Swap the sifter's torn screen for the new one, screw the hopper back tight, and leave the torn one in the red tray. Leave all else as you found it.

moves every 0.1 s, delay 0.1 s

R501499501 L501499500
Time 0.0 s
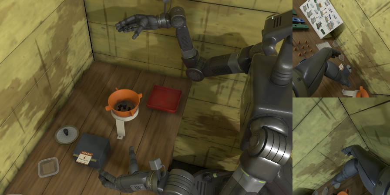C546 R481669510424526441440505580096t515488623i521606624m504606625r487607622l472604602e565729516 L476694370455523586582472550096t515512623i521394624m504394625r487393622l472396602e555746338

Rt507504501i500503499m500501500
Rt537527501i501509496m500509499r500504499
Rt558557487i503525486m500522495r499513495l497504497
Rt551582467i505531479m500539482r497528485l494509493
Rt512588453i505530475m500536479r495531480l490516486
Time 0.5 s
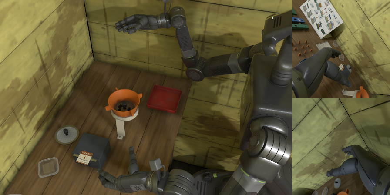C546 R481669510424526441440505580089t551511624i522615620m504616624r487611620l471605602e565729517 L476695370455523586582472550096t515512623i521394624m504394625r487393622l472396602e555746338

Rt486563463i503515485l491516485
Ri501504496m501508493r498509492l494508492
Rt488510495i499499502m501499500l497503497
Rt495494505i493476518m500477515r501488509l499499500
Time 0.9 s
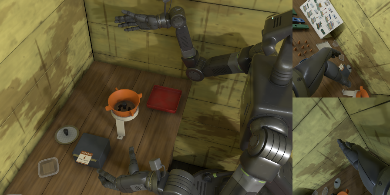C546 R481669510424526441440505580032t563599577i526640601m504652604r483642601l462619591e565729517 L476695370455523586582472550096t515512623i521394624m504394625r487393622l472396602e555746338

Rt492479512i490442527m499425517r503448520l502477512
Rt483465511i492420521m501400482r506409497l511437506
Rt471456501i498434507m502420455r506415459l515425477
Rt472464494i500463498m503465455r504451450l512447458
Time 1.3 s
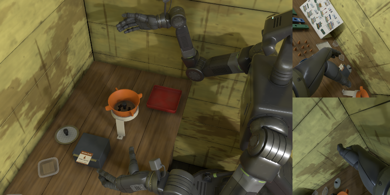C546 R481669510424526441440505580000t551582588i516588628m504579620r486589620l466591605e565729517 L476695370455523586582472550096t515512623i521394624m504394625r487393622l472396602e555746338

Rl508481465
Rt492491497i500498499m500499494l503498483
Rt495497497i501496499r500500494l501501494
Rt497498498i501497499r500500496
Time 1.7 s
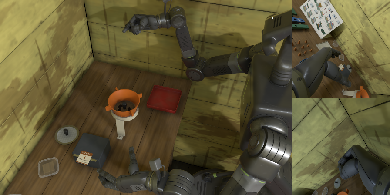C546 R481669510424526441440505580000t524546583i517552626m506544576r490540570l478538563e565729517 L476695370455523586582472550096t515512623i521394624m504394625r487393622l472396602e555746338

Li501500500r500511501l500502501
Rt499499498i500499500 Li502500500m501500500r500542494l502524507
Lm502500500r502564467l506554496
Ri500499500 Li502500500r503552448l507562468
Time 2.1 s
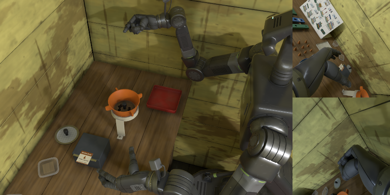C546 R481669510424526441440505580000t521544581i517549625m506543575r490540566l478539560e565729517 L476695370455523586582472550096t515512623i522395624m504394625r487409622l472402605e555746338

Lr502525456l504539454
Ll502512462
Lr500500495l500500484
Lr500499495l501500495
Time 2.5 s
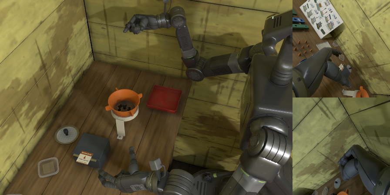C546 R481669510424526441440505580000t521544580i517548625m506543575r490540566l478539560e565729517 L476695370455523586582472550096t515512623i524395624m506394625r490461571l478462565e555746338

L501499501
L498499503499499499500
L494501505498498498500l500499499e497495493
L489503508497497497500e496490488
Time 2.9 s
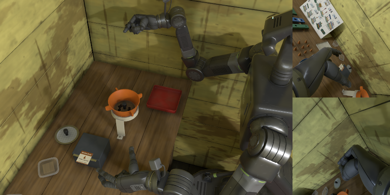C546 R481669510424526441440505580000t521544580i517548625m506543575r490540566l478539560e565729517 L475695370455524586582472550096t515512623i524395624m506394625r490460567l479462560e555746338

R501499500 L485506510495496496500e495487483
L482508511493494495500e492483481
L480512510492492495500e492479478
L479516508490490496500e493477476
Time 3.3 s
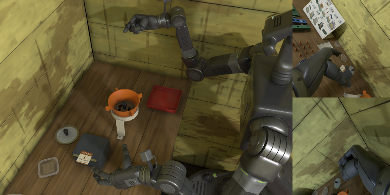C546 R481669510424526441440505580000t521544580i517548625m506543575r490540566l478539560e565729517 L470697374452531582577471556096t515512623i524395624m506394625r490460566l479461560e552741332

L478520505489489496500e494474474
L479523500488488497500e495472474
L481525494488488498500e497471474
L484527489487488500500e499471475
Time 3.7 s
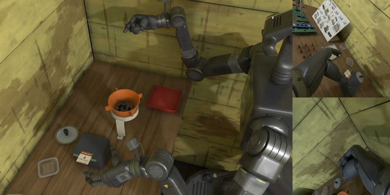C546 R481669510424526441440505580000t521544580i517548625m506543575r490540566l478539560e565728516 L461705376444545569567476570096t515512623i524395624m506394625r490460566l479461560e549732323

L487526484487488501500e500472477
L490524482488489502500e502474479
L493521481489491502500e503478483
L496517482491493502500e503482486
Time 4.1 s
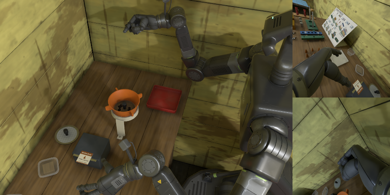C546 R481669510424526441440505580000t521544580i517548625m506543575r490540566l478539560e565729516 L454716369433554551555490583096t515512623i524395624m506394625r490460566l479461560e549721314

L498512484493495502500e503486490
L499507490496497501500e502490493
L500502495
L501500499499499500500
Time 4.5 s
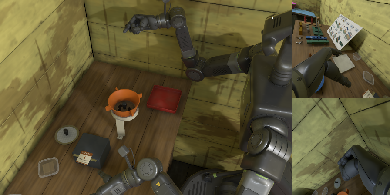C546 R481669510424526441440505580000t521544580i517548625m506543575r490540566l478539560e565728517 L452722363429557541549499587096t515512623i524395624m506394625r490460566l479461560e550715309

hold
hold
hold
hold
hold
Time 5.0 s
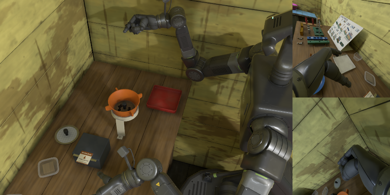C546 R481669510424526441440505580000t521544580i517548625m506543575r490540566l478539560e565729516 L452723362428557540548500588096t515512623i524395624m506394625r490460566l479461560e550715309

L502498501
L502497502
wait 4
R501499498501499500500
R498498491504497500500
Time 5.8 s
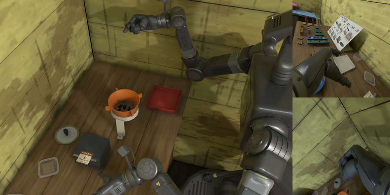C546 R481669510424526441440505580000t521544580i517548625m506543575r490540566l478539560e565729517 L452722363428557540548500588096t515512623i524395624m506394625r490460566l479461560e550715310

R494497480508494500500
R489497467512491499500e492489502
R487499457516489499500e491485503
R486502449520487499500e490482504
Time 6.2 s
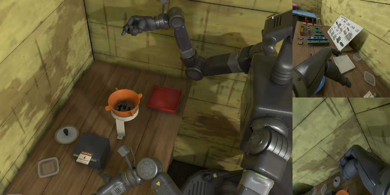C546 R479669503428532438435498576000t521544580i517548625m506543575r490540566l478539560e563726516 L452722363428557540548500588096t515512623i524395624m506394625r490460566l479461560e550715310

R486505444524485499500e488479503
R486511440527483498500e487476503
R487516440529482498500e487474503
R489523443530483497500e488473503
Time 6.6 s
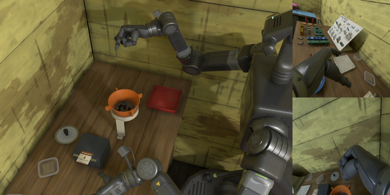C546 R473672482441553439421480558000t521544580i517548625m506543575r490540566l478539560e558718518 L452722363428557540548500588096t515512623i524395624m506394625r490460566l479461560e550715310

R491528450531484497500e489473504
R493532459530485497500e490473504
R494535468529486497500e492474504
R495535477528488497500e493475503
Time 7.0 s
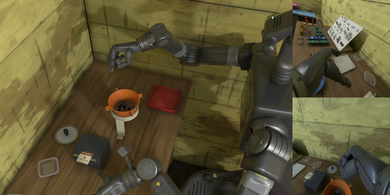C546 R468683462456577454410466529000t521544580i517548625m506543575r490540566l478539560e554708519 L452723363428557540548500588096t515512623i524395624m506394625r490460566l479461560e550715310

R495533486525490497500e495477503
R496529493522491498500e496481502
R497524498518493498500e497484502
R498517501513495498500e498488501
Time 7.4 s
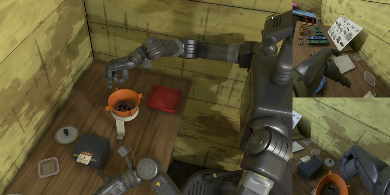C546 R466697456465591478406465503000t521544580i517548625m506543575r490540566l478539560e552699520 L452722363428557540548500588096t515512623i524395624m506394625r490460566l479461560e550715310

R499511502508497499500e498492500
Re499496500
R501502501501500500500
hold
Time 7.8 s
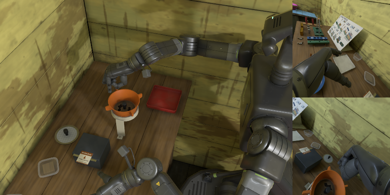C546 R465703457468594488406467494000t521544580i517548625m506543575r490540566l478539560e551696521 L452722363428557540548500588096t515512623i524395624m506394625r490460566l479461560e550715310

hold
R502498500
hold
B500501499
B498505493
R501499501 B496513481
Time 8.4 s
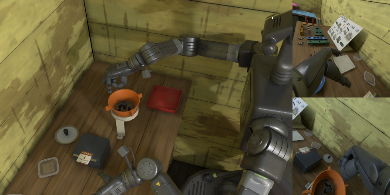C546 R465703457468594488406467495000t521544580i517548625m506543575r490540566l478539560e551696520 L452722363428557540548500588096t515512623i524395624m506394625r490460566l479461560e550715310

L502499499 B493522467
B491531455
B489539445
B487546435
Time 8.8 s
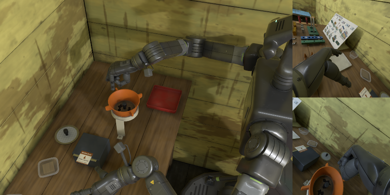C546 R469703461467594491406467503000t521544580i517548625m506543575r490540566l478539560e560696517 L448722368432558545555500583096t515512623i524395624m506394625r490460566l479461560e541715306

B486550428
B486553424
B486555421
B486556420
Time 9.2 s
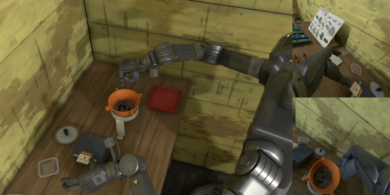C546 R478703467466594498408467522000t521544580i517548625m506543575r490540566l478539560e578696504 L439722380442557558571500570096t515512623i524395624m506394625r490460566l479461560e518715302

B486554423
B486552426
B487547432
B488542439
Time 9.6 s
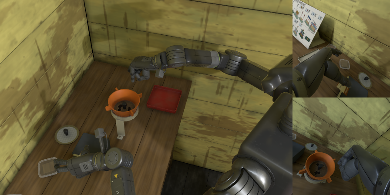C546 R489703472466594506415467541000t521544580i517548625m506543575r490540566l478539560e596696486 L432722397457558569585500553096t515512623i524395624m506394625r490460566l479461560e492715302

B490535449
B492526463
B494517475
B497508488
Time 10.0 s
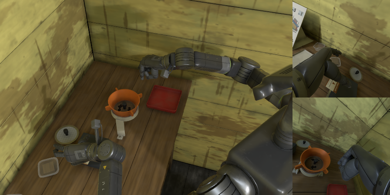C546 R498702474467594511423467554000t521544580i517548625m506543575r490540566l478539560e604695472 L430722408468557576592500539096t515512623i524395624m506394625r490460566l479461560e474713303

hold
hold
hold
hold
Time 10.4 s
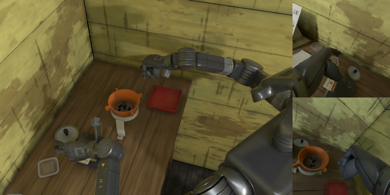C546 R500703476468594511424467556000t521544580i517548625m506543575r490540566l478539560e606695470 L431722411470558576593500537096t515512623i524395624m506394625r490460566l479461560e472714305

hold
hold
hold
hold
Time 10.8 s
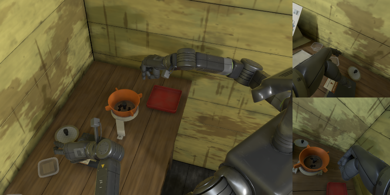C546 R500703475468594511424467556000t521544580i517548625m506543575r490540566l478539560e605695470 L430722410470557576593500537096t515512623i524395624m506394625r490460566l479461560e472713304

R499508494
R497517488
R495531481
R495540477501499500500
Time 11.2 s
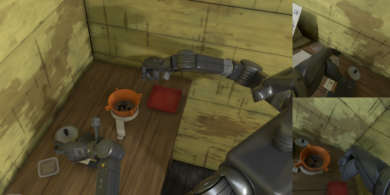C546 R499706474468594511424467556000t521544580i517548625m506543575r490540566l478539560e605697469 L431722411470557576593500537096t515512623i524395624m506394625r490460566l479461560e472713304

R497542477
R498536481 L500500498
R499527488
R499518495
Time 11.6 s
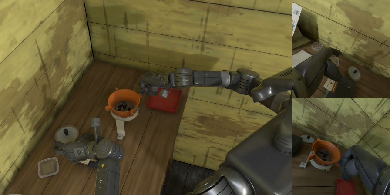C546 R498720466468594512423467555000t521544580i517548625m506543575r490540566l478539560e605706466 L430722410469558576593500537096t515512623i524395624m506394625r490460566l479461560e472713304

R498509502e505502501
R497503507
R496500510
R496500511
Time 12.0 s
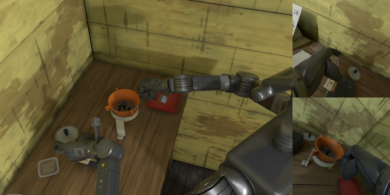C546 R497725467467594512423467555000t521544580i517548625m506543575r490540566l478539560e605708466 L431722411469557576593500537096t515512623i524395624m506394625r490460566l479461560e472713304

R495499511
R494499512
R493499514
R491499518i499506502
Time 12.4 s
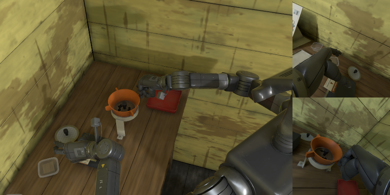C546 R495725470467594511423467554000t521544580i519540622m506543575r490540566l478539560e605707466 L431722410469557576593500537096t515512623i524395624m506394625r490460566l479461560e472713304

R487500520i498509503
R483500520i498511504
R477500520i497513506
R470500518i497513505
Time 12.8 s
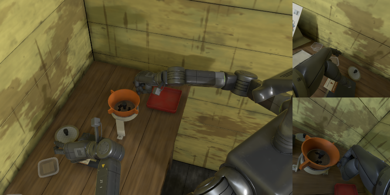C546 R491725477467594511423467554000t521544580i519540621m506543575r490540566l478539560e602706465 L431722410469557576593500537096t515512623i524395624m506394625r490460566l479461560e472714305

R460500510i498508503
R452498502i498508502
R449499488e452477471
R453499477e457471471
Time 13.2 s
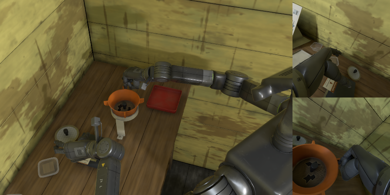C546 R477725483468594511423467555000t521544580i517550625m506543575r490540566l478539560e589702459 L431722411470558576593500537096t515512623i524395624m506394625r490460566l479461560e472713305

R462499469i499504501e465472474
R472498467i499503501e474478477
R484498471i499502500e484485485
R491499476e491489490
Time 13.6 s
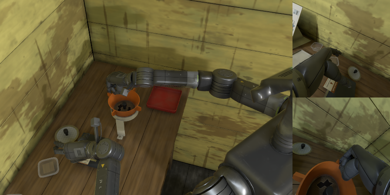C546 R461725474468594512423467555000t521544580i516553626m506543575r490540566l478539560e575691450 L430722410470558576593500537096t515512623i524395624m506394625r490460566l479461560e472714305

R497500485i499501500
Ri500499500
Ri500498500
Ri500497499
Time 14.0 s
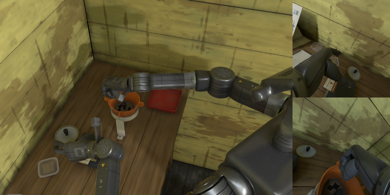C546 R458724468467594512423467555000t521544580i516555626m506543575r490540566l478539560e572688447 L431722411469557576593500537096t515512623i524395624m506394625r490460566l479461560e472713305

hold
Ri500496499
Ri500497499
R501500496i500497499
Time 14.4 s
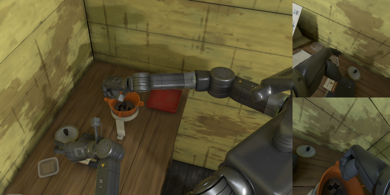C546 R458725468468594512423467555000t521544580i517550625m506543575r490540566l478539560e572688447 L430722411470558576593500537096t515512623i524395624m506394625r490460566l479461560e472713304

R500500488i500496499
R500500478
R503500465i500496498
R509500457i500497499
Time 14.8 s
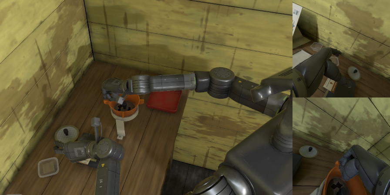C546 R458725464467594512423467555000t521544580i517548624m506543575r490540566l478539560e572688447 L431722411470558576593500537096t515512623i524395624m506394625r490460566l479461560e472713304

R520500453e511502512
R532500456e517502519
R544500465e527503527
R552500477i500499500e534506531
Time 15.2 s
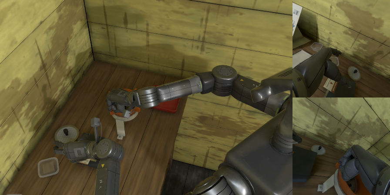C546 R466724447467594512424466555000t521544580i517547624m506543575r490540566l478539560e575688450 L430722410470557576593500537096t515512623i524395624m506394625r490460566l479461560e472713304

R556500493e539504533
R555500508i500499500e546504534
R550500524e550501533
R542500536e550501529
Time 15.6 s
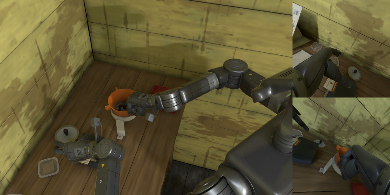C546 R487724446467594512424466555000t521544580i517547624m506543575r490540566l478539560e589690462 L431722411470557576593500537096t515512623i524395624m506394625r490460566l479461560e472713305

R529500547i500499500e545499523
R516500553e538498517
R499499554
R485499552i499501500
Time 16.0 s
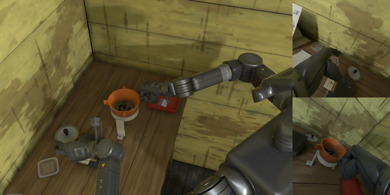C546 R497724464467594512423467555000t521544580i518546624m506543575r490540566l478539560e605689470 L431721411470557576593500537096t515512623i524395624m506394625r490460566l479461560e472714304

R469499545
R458499537i499502501
R449499522e456496478
R446499508
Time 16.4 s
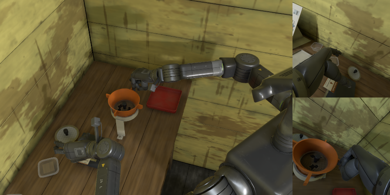C546 R486724481468594511423467555000t521544580i518545623m506543575r490540566l478539560e601688468 L431722411469558576593500537096t515512623i524395624m506394625r490460566l479461560e472713304

R444499490i499505502
R448499476
R456499461i499505502
R467499452e467499466
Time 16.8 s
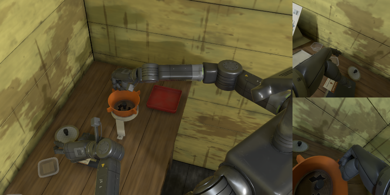C546 R465724478468594511423467555000t521544580i517547624m506543575r490540566l478539560e581687456 L430722411469558576593500537096t515512623i524395624m506394625r490460566l479461560e472713304

R481500444i499503501
R496499442
R513500443i499501500
R526500448i500499500e514502515
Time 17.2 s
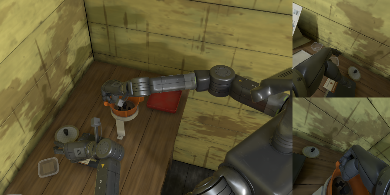C546 R458724458467594512423467555000t521544580i516552626m506543575r490540566l478539560e572686447 L430722411470558576593500537096t515512623i524395624m506394625r490460566l479461560e472714305

R539501459i500498499e523501524
R548501469i500498499e528500528
R554501485i500499499
R556500499i500496499
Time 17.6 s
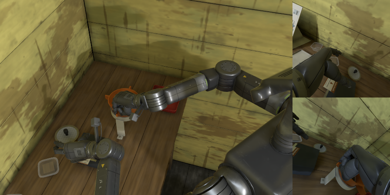C546 R473724444467594512424466555000t521544580i517552625m506543575r490540566l478539560e579686454 L431722411470557576593500537096t515512623i524395624m506394625r490460566l479461560e472714305

R554500516
R548500529i501495499e551500532
R536500542i500496499e548498526
R524499550i500496498e544497521
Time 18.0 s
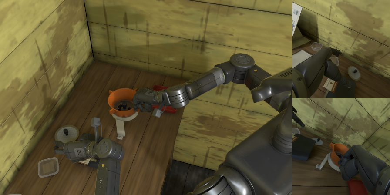C546 R493724450467594512423466555000t521544580i517549625m506543575r490540566l478539560e595687466 L431722411470557576593500537096t515512623i524395624m506394625r490460566l479461560e472714305

R508500554i500498499e530499513
R493500554e514499506
R477499549i500500499e495499498
R465499542t500501500e479499491
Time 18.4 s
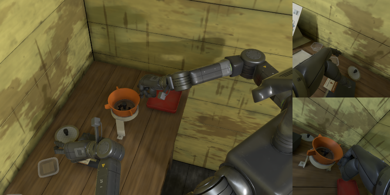C546 R495724471468594511423467555000t521543580i518544623m506543575r490540566l478539560e607685471 L431722411470557576593500537096t515512623i524395624m506394625r490460566l479461560e472714304

R454499529i500501500e464500483
R448499516i499502501e454501475
R445499499i499503501e448502467
R446499485i499503501e446503460
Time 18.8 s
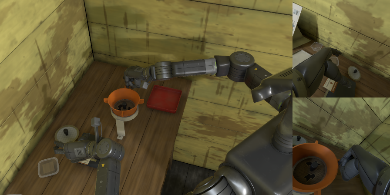C546 R478723483468594511423467555000t521543581i518543623m506543575r490540566l478539560e594684465 L431722411470558576593500537096t515512623i524395624m506394625r490460566l479461560e472714304

R451499469i499504501e450503457
R461500458e460503461
R473500447i499504501
R487500443i499505501
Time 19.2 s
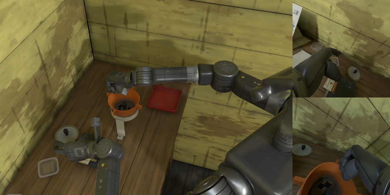C546 R460723472468594511423467555000t521544580i518545623m506543575r490540566l478539560e575684451 L430722411469558576593500537096t515512623i524395624m506394625r490460566l479461560e472713304

R504499442
R518500444i499505502e509499510
R533500452i499506502e518498520
R543500462i499504501e524498525
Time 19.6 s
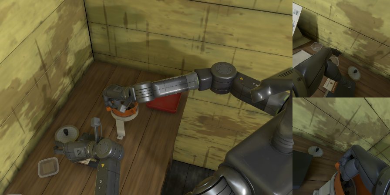C546 R462723451467594512423466555000t521544580i517548624m506543575r490540566l478539560e573683449 L430722411470558576593500537096t515512623i524395624m506394625r490460566l479461560e472714305

R547500478i500499500e530500529
R544502489i500498499e530501527
R534501499i500497499
R523498502i500501500
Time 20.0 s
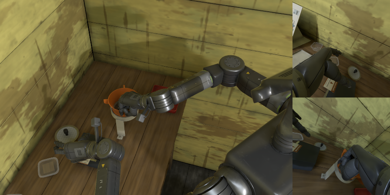C546 R478723443467594512424466555000t521544580i517549625m506543575r490540566l478539560e582682457 L431722411470558576593500537096t515512623i524395624m506394625r490460566l479461560e472714305

R509490500i500498500
R498479496
R493467494i501497499
R494462495i500500501e499479498
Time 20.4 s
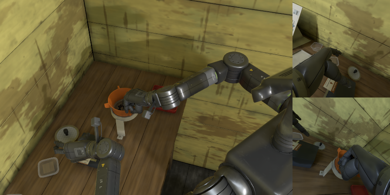C546 R481718443467594512423466555000t521544580i517547624m506543575r490540566l478539560e586680460 L431722411470557576593500537096t515512623i524395624m506394625r490460566l479461560e472714304

R498472497
hold
hold
hold
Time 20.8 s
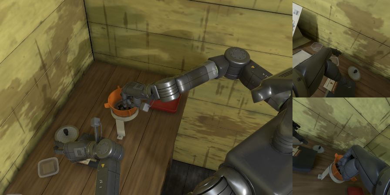C546 R480709442468594512423467555000t521544580i517547624m506543575r490540566l478539560e585674459 L431722410469557576593500537096t515512623i524395624m506394625r490460566l479461560e472714305

hold
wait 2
R500500496
hold
hold
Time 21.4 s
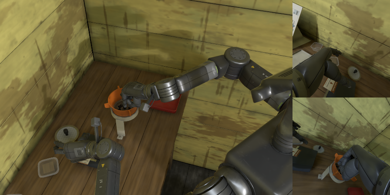C546 R480709442468594512423467555000t521544580i517547624m506543575r490540566l478539560e585674459 L431722411470557576593500537096t515512623i524395624m506394625r490460566l479461560e472714305

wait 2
Rt500501506i499508503m500500503
Rt498494526i498525505m499504520
Rt496471542i501540504m499526543
Rt495447536i504546499m500550545
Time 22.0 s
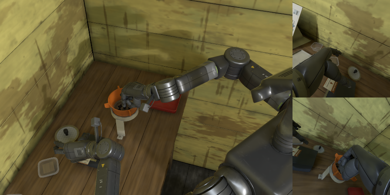C546 R480709442468594512423467555000t521545589i516556627m505543580r490540566l478539560e585674459 L431722411470558576593500537096t515512623i524395624m506394625r490460566l479461560e472714305

Rt496452518i505530497m501557529l501500499
Ri503517497m501534509
Rt499487497i504511497m501519500
Rt500494499
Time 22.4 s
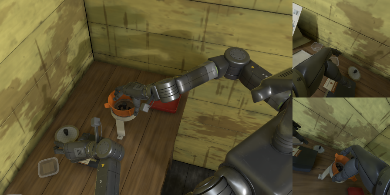C546 R480709442468594512423467555090t515493624i521597627m506599626r490540566l479539560e585674459 L431722411470557576593500537096t515512623i524395624m506394625r490460566l479461560e472714305

hold
Rt500499500m500502500
Rt500507501i500497501m500497500
R502501500501499501500t500512501i500491501m500491500
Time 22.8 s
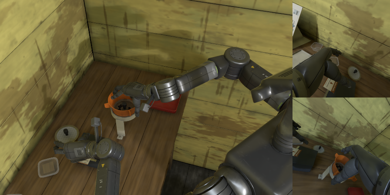C546 R480709442468594512423467555096t515488623i524606624m506606625r490540566l479539559e585674459 L431722411470557576593500537096t515512623i524395624m506394625r490460566l479461560e472714305

R504502501502498503500t500513501i500488501m500488500
R509504505505497506500t500513500i500488500m500488500
R513505509507497510500t500513500i500490500m500488500
R517506512509496512500t500513500i500489500m500488500
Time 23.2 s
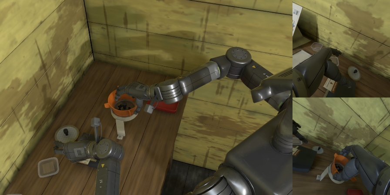C546 R482710444462591515424460551073t515504624i523592626m506592625r490540566l479539559e587675461 L430722411470557576593500537096t515512623i524395624m506394625r490460566l479461560e472714305

R520508513510494514500t500507500i500489500m500488500e536520522
R521508514511494515500t500506500i500491500m500495500e539522521
R521509514511494515500i500496500m500495500
R518507512511494513500m500498500
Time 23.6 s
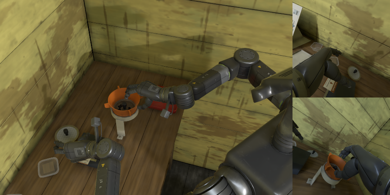C546 R489712450445580523430440539051t515514624i523579626m506581625r490540566l479539559e599682468 L431722411470557576593500537096t515512623i524395624m506394625r490460566l479461560e472714305

R516507510510495511500t500510499i500496499m500494499r500500498l500500498
R511505507507496508500t500501500i500498500m500499500r500500499l500500501
R507503504504498505500t500499500i500499500r500500501l500500501
R503501501502499503500i500501500r500500501
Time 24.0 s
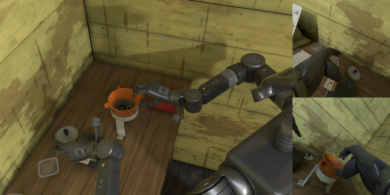C546 R495714454433569528437428527042t515520624i523576625m506577625r490540565l479539559e610691472 L431722411470557576593500537096t515512623i524395624m506394625r490460566l479461560e472713304

hold
hold
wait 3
R500499500
hold
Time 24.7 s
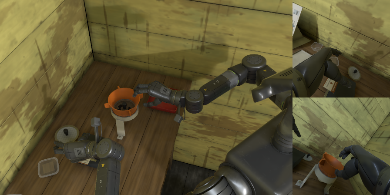C546 R495714454432567528438426526046t515516624i523577625m506578625r490540566l478539560e611693472 L431722411470558576593500537096t515512623i524395624m506394625r490460566l479461560e472713304

hold
hold
R498502497500501500500t500503500i500498500m500497500
R496506497500502500500t500505500i500496500m500495500
R494512497500503500500t500505500i500496500
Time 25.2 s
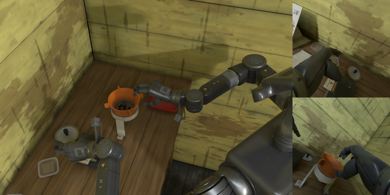C546 R495714455432567529438426526046t515517624i523577625m506577625r490540566l478539560e611693472 L431722411470557576593500537096t515512623i524395624m506394625r490460566l479461560e472713304

R494516498500504500500t500504500i500496500m500495500e495510497
R494517499t500504500i500496500m500495500
R494516500i500496500m500495500
R495515500t500504500i500496500m500495500
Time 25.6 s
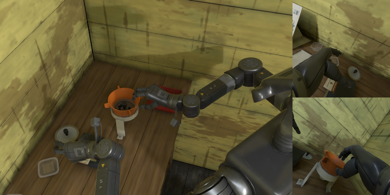C546 R493719455433567531439426529034t515522624i523572625m506571625r490540566l478539560e608696470 L431722411470558576593500537096t515512623i524395624m506394625r490460566l479461560e472714304

R496514499t500504500i500496500m500495500
R497510499t500504500i500496500m500495500
R498507499t500504500i500496500m500495500
R498503499t500504500i500496500m500495500
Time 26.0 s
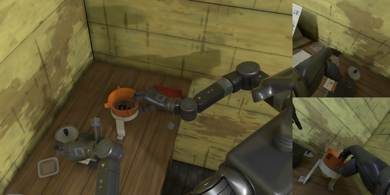C546 R492725455433568531439426529024t515527624i523567625m506565625r490540566l478539560e607700469 L431722411470557576593500537096t515512623i524395624m506394625r490460566l479461560e472714305

R499501499t500504500i500496500m500495500
Rt500504500i500496500m500495500
Rt499504500i500496500m500495500
Rt499504500i500495500m500495500
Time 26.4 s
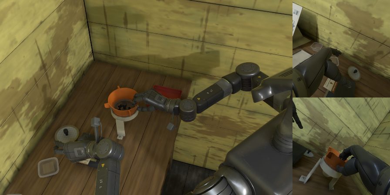C546 R491726455433568531439426529014t516531624i523562625m506559625r490540566l478539560e607701469 L431722411470557576593500537096t515512623i524395624m506394625r490460566l479461560e472714305

Rt500504500i500495500m500495500
Rt500505500i500495500m500497500
Rt500505500i500495500m500500499
Rt500505500i500495500
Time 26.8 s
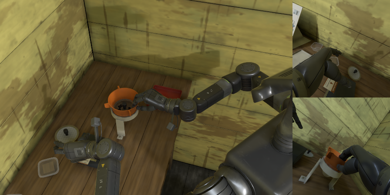C546 R491726456433567531439426529005t515536624i523556625m506555626r490540566l478539560e607701469 L431722411470557576593500537096t515512623i524395624m506394625r490460566l479461560e472714304

Rt500502499i500499499m500497498
Rt501507497i499497498m500493498r500500498l500500499
Rt501512495i498494497m500491497r500500497l501500497
Rr500500497
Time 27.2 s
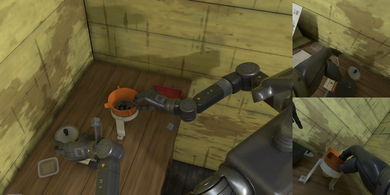C546 R491726456433568531439426529002t515538624i524555625m506555625r490540566l478539560e607701469 L431722411470558576593500537096t515512623i524395624m506394625r490460566l479461560e472714304

Rm499493497r500500497l501501497
Rr500500497l501501497
Rr500500497
Ri499494498r500500497l500500498
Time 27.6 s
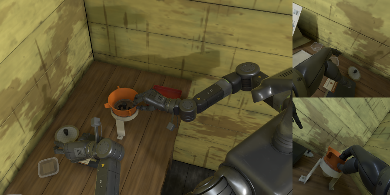C546 R491726456433568531439426529000t515539624i523554625m507554626r490540562l479540556e607701469 L431722411470557576593500537096t515512623i524395624m506394625r490460566l479461560e472714305

Rt501512496m499492496r500500497l500500498 Lt500495501i500509501m500506500
R500498498l500500498 Lt500489501i500514501m500511500
R500496498r500501498l500501498 Lt500489501i500514500m500512500
R500494498 Lt500487500i500511500m500512500
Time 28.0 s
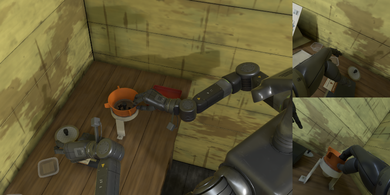C546 R491726456433568531439426529000t515539624i523554625m506554626r490540558l479540553e607701469 L431722411470557576593500537091t515507624i524403626m506399625r490460566l479461560e472714305

R500493498 Lt500489500i500505500m500511500
R501491498t501513495r499501499l500501499 Lt500494500i500504500m500505500
R500487499e503490503 Li500501500m501500500
R500480499e503485504 Lt500494500i500504500m500502500r500500499l500500499
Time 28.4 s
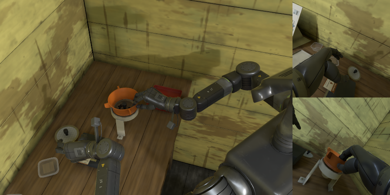C546 R491723456433568531439426529000t515538624i523554625m506553626r490541557l478541552e607699469 L431722411470557576593500537065t515494624i524413625m506413625r490460566l479461560e472714304

R502474502501501500500r500502499e505482505 Lt500498500i500501500m500502500l501500500
R506469507501502500500e510480507 Lt500496500i500502500
R511464516500504500500e515478508 L501499499500501500500t500502500i500499500l500500501
R516461524500506500500e520475509 L504494501500502500500
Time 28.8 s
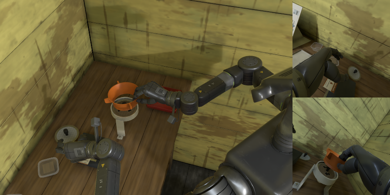C546 R492714457434568533439426529000t515539624i523554625m506553626r490543556l478542551e608692471 L430722411470558576593500537061t515490624i524416625m506414625r490460566l479461559e472713304

R520461531500508500500e525476509 L510490507499504500500
R522461534500508500500e529476509 L517487514499506500500i500499500
R524461536500508501500e529478507 L526488523498509500500
R525465536501509501500e530480506 L533491530498511499500
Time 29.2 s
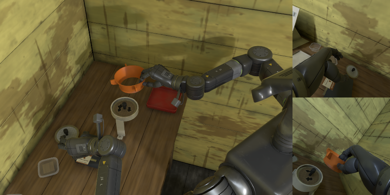C546 R500700469437568538442426535000t515539624i523554625m506553626r490543556l478542551e616682474 L434718414473558577595501533062t515492624i524415625m506414625r490460566l478461560e471714307

R529468537501510500500 L538494536498512499500
R532473538500510500500 L540497538498512499500
R533477538500510500500 L541499538497512500500e501514550
R532481536500510500500t500511496 L541500538497512500500e502510550
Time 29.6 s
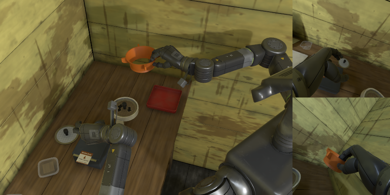C546 R511687484442567546447426542000t515539624i523554625m506553626r490543556l478542551e627675475 L449716427485561578598501518063t515492624i524415625m506414625r490460566l478461560e471718320

R527484529501509500500 L540500538497512499500e504508550
R519489519501506500500 L539502537497512499500e507508549
R511494510501503500500 L535505533497512499500e507506543
L529509527497511499500
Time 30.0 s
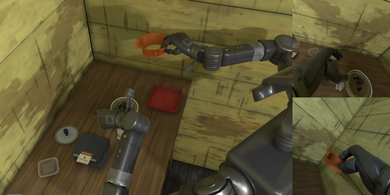C546 R522681496448567552452426547000t515539624i523554625m506553626r490543556l478542551e636672475 L465716442498565576600501502063t515492624i524415625m506414625r490460566l478461560e472721335

R501498499500501500500 L520511518497508499500
L511511510498505500500
R499499497 L505508503499503500500
hold
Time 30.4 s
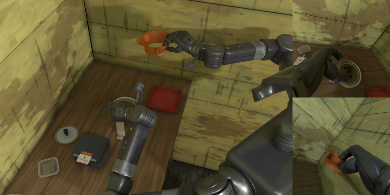C546 R524681498448567553453426548000t515539624i523554625m506553626r490543556l478542551e637672475 L475720451507568573600500491063t515492624i524415625m506414625r490460566l478461560e474723343

L500502498
hold
hold
hold
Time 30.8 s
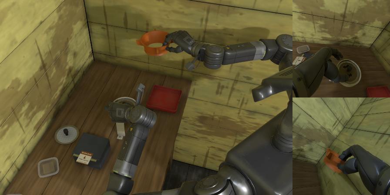C546 R524681498448567553453426548000t515539624i523554625m506553626r490543556l478542551e637672475 L475721451508568573599500489063t515492624i524415625m506414625r490460566l478461560e474723343

hold
hold
L498501497
L498502496
L498501497
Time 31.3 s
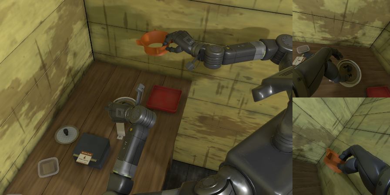C546 R524681498448567553453426548000t515539624i523554625m506553626r490543556l478542551e637672475 L475721451508568573599500490063t515492624i524415625m506414625r490460566l478461560e474723343

hold
hold
hold
L500503500t500495500i500505500m500504500
L501505504m500505500
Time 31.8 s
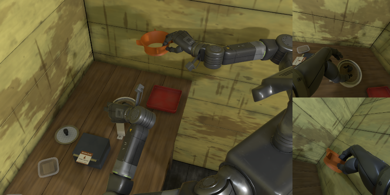C546 R524681498448567553453426548000t515539624i523554625m506553626r490543556l478542551e637672475 L475721451508568573599500490063t515492624i524415625m506414625r490460566l478461560e474723342

L502510509t500495500i500505500m500505500
L503512513t500496500i500505500m500505500
L503514515t500496500i500505500m500505500
L502513514500500500500t500496500i500505500m500505500
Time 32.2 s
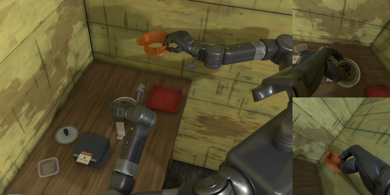C546 R524681498448567553453426548000t515539624i523554625m506553626r490543556l478542551e637672475 L476725455508568573599500490050t515486624i524421625m506421625r490460566l478461560e476725345

L502513511t500496500i500505500m500505500
L501510508t500496500i500505500m500505500
L501507505t500496500i500505500m500505500
L500504503t500496500i500505500m500505500
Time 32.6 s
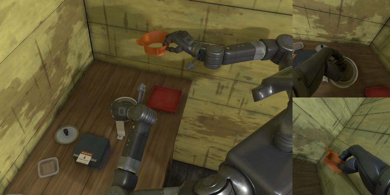C546 R524681498448568553453426548000t515539624i523554625m506553626r490543556l478542551e637672475 L477730460508568573599500489039t515481624i524428625m506427625r490460566l478461560e478727349

L500502501t500496500i500505500m500505500
Lt500496500i500505500m500505500
Rt499511496i499493497 Lt500496500i500505500m500505500
Lt500495500i500505500m500505500
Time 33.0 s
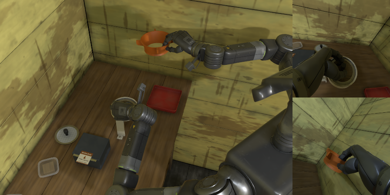C546 R524681498448567553453426548000t515539624i523554625m506553626r490543556l478542551e637672475 L477730461508568573599500490029t516477624i524434625m506433625r490460566l478461560e479728350

Lt499495500i500505500m500505500
Lt499495500i500505500m500505500
Lt500495500i500505500m500505500
Lt500495500i500506500m500505500
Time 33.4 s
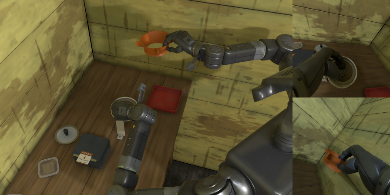C546 R524681498448567553453426548000t515539624i524553625m506553626r490543556l478542551e637672475 L477730461508568573599500490017t515471625i524439626m506439626r490460566l478461560e479728350

Lt500500499i500501500m500503500
Lt500495499i499503499m500502499l501500499
Lt501490497i499504498m500503498r500500498l501500497
Lt501486496i499506497m500504497r500500497
Lr500500497
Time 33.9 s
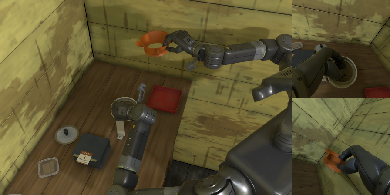C546 R524681498448567553453426548000t515539624i524553625m506553626r490543556l478542551e637672475 L477730461508568573599500490015t515471625i524441626m506441626r490460565l479461559e479728350

Lt501487497i499507498m500505498r500500497l501500497
Lt501488497m500506498r500500497
L500499498i498507498
L500497498r500499497l500500498
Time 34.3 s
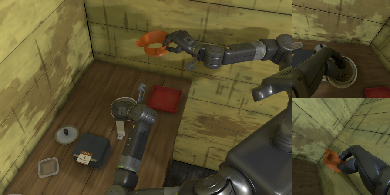C546 R524681498448567553453426548000t515539624i524553625m506553626r490543556l478542551e637672475 L477730461508568573599500490013t515469624i525441626m506441625r490460561l479461555e479728350

L500492498e499493512
L500485498r500499497l500500498
L502479500
L508476505501502500500
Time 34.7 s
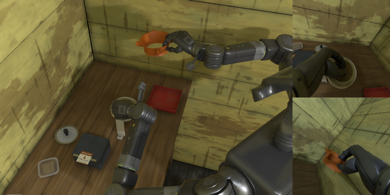C546 R524681498448568553453426548000t515539624i524553625m506553626r490543556l478542551e637672475 L477728461508568573599500490013t515469624i524441626m506441625r490459558l479461553e478726350

L517478513502503500500t502488497r500499499l500499499
L527483521503505500500
L536490529504507499500e516498539
L542494535505508499500r499499499l500499499e520498540
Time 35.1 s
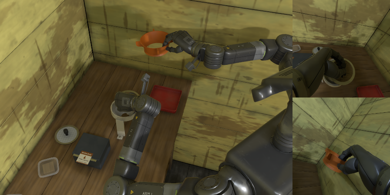C546 R524681498448567553453426548000t515539624i524553625m506553626r490543556l478542551e637672475 L483720466510567574599500486013t515470624i524441626m506441625r490458557l478460552e479724357

L544498536505508499500e523499540
L545501536504509499500e525500539
L541510533502509500500e525502534
L537520530501509500500e525504529
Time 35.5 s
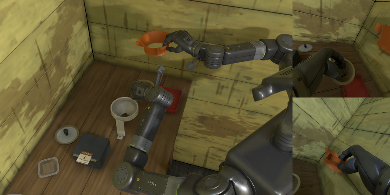C546 R524681498448568553453426548000t515539624i524553625m506553626r490543556l478542551e637672475 L500718480519563576597500475013t515470624i524441626m506441625r490458556l478459551e486724369

L533531526499508501500e525505524
L530542524497509501500e525507521
Rt501511497i499495498 L526545521496508502500e524506519
L522544518496508502500e523505518
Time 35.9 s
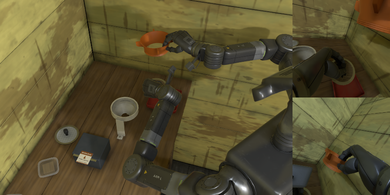C546 R524681498448567553453426548000t515539624i524553625m506553626r490543556l478542551e637672475 L514729491528564572593500464013t515470624i524441626m506441625r490458556l478459551e494726377

L518534514496506501500e520502517
L513525509497504500500e517500515
L507514504499502500500
L503505500
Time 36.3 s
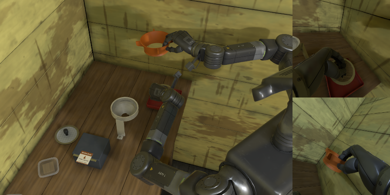C546 R524681498448568553453426548000t515539624i524553625m506553626r490543556l478542551e637672475 L522744498532568566590500456013t515470624i524441626m506441625r490458556l478459551e500729380

L500501498
L500500498500500500500
hold
hold
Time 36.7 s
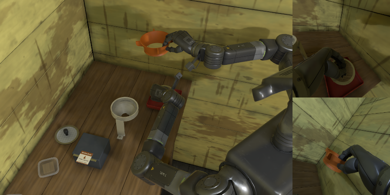C546 R523681498448567553453426548000t515539624i524553625m506553626r490543556l478542551e637672475 L523745498533568566590500456013t515470624i524441626m506441625r490458556l478459551e501729380

L501503499499500500500
L502508499498500501500
L502516500498500501500
L502522500498500500500
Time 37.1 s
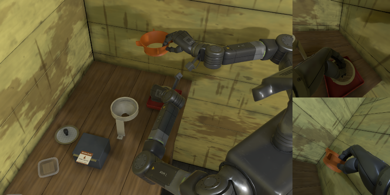C546 R524681498448568553453426548000t515539624i524553625m506553626r490543556l478542551e637672475 L523748499532570564590500456013t515470624i524441626m506441625r490458556l478459551e501729381

L502523500
L501519499
L500512498
L499507497
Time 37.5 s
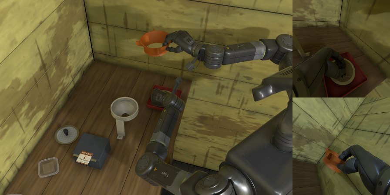C546 R524681498448568553453426548000t515539624i524553625m506553626r490543556l478542551e637672475 L524756499532570563590499456013t515470624i524441626m506441625r490458556l478459551e504732381

hold
hold
L500500498
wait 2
L500498498t501494499i500503499m500503499
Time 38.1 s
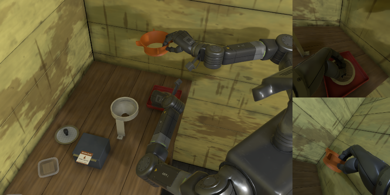C546 R524681498448567553453426548000t515539624i524553625m506553626r490543556l478542551e637672475 L524757499532570563590499456013t515470624i524441626m506441625r490458556l478459551e505732380

L500497498t499500500i500501500m500501500
Lt500501500i500499500m500499500
Lt500501500i500498500m500498500
Lt500502500i500497500m500497500
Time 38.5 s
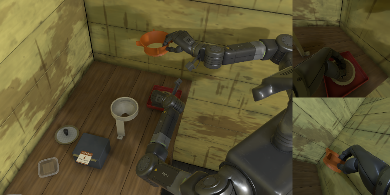C546 R524681498448568553453426548000t515539624i524553625m506553626r490543556l478542551e637672475 L524757499532570563590499456016t514472625i524440626m506440626r490458556l478459551e505732380

Lt500502500i500497500m500497500
Lt501507500i500490500m500490500r500500503l500500502
Lt501512500i500486500m500486500r500501504l500501503
Lt501516500i500482500m500482500r501503504l501502506
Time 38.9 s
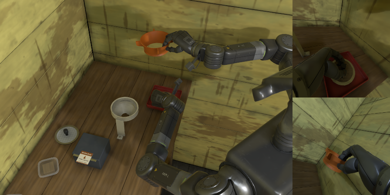C546 R524681498448567553453426548000t515539624i524553625m506553626r490543556l478542551e637672475 L524757499532570563590499456028t515476625i524433626m506434626r490458558l478459552e505732380

L499497497t500515500i500484500m500484500r500501505
L499494496t500509500r500500504l500500503e501492508
L496486493r500500504l500500502
L494477490r500500502l500500502
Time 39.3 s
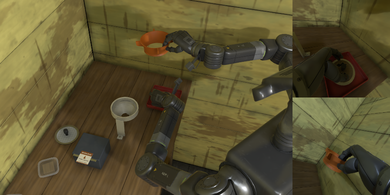C546 R524681498448567553453426548000t515539624i524553625m506553626r490543556l478542551e637672475 L524755499532570563590499456061t515492625i524415626m507416626r490459563l478460557e504732380

L490467487501499500500r500500502
L485459485l501500501
L480454485502499499500r500500501e484483501
L476450485503499498500e481480500
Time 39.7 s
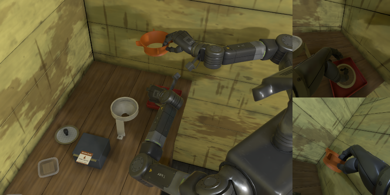C546 R524681498448567553453426548000t515539624i524553625m506553626r490543556l478542551e637672475 L519742495531570564590500457063t515492625i524415626m507415626r490459565l478461559e499729378

L474450484503499498500
L471452483503499499500
L467460481503499499500
L461470478503499499500
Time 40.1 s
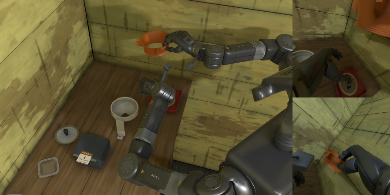C546 R523681498448567553453426548000t515539624i524553625m506553626r490543556l478542551e637672475 L508724489532567567591499458063t515492625i524415626m507415626r490460566l479461559e490722375

L455481475e480489481
L449491472501499499500e479491476
L446497471501499499500e481493473
L445500470501499499500e484496472
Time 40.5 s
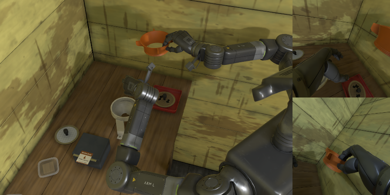C546 R523681498448567553453426548000t515539624i524553625m506553626r490543556l478542551e637672475 L491717481532565569591499459063t515492625i524415626m507415626r490460566l479461559e481719366

L446500470501499500500e486494474
L445500470501499500500e487493475
L445500470e489491478
L445500470500498500500e490490481
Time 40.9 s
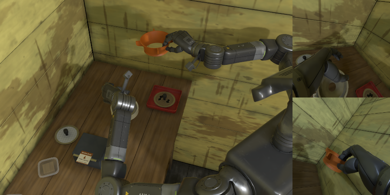C546 R524681498448567553453426548000t515539624i524553625m506553626r490543556l478542551e637672475 L469717471531564570592499460063t515492625i524415626m507415626r490460566l479461559e473717352

L446499470499498501500
L445500470498498501500
L445499471498499501500
L445500471498499501500
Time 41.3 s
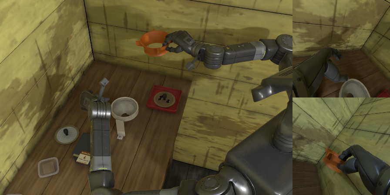C546 R523681498448567553453426548000t515539624i524553625m506553626r490543556l478542551e637672475 L448717460529565570592500462063t515492625i524415626m507415626r490460566l479461559e469713341

L448504471498499501500
L450509472497498501500
L455519475497498501500
L460530478496498502500e500499506
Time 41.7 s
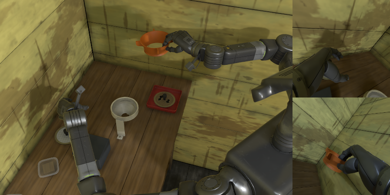C546 R523681498448567553453426548000t515539624i524553625m506553626r490543556l478542551e637672475 L428719451527568568593499463063t515492625i524415626m507415626r490460566l479461559e467709336

L464541480496499502500
L467547481495499502500
L470547483495499502500
L474543485496499502500
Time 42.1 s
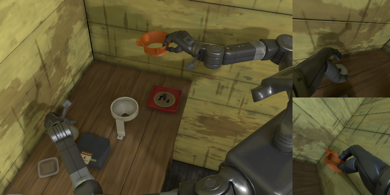C546 R523681498448567553453426548000t515539624i524553625m506553626r490543556l478542551e637672475 L414734444525573564593500464063t515492625i524415626m507415626r490460566l479461559e467710335

L480533488497499502500
L487523491498499501500
L492513494
L497506496
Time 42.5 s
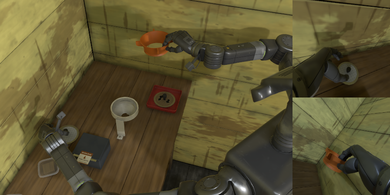C546 R523681498448568553453426548000t515539624i524553625m506553626r490543556l478542551e637672475 L406746440523575562594500465063t515492625i524415626m507415626r490460566l479461559e468713338

hold
hold
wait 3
L501500498
hold
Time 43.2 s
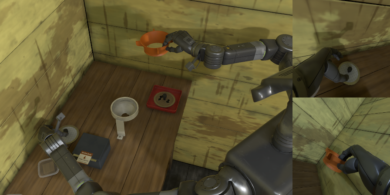C546 R524681498448567553453426548000t515539624i524553625m506553626r490543556l478542551e637672475 L406747440523576561594500465063t515492625i524415626m507415626r490460566l479461559e469713339

hold
L501501499t500501500m500501500
L502503500t500497500i500504500m500505500
L503506503
L504512506500499500500i500504500m500505500
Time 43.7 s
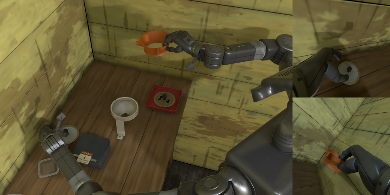C546 R524681498448567553453426548000t515539624i524553625m506553626r490543556l478542551e637672475 L406748440523576561594500465060t515492625i524417626m507417626r490460566l479461559e469713339

L506516509t500497500i500505500m500505500
L506518511t500497500i500505500m500506500
L506517511i500506500m500506500
L505515509t500496500i500506500m500506500
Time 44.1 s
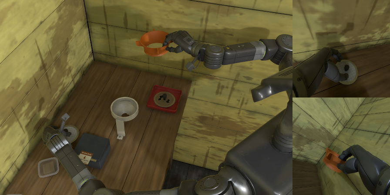C546 R524681498448568553453426548000t515539624i524553625m506553626r490543556l478542551e637672475 L408754445522576561594500466050t515488625i524422626m506424626r490460566l479461559e470716342

L505512507i500506500m500506500
L503508504t500496500i500506500m500506500
L502505503t500495500i500507500m500506500
Lt500494500i500507500m500506500
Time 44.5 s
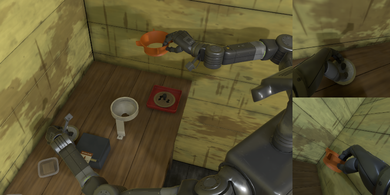C546 R524681498448568553453426548000t515539624i524553625m506553626r490543556l478542551e637672475 L410758448522576562594500466038t515484625i524430626m506431626r490460566l479461559e472717346

Rt501512496m499492496 Lt500494500i500507500m500506500
Lt500494500i500507500m500506500
Lt500493500i500507500m500506500
Lt499493499i500507499m500506499
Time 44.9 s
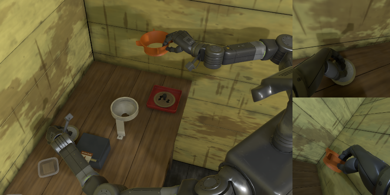C546 R524681498448567553453426548000t515539624i524554625m506554626r490543556l478542551e637672475 L410758448522576562594500466023t516477625i524439626m506439626r490460566l479461559e472717347

Lt499493499i499507499m500506499
Lt500494500i499506500m500506500
Lt500496499i499501499m500501499
Lt501491498i499502498m499502498r500500499l500500499
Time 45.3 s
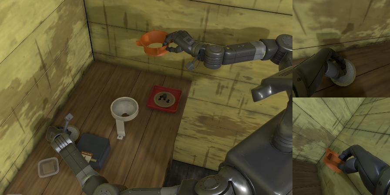C546 R524681498448567553453426548000t515539624i524554625m505554626r490543556l478542551e637672475 L410758448522576562594500466015t515474625i524444626m507443626r490460566l479461559e472717347

Lt501487496i499504497m499504497r500500497l500500497
Li499506498m499506497
Lt501488497i499507498r500500497
Lm500507497r500500497l501499498
Ll501499498
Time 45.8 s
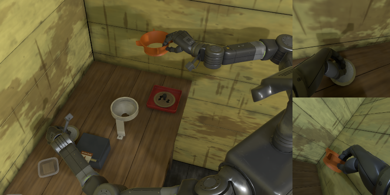C546 R523681498448568553453426548000t515539624i524554625m505554626r490543556l478542551e637672475 L410758448522576561594500466013t515471624i524444625m506443625r490460562l479461556e472717347

Lm500506498r500500497l501499498
L501498498l500500498
L501496498r500499497l500500498
L501490498
L503483498r500499498l500499498
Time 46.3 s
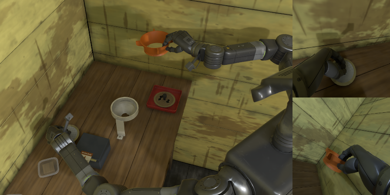C546 R523681498448568553453426548000t515539624i524554625m505554626r490543556l478542551e637672475 L410758448522576561594500466013t515472624i524444625m506443625r490459558l479460553e472717347

L507474498501499500500
L513467499502498500500e494490494
L520461501503497499500r499499499l500499499
L526456502503496499500
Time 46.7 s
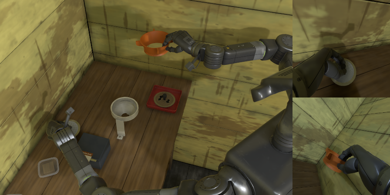C546 R523681498448567553453426548000t515539624i524554625m505554626r490543556l478542551e637672475 L413747449521575563595501468013t515472624i524444625m506443625r490459557l478459551e470715342

L531454502504496499500
L533453502504495499500
L535456503504495498500
L537459504503495498500
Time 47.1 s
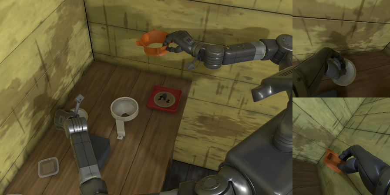C546 R524681498448567553453426548000t515539624i524554625m505554626r490543556l478542551e637672475 L425730450518572567596501474013t515472624i524444625m506443625r490458556l478458551e468712336

L541467505501496499500
L545477505499496500500
L550486506497496500500
L555493507496496500500e504502528
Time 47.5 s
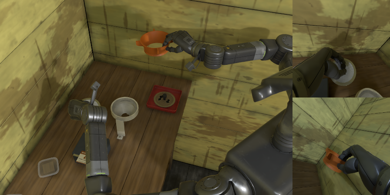C546 R524681498448567553453426548000t515539624i524554625m505554626r490543556l478542551e637672475 L441718452514571569598500480013t515472624i524444625m506443625r490458556l478458551e468712336

L557497508495496500500e506502533
L557499508494496501500e508503538
L554500507494496501500e511504541
L547500506495496501500e511503540
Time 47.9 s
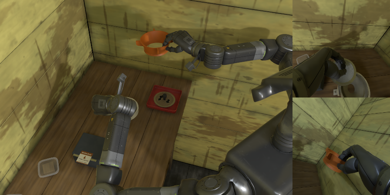C546 R524681498448567553453426548000t515539624i524554625m505554626r490543556l478542551e637672475 L462717455509576564599500486013t515472624i524444625m506443625r490458556l478458551e469713344

L538500504496497500500e511501535
L525500502498498500500
L515500500499499500500
L506500499
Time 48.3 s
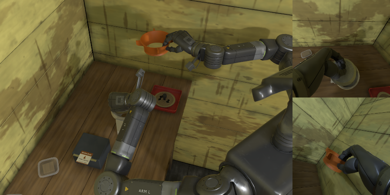C546 R524681498448567553453426548000t515539624i524554625m505554626r490543556l478542551e637672475 L475717457506579561599501490013t515472624i524444625m506443625r490458556l478458551e472714354

hold
hold
Lt500488497r500499499
L500501499499500500500
L500504503494500500500
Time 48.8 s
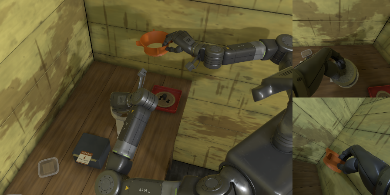C546 R523681498448568553453426548000t515539624i524554625m505554626r490543556l478542551e637672475 L476717457506579561599500490013t515472624i524444625m506443625r490458556l478458551e473714355

L500508508488500500500
L499511511485501501500
Ri498494498m500491495 L499512512485501501500
L499513508489501501500
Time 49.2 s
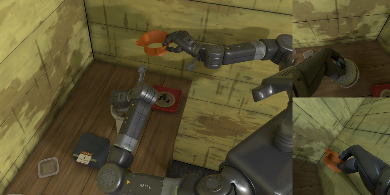C546 R524681498448567553453426548000t515539624i524554625m505554626r490543556l478542551e637672475 L476720460505586550599500490013t515472624i524444625m506443626r490457556l478458551e475711362

L500513505494500500500
L500511503
L501509503
L500506502502500500500
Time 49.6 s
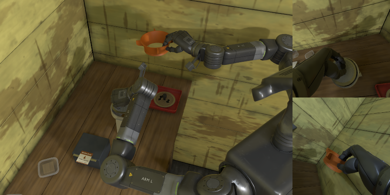C546 R524681498448568553453426548000t515539624i523554625m506553626r490543556l478542551e637672475 L476725463505591541599499489013t515472624i524444625m506443626r490457556l478458551e477711367

L500506499504500500500
L499506496507500500500
L500506493511500499500
L500507492513500499500
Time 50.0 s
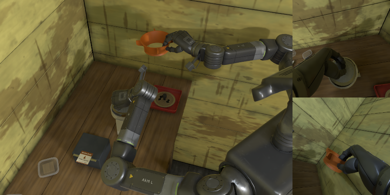C546 R524681498448567553453426548000t515539624i523554625m506553626r490543556l478542551e637672475 L476728464505589545599500489013t515472624i524444625m506443626r490457556l478458551e477713365

L500507492513500499500e500512487
L499506493509500499500
L499504495506500499500
hold
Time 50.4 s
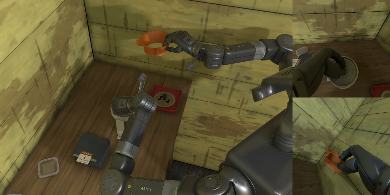C546 R523681497448568553453426548000t515539624i523554625m506553626r490543556l478542551e637672475 L476730462506581558599500489013t515472624i524444625m506443626r490457556l478458551e476718357

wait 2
L500500498t500494498i499503499m500504498
L500499498t499500500i500501500m500501500
L500498498501500500500t500501500i500499500m500499500
Lt500501500i500498500m500498500
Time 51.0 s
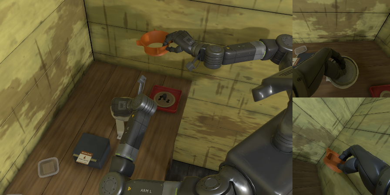C546 R524681498448567553453426548000t515539624i523554625m506553626r490543556l478542551e637672475 L476730462507580560599500489014t514473624i524444625m506443626r490457556l478458551e475718356

Rt500511496 Lt500501500i500497500m500497500
L499500498t500502500i500497500m500497500
Lt501507500i500488500m500489500r500501504l500502503
Lt501512500i500484500m500484500r500501503l500501503
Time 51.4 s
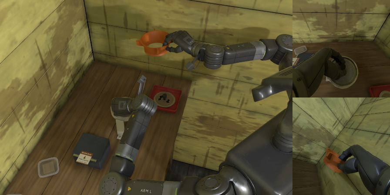C546 R524681498448567553453426548000t515539624i523554625m506553626r490543556l478542551e637672475 L476730462507579561599500489019t514475625i524441625m506440626r490457556l478458551e475719356

Lt501515500i500480500m500482500r500502507l501502506
Lt500517500i500481500m500482500r500501504l501501503
Lt500518500i500482500m500482500
Lt500515500i500484500m500484500r500500502l500500502
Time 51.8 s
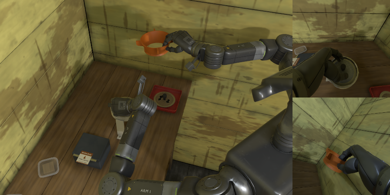C546 R524681498448567553453426548000t515539624i523554625m506553626r490543556l478542551e637672475 L476730462507579561599500489055t515490625i524420626m506420626r490459562l478460556e475719355

Lt500508500r500500502
Lt500501500r500500502
L500497497r500500502l500500502
L500494495
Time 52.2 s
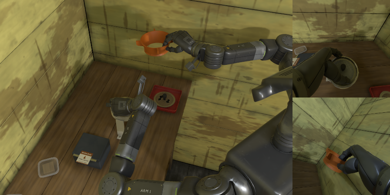C546 R524681498448567553453426548000t515539624i523554625m506553626r490543556l478542551e637672475 L476730462507579561599500489084t515504625i524404626m506404626r490459564l478460558e475719355

L499487492l501500501
L498479490501499500500r500501501l501501501
L494473484503497500500
L489473478504495500500
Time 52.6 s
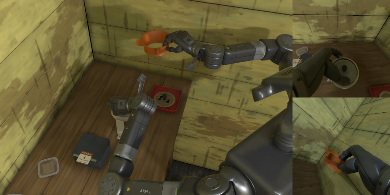C546 R524681498448567553453426548000t515539624i523554625m506553626r490543556l478542551e637672475 L476725460506579561599500489083t515502625i524404626m506404626r490459565l479461559e474717355

L481478470506493501500e492493486
L473485463507491501500e492496476
R497501494500499500500 L466493457508489501500e492499467
R494504490501498501500 L463498453507489501500e495501463
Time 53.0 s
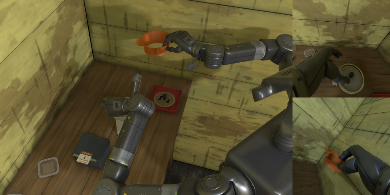C546 R524681498448568553453426548000t515539624i523554625m506553626r490543556l478542551e637672475 L469716450500575567600501498083t515502625i524404626m506404626r490460566l479461560e471715347

R488510481501495501500 L462501452507489501500e496500460
R481515473501493502500 L462501452507489501500e498497460
R475522464501491502500 L462502452507488501500e499495461
R470526458501489502500e479520500 L461502452507488501500e501493462
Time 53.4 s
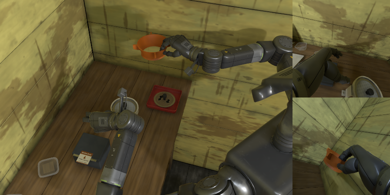C546 R519684492445567550451425545000t515539624i523554625m506553625r490543556l478542551e634674476 L454716434489568573599502513083t515502625i524404626m506404626r490460566l479461560e468714327

R468529455501488502500e477522499 L463507454507488501500e503493465
R468530456501488503500e476525497 L466514458506489501500e505494469
R470533457501489503500e476529496 L472523463505490500500
R471534458501489503500e476530494 L477527470504490500500
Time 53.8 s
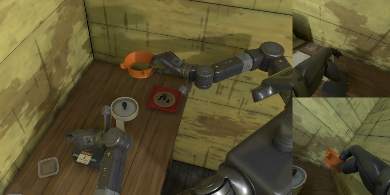C546 R507695476436564542447423536000t515539624i523554625m506553625r490543556l478542551e624681475 L439718417477561576596501528083t515502625i524404626m506404626r490460566l479461560e469709309

R472534460502489503500e478530493 L484526478503492500500
R474533464502490502500 L489520486501495500500
R480533471501492502500 L494513491501497500500
R487530480500495501500
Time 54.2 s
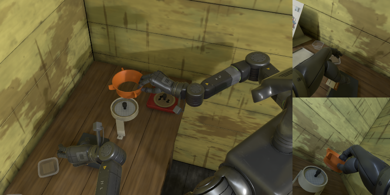C546 R495708461429561534445421527000t515539624i523554625m506553625r490543556l478542551e613692473 L431727409469558575592500538083t515502625i524404626m506404626r490460566l479461560e471708301

R493528488500497501500e499522495
R497523494e501516496
R499518497e503512498
R500513498
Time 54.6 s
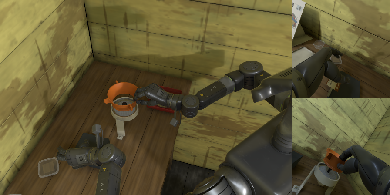C546 R491719456426561530444421525000t515539624i523554625m506553625r490543556l478542551e610700470 L431728408468557575592500539083t515502625i524404626m506404626r490460566l479461560e471708301

R500507499
hold
hold
hold
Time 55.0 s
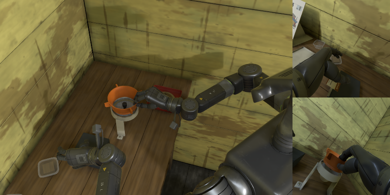C546 R491722456426561530444420524000t515539624i523554625m506553625r490543556l478542551e610703469 L431728408468558575592500539083t515502625i524404626m506404626r490460566l479461560e471708301

hold
hold
hold
L499501497
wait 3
R500503497499501501500
R499507497498502501500
R499509497
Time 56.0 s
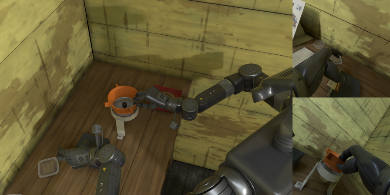C546 R491722456426561530445420525000t515539624i523554625m506553625r490543556l478542551e610703469 L431728408468558575592500539083t515502625i524404626m506404626r490460566l479461560e471708301

R499507498
R500505498
R500504498t500512496m499493496
hold
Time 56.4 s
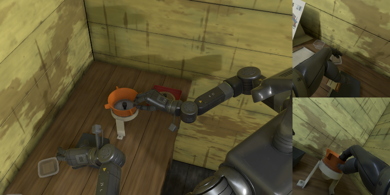C546 R491725456426561530446420527000t515539624i523553625m506553625r490543556l478542551e610706468 L431728408468558575592500539083t515502625i524404626m506404626r490460566l479461560e471708301

hold
hold
R497503495500507500500
R495503491500513500500e481508489
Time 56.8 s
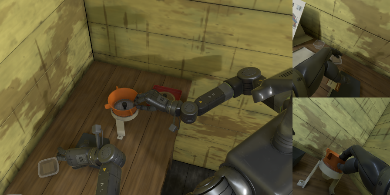C546 R491725456426560531446420527000t515539624i523554625m505554626r490543556l478542551e610706468 L431728408468558575592500539083t515502625i524404626m506404626r490460566l479461560e471708301

R493502488500518500500e472510484
R493501488500517500500 L499501498500500500500
R494498490500513500500
R496495493500508500500
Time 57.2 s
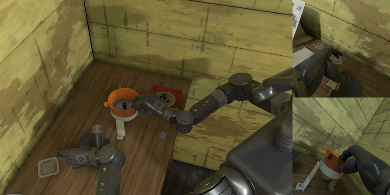C546 R490725453434560545453420538000t514539624i523554625m505554626r490543556l478542551e601709463 L431728408468558575592500539083t515502625i524404626m506404626r490460566l479461560e471708301

L500500498
hold
R500496498
hold
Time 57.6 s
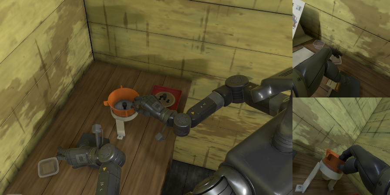C546 R489725453437561548455421541000t514538624i523553625m505553625r490543556l478542551e597710461 L431728408468558575592500539083t515502625i524404626m506404626r490460566l479461560e471708301

hold
R500499498t501507498i500498499m500497499
Rt500501500i500501500m500501500
R500500498t500500499i500502500m500502500
Rt500500499i500502500m500502500
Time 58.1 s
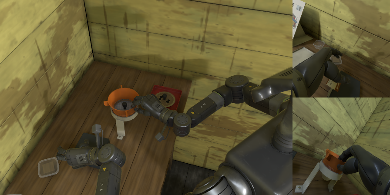C546 R489724452436560548455420540003t513535625i523553625m505553625r490543556l478542551e597710461 L431728408468558575592500539083t515502625i524404626m506404626r490460566l479461560e471708301

Rt500499499i500503500m500503500
Rt500498500i500503500m500503500
Rt501492500i500509500m500510500r500499504l501498502
Rt501487500i501514500m500515500l501498503
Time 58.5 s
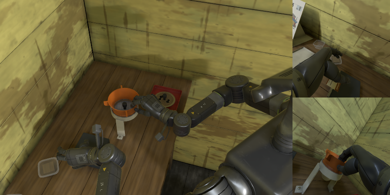C546 R489724452436560548455420540008t513533624i523556625m505556625r490543556l478542551e597710461 L431728408468558575592500539083t515502625i524404626m506404626r490460566l479461560e471708301

Rt501484500i501517501m500517500r500498507l500498505
R501502498t501483500i501519501m501519500
Rt501483500i500519500m501518500r500500503
Rt501482500i500519500m501519500r500500502l501500502
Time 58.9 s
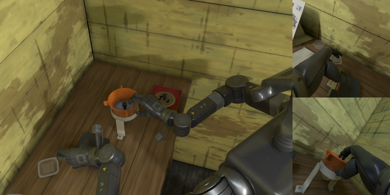C546 R489725452436560548455420540047t515515624i524577626m506578625r490541563l478539556e597711461 L431728408468558575592500539083t515502625i524404626m506404626r490460566l479461560e471708301

Rt500485500i500515500m500515500r500500502
Ri500509500
Rl500500502
Rr500499501
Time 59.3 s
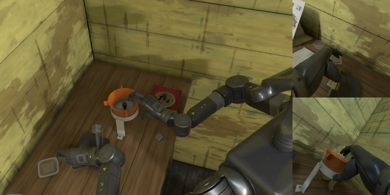C546 R489725452436560548455420540083t515498624i524595626m506595625r490541565l479539558e597711461 L431728408468558575592500539083t515502625i524404626m506404626r490460566l479461560e471708301

R500498498500500499500m500501500
R501494497500500498500
R504487497499499497500
R506480497498498495500e506482511
R508475500497498492500
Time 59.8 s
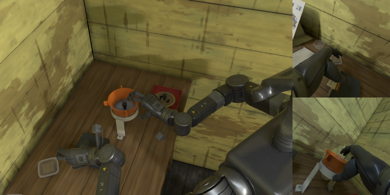C546 R490723452438562548453422541083t515497624i524595626m506596625r490540566l479539559e597709461 L431728408468558575592500539083t515502625i524404626m506404626r490460566l479461560e471708301

R509474504495497490500
R509477512491496488500
R508483521488496486500
R507486527487496485500e523470516
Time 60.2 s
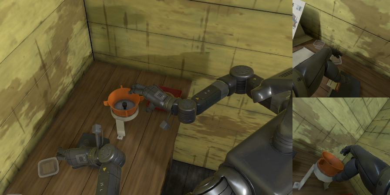C546 R493714454444572541443431544083t515497624i524595626m506596625r490540566l479539559e600700466 L431728408468558575592500539083t515502625i524404626m506404626r490460566l479461560e471709301

R506489530486496485500e522470514
R505489529486495486500
R505491527487496487500
R504492520490497489500
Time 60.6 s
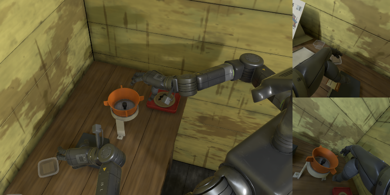C546 R497710465458588523429452551083t515497624i524595626m506596625r490540566l479539559e607688471 L431728408468558575592500539083t515502625i524404626m506404626r490460566l479461560e471709301

R503495513492498492500
R502497506
R501499502498499498500
hold
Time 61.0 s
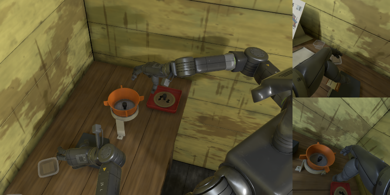C546 R498708471467594511423466554083t515497624i524595626m506596625r490540566l479539559e609683472 L431728408468558575592500539083t515502625i524404626m506404626r490460566l479461560e471708301

hold
hold
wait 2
Rt505503501i500503499
Rt531520500i501514496m500509500r500500505l500500501
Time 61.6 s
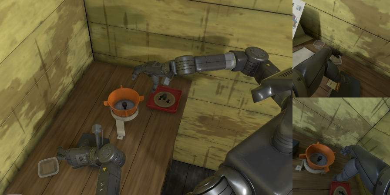C546 R499708471468594511422467553083t515497624i524595626m506596625r490540566l479539559e609683472 L431728408468558575592500539083t515502625i524404626m506404626r490460566l479461560e471708301

Rt554547488i502533485m500526497r498509535l499500516
Rt552571469i503541476m499540490r493551554l493522540
Rt521581454i502529480m498545479r492596531l482565537
Rt489566458i501514487m498531480r494595497l482580510
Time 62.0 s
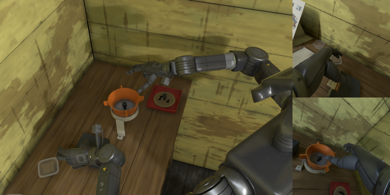C546 R499708471468594511422467553064t574552607i526633608m506629620r486564615l477547590e609683472 L431728408468558575592500539083t515502625i524404626m506404626r490460566l479461560e471708301

Ri500506494r499558477l484561487
Rt486513493i499500500m500503497
Rt495494506i493478518m499479515r500496503l498504496
Rt495478513i490445529m499432520r502451521l503480512
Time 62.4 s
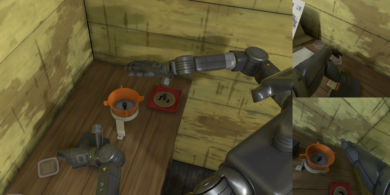C546 R499708471468594511422467553028t558603574i526640601m504651604r483643599l458621588e609683472 L431728408468558575592500539083t515502625i524404626m506404626r490460566l479461560e471708301

Rt485465513i492419522m501401489r506409502l513438511
Rt472456503i497430508m502419459r507410464l518423480
Rt471461495i500460498m504459452r505446451l514443460
Rt479476495i500487498l509478462
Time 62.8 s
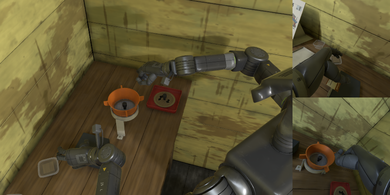C546 R499708471468594511422467553000t538563587i516558627m505548591r489545590l471547588e609683472 L431728408468558575592500539083t515502625i524404626m506404626r490460566l479461560e471708301

Rt490489498i500497499l504497486
Rt497497498r500500494l501500495
R498504499t498498499i501496499r500501495
R495513500
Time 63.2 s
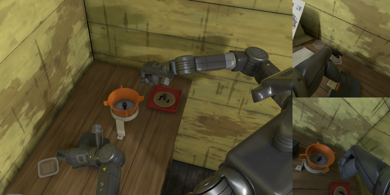C546 R499708471468594511422467553000t523545582i517550625m507543575r490540569l477538561e609683472 L431728408468558575592500539083t515502625i524404626m506404626r490460566l479461560e471708301

R492524501t499499499
R491532502t499500498i500499500e498517498
R492532501
R495525500t499500499
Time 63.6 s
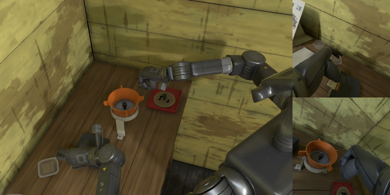C546 R496718473468594511422467553000t522544581i517548625m507543575r490541566l477539560e607687471 L431728408468558575592500539083t515502625i524404626m506404626r490460566l479461560e471708301

R499515495
R503506490
R505502486
R505500484
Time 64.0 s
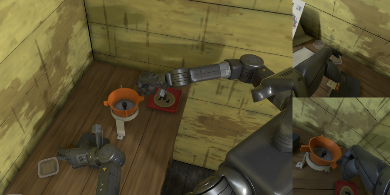C546 R496723471468594511422467553000t521544580i517548624m507543575r490541566l477539560e607691471 L431728408468558575592500539083t515502625i524404626m506404626r490460566l479461560e471708301

R505500481
R504500477
R501500471500500500500
R497500464e489502495
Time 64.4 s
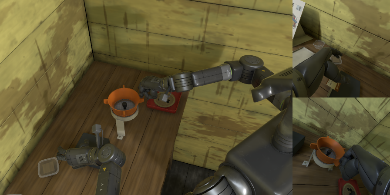C546 R497723464467594511422467553000t521544580i517549625m507543575r490541566l477539560e607692471 L431728408468558575592500539083t515502625i524404626m506404626r490460566l479461560e471708301

R489500459e480502491
R480500457i500498499e471501486
R472501461e468502483
R467500469i500497499e467500481
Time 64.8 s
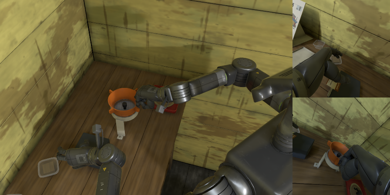C546 R492723450467594511422467553000t521544580i517548625m507543575r490541566l477539560e599693467 L431728408468558575592500539083t515502625i524404626m506404626r490460566l479461560e471708301

R468500480i500501500e474500483
R473500489i500501500
R482499494i499500500
R492500497i499503501
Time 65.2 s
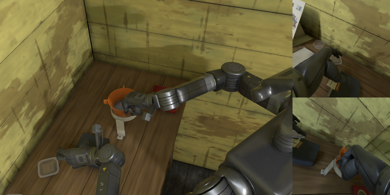C546 R480723443468594511422467553000t521544580i517547624m507543575r490541566l477539560e586692460 L431728408468558575592500539083t515502625i524404626m506404626r490460566l479461560e471708301

hold
Ri500501500
Ri500502501
Ri499503501
Ri500502500
R499499499i500499499
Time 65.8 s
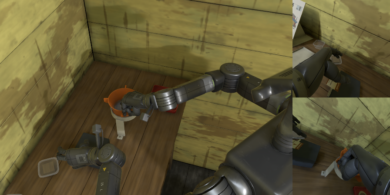C546 R479723443467594511422467553000t521544580i517548624m507543575r490541566l477539560e585692459 L431728408468558575592500539083t515502625i524404626m506404626r490460566l479461560e471708301

hold
Ri500498500
Ri499503501
Ri500501500
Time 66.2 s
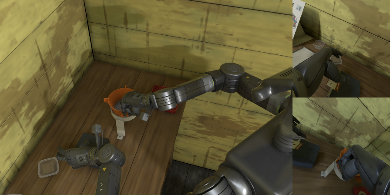C546 R479723443467594511422467553000t521544580i517546624m507543575r490541566l477539560e585692459 L431728408468558575592500539083t515502625i524404626m506404626r490460566l479461560e471708301

Ri500499500
R498500498i499502501
R490500498i500498499
R480500499i500499499
R468500503i500499499e482489486
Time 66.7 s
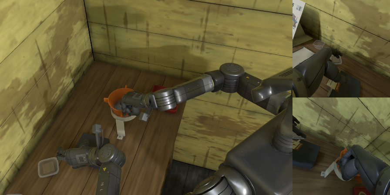C546 R478723443467594511422467553000t521544580i518545624m507543575r490541566l477539560e584692458 L431728408468558575592500539083t515502625i524404626m506404626r490460566l479461560e471708301

R461500510e478485482
R459500524e478488480
R462500535i500502500e481496479
R473500548e486500484
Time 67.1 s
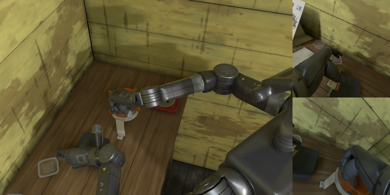C546 R464723448468594510422467553000t521543580i518543623m507543575r490541566l477539560e575687451 L431728408468558575592500539083t515502625i524404626m506404626r490460566l479461560e471709301

R487500554i499503501e493502492
R504500556i499504501e506503506
R519500553i499504501e516505519
R534501545i499504501e531505533
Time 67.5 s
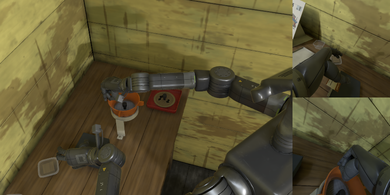C546 R458723467468594510422467553000t521543580i518544623m507543575r490541566l477539560e572687447 L431728408468558575592500539083t515502625i524404626m506404626r490460566l479461560e471708301

R545501536i499505501e543505540
R553501520i499506502
R557501506i499506502
R557501488i499507502
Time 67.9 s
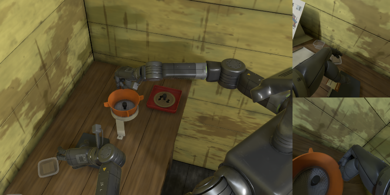C546 R473723482467594511422467553000t521544580i517546624m507543575r490541566l477539560e588688461 L431728408468558575592500539083t515502625i524404626m506404626r490460566l479461560e471708301

R552501473e547506523
R542501458e533505514
R531501449e519505507 L499501497
R515501442i500501500e501506500
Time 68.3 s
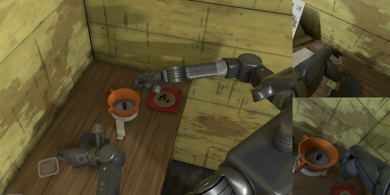C546 R493723475467594511423466553000t521544580i517551626m507543575r490541566l477539560e606690470 L431728408468558575592500539083t515502625i524404626m506404626r490460566l479461560e471708301

R500501440e484505493
R483502441i499500500e469504486
R470501448i499501500e461502480
R458501460e457501475
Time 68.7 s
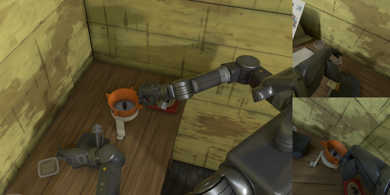C546 R495724454467594511422466553000t521544580i517550625m507543575r490541566l477539560e601691468 L431728408468558575592500539083t515502625i524404626m506404626r490460566l479461560e471708301

R449500473i500499500e457500471
R444500489i499503501e459500469
R444500504i499503501e465498470
R449499521i499500500e472497473
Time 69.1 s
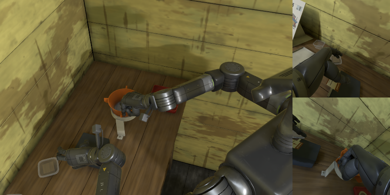C546 R476724443468594511422467553000t521544580i517549625m507543575r490541566l477539560e582691457 L431728408468558575592500539083t515502625i524404626m506404626r490460566l479461560e471708301

R456499534i500498499e477496476
R469499547i500498499e484498483
R482500554i500499500e491498490
R499500557i500499500
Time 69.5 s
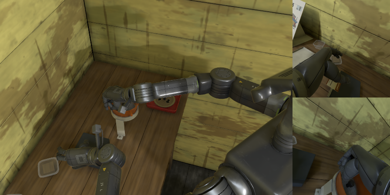C546 R459724455468594510422468553000t521544580i518546624m507543575r490541566l477539560e572689447 L431728408468558575592500539083t515502625i524404626m506404626r490460566l479461560e471708301

R513499555i500500501
R529500548i500501500e527503529
R541500539i499504501e539501538
R552500525i499503501e550502543
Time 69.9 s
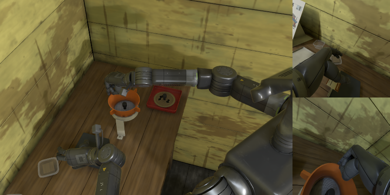C546 R462724476468594511422467553000t521544580i518545624m507543575r490541566l477539560e576688452 L431728408468558575592500539083t515502625i524404626m506404626r490460566l479461560e471708301

R557501511e555505540
R557501493i499503501e554507533
R554502478i499503501e549507525
R546501462e539506517
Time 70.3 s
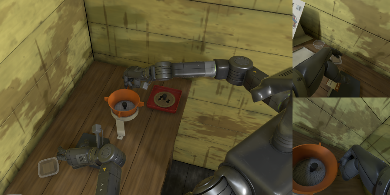C546 R483724482467594511422466553000t521544580i517548625m507543575r490541566l477539560e597689467 L431728408468558575592500539083t515502625i524404626m506404626r490460566l479461560e471708301

R536501452e524508509
R520502444i500498499e507507502
R505501440i500497499e490506495
R488501440i500498499e473504488
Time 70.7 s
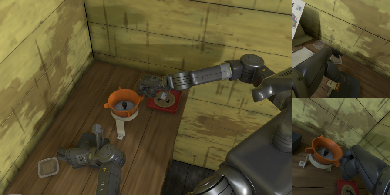C546 R497724467467594511423466554000t521544580i516552626m507543575r490541566l477539560e607691471 L431728408468558575592500539083t515502625i524404626m506404626r490460566l479461560e471708301

R474501446i500496499e463503482
R460501456e457501476
R452500469i500497499e456499472
R450500483e461499472
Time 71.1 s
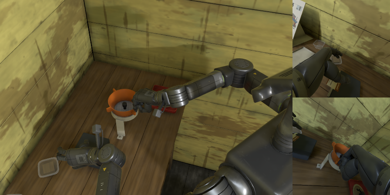C546 R488725447467594511422467553000t521544580i517549625m507543575r490541566l477539560e593692464 L431728408468558575592500539083t515502625i524404626m506404626r490460566l479461560e471708301

R452500496e468494475
R460499506i500499500e476493480
R469499511e484495485
R478500512e490499490
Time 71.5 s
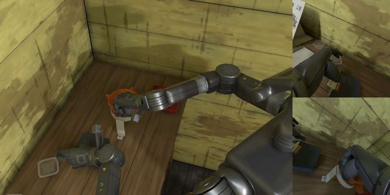C546 R470725444468594511422468553000t521544580i518545623m507543575r490541566l477539560e579689454 L431728408468558575592500539083t515502625i524404626m506404626r490460566l479461560e471708301

R484500511i499503501
R491500506i499504501
Ri499505501
Ri499507502
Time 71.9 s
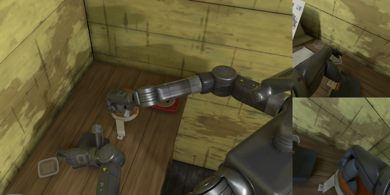C546 R463725449468594511422467553000t521544580i518542622m507543575r490541566l477539560e575689450 L431728408468558575592500539083t515502625i524404626m506404626r490460566l479461560e471709301

hold
hold
R499501501
R497501503i499506503
R496501504
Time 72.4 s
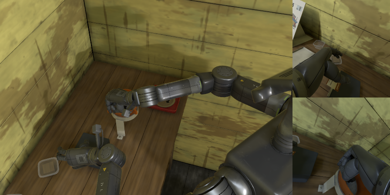C546 R463724449467594511422467553000t521544580i518542621m507543575r490541566l477539560e575689450 L431728408468558575592500539083t515502625i524404626m506404626r490460566l479461560e471709301

R495501505i499505502
R496501505
R496501504
R497500503i499503501
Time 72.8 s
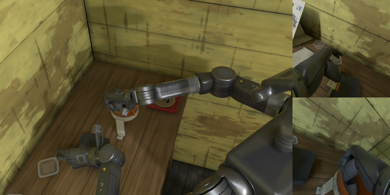C546 R461725451467594511422467553000t521544580i518544623m507543575r490541566l477539560e574689449 L431728408468558575592500539083t515502625i524404626m506404626r490460566l479461560e471709301

R497500504
R497500504i499503501
R496500506i499503501
R496500507i499503502
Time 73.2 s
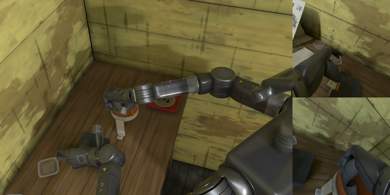C546 R460725452467594510422467553000t521544580i519540621m507543575r490541566l477539560e573689448 L431728408468558575592500539083t515502625i524404626m506404626r490460566l479461560e471709301

R497500508i499505503
R498500508
R498500509i499507503
R498500511
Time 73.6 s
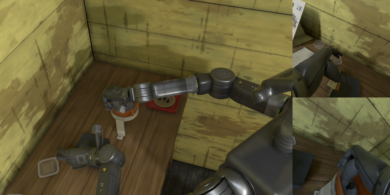C546 R459725453467594510422467553000t521544580i520534618m507543575r490541566l477539560e572689447 L431728408468558575592500539083t515502625i524404626m506404626r490460566l479461560e471709301

R498500512i498509505
R499501512i498512507
R499501512i497512507
R500501511
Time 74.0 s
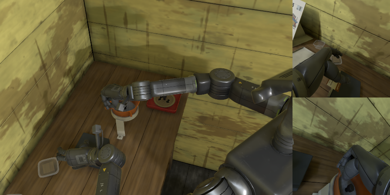C546 R458724456467594510422467553000t521544580i520533617m507543575r490541566l477539560e572689447 L431728408468558575592500539083t515502625i524404626m506404626r490460566l479461560e471709301

R501500499500500500500i497515507
R502501499501501500500i497512506
Ri496517507
R500501501i497514506
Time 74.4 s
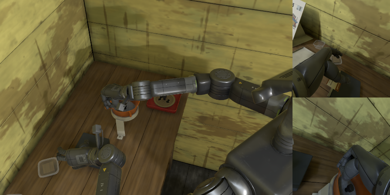C546 R458724455467594510422467553000t521543580i520535618m507543575r490541566l477539560e572689447 L431728408468558575592500539083t515502625i524404626m506404626r490460566l479461560e471709302

Ri497515506
Ri496517507
R500501502
R501501501
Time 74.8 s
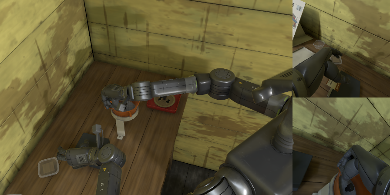C546 R458724455467594510422467553000t521544580i520536618m507543575r490541566l477539560e572689447 L431728408468558575592500539083t515502625i524404626m506404626r490460566l479461560e471709302

R502499500
R502494497
R503487494
R506477491e506487507
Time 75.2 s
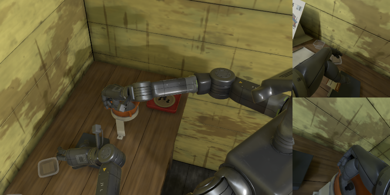C546 R459723454467594511422467553000t521544580i519541621m507543575r490541566l477539560e572689447 L431728408468558575592500539083t515502625i524404626m506404626r490460566l479461560e471709301

R511470488501500501500i497511504e508477511
R518466483502498503500i499502501e514476517
R524465478502497505500i500500501e520481521
R531467474502495507500e528489526
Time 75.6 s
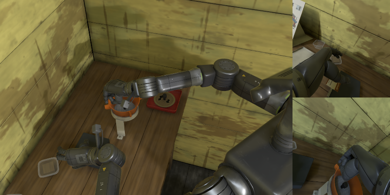C546 R463712450464593512422464552000t521544580i516553626m507543575r490541566l477539560e575681451 L431728408468558575592500539083t515502625i524404626m506404626r490460566l479461560e471709301

R535469471502494508500i500497499e531493527
R539471470503493509500i501495499e530496525
R538472470503493509500e529498522
R535473471503493509500e527498519
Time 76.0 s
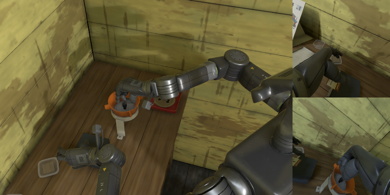C546 R476700440453588512423453544000t521544580i517549625m507543575r490541566l477539560e585677459 L431728408468558575592500539083t515502625i524404626m506404626r490460566l479461560e471709301

R530478475502494507500e523497515
R521485481501496505500 L500501498
R514489487501498503500
hold
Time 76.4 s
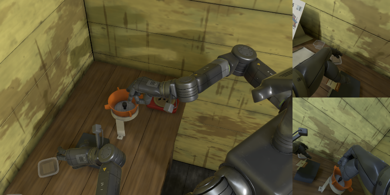C546 R487692431445582511426445538000t521544580i517548624m507543575r490541566l477539560e592675464 L431728408468558575592500539083t515502625i524404626m506404626r490460566l479461560e471708301

R502498497
R500500498500499500500
hold
hold
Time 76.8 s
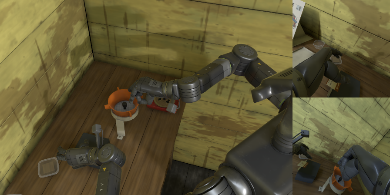C546 R488691430444582511426444537000t521544580i517548624m507543575r490541566l477539560e593675465 L431728408468558575592500539083t515502625i524404626m506404626r490460566l479461560e471709301

hold
hold
hold
R499500497
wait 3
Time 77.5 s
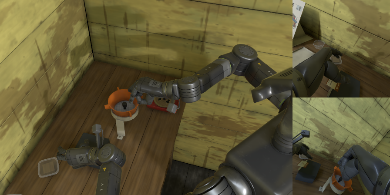C546 R488691430444582510425444537000t521544580i517548624m507543575r490541566l477539560e593675465 L431728408468558575592500539083t515502625i524404626m506404626r490460566l479461560e471709301

Rt500500502i499503501
Rt500500513i499516504m499501509r500499504
Rt497485535i500535504m498508529r499499521l501497512
Rt495458542i502545501m498536546r498522548l499508536
Rt495446529i504541497m498558540r497557550l495539547
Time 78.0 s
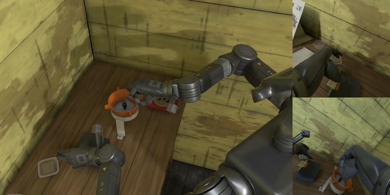C546 R487691430444582511425444537004t519539604i517570629m505546595r490538579l478536567e593675465 L431728408468558575592500539083t515502625i524404626m506404626r490460566l479461560e471709301

Ri504526496m499553521r498560533l493562531
Ri503514496m500527504r500542509l495556507
Rt500492498m500512499r500520499l500526496
Rr500510498l501509496
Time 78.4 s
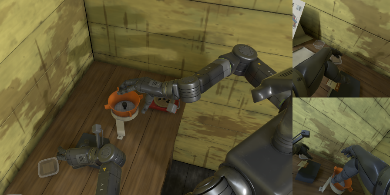C546 R487691430444582510425444537096t515490624i521603625m504602626r488599623l471597606e593675465 L431728408468558575592500539083t515502625i524404626m506404626r490460566l479461560e471709301

Rl501504498
hold
hold
Rl500502499
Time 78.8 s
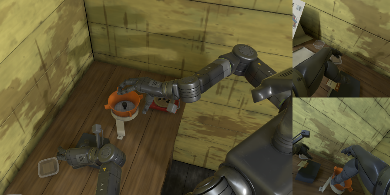C546 R488691430444582511425444537096t515488623i521602625m504607625r487607621l472603603e593675465 L431728408468558575592500539083t515502625i524404626m506404626r490460566l479461560e471709301

hold
hold
hold
hold
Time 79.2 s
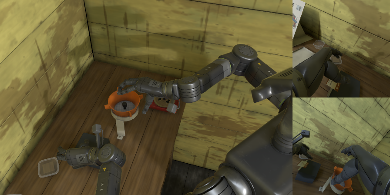C546 R488691430444582511425444537096t516487623i521602625m504607625r487607621l472604602e593675464 L431728408468558575592500539083t515502625i524404626m506404626r490460566l479461560e471709301

hold
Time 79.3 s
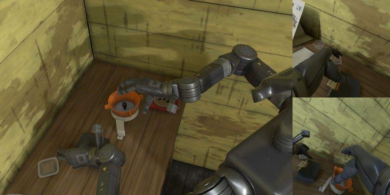C546 R488691430444582511425444537096t516487623i521602625m504607625r487607621l472604602e593675464 L431728408468558575592500539083t515502625i524404626m506404626r490460566l479461560e471709301

hold
hold
hold
hold
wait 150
done
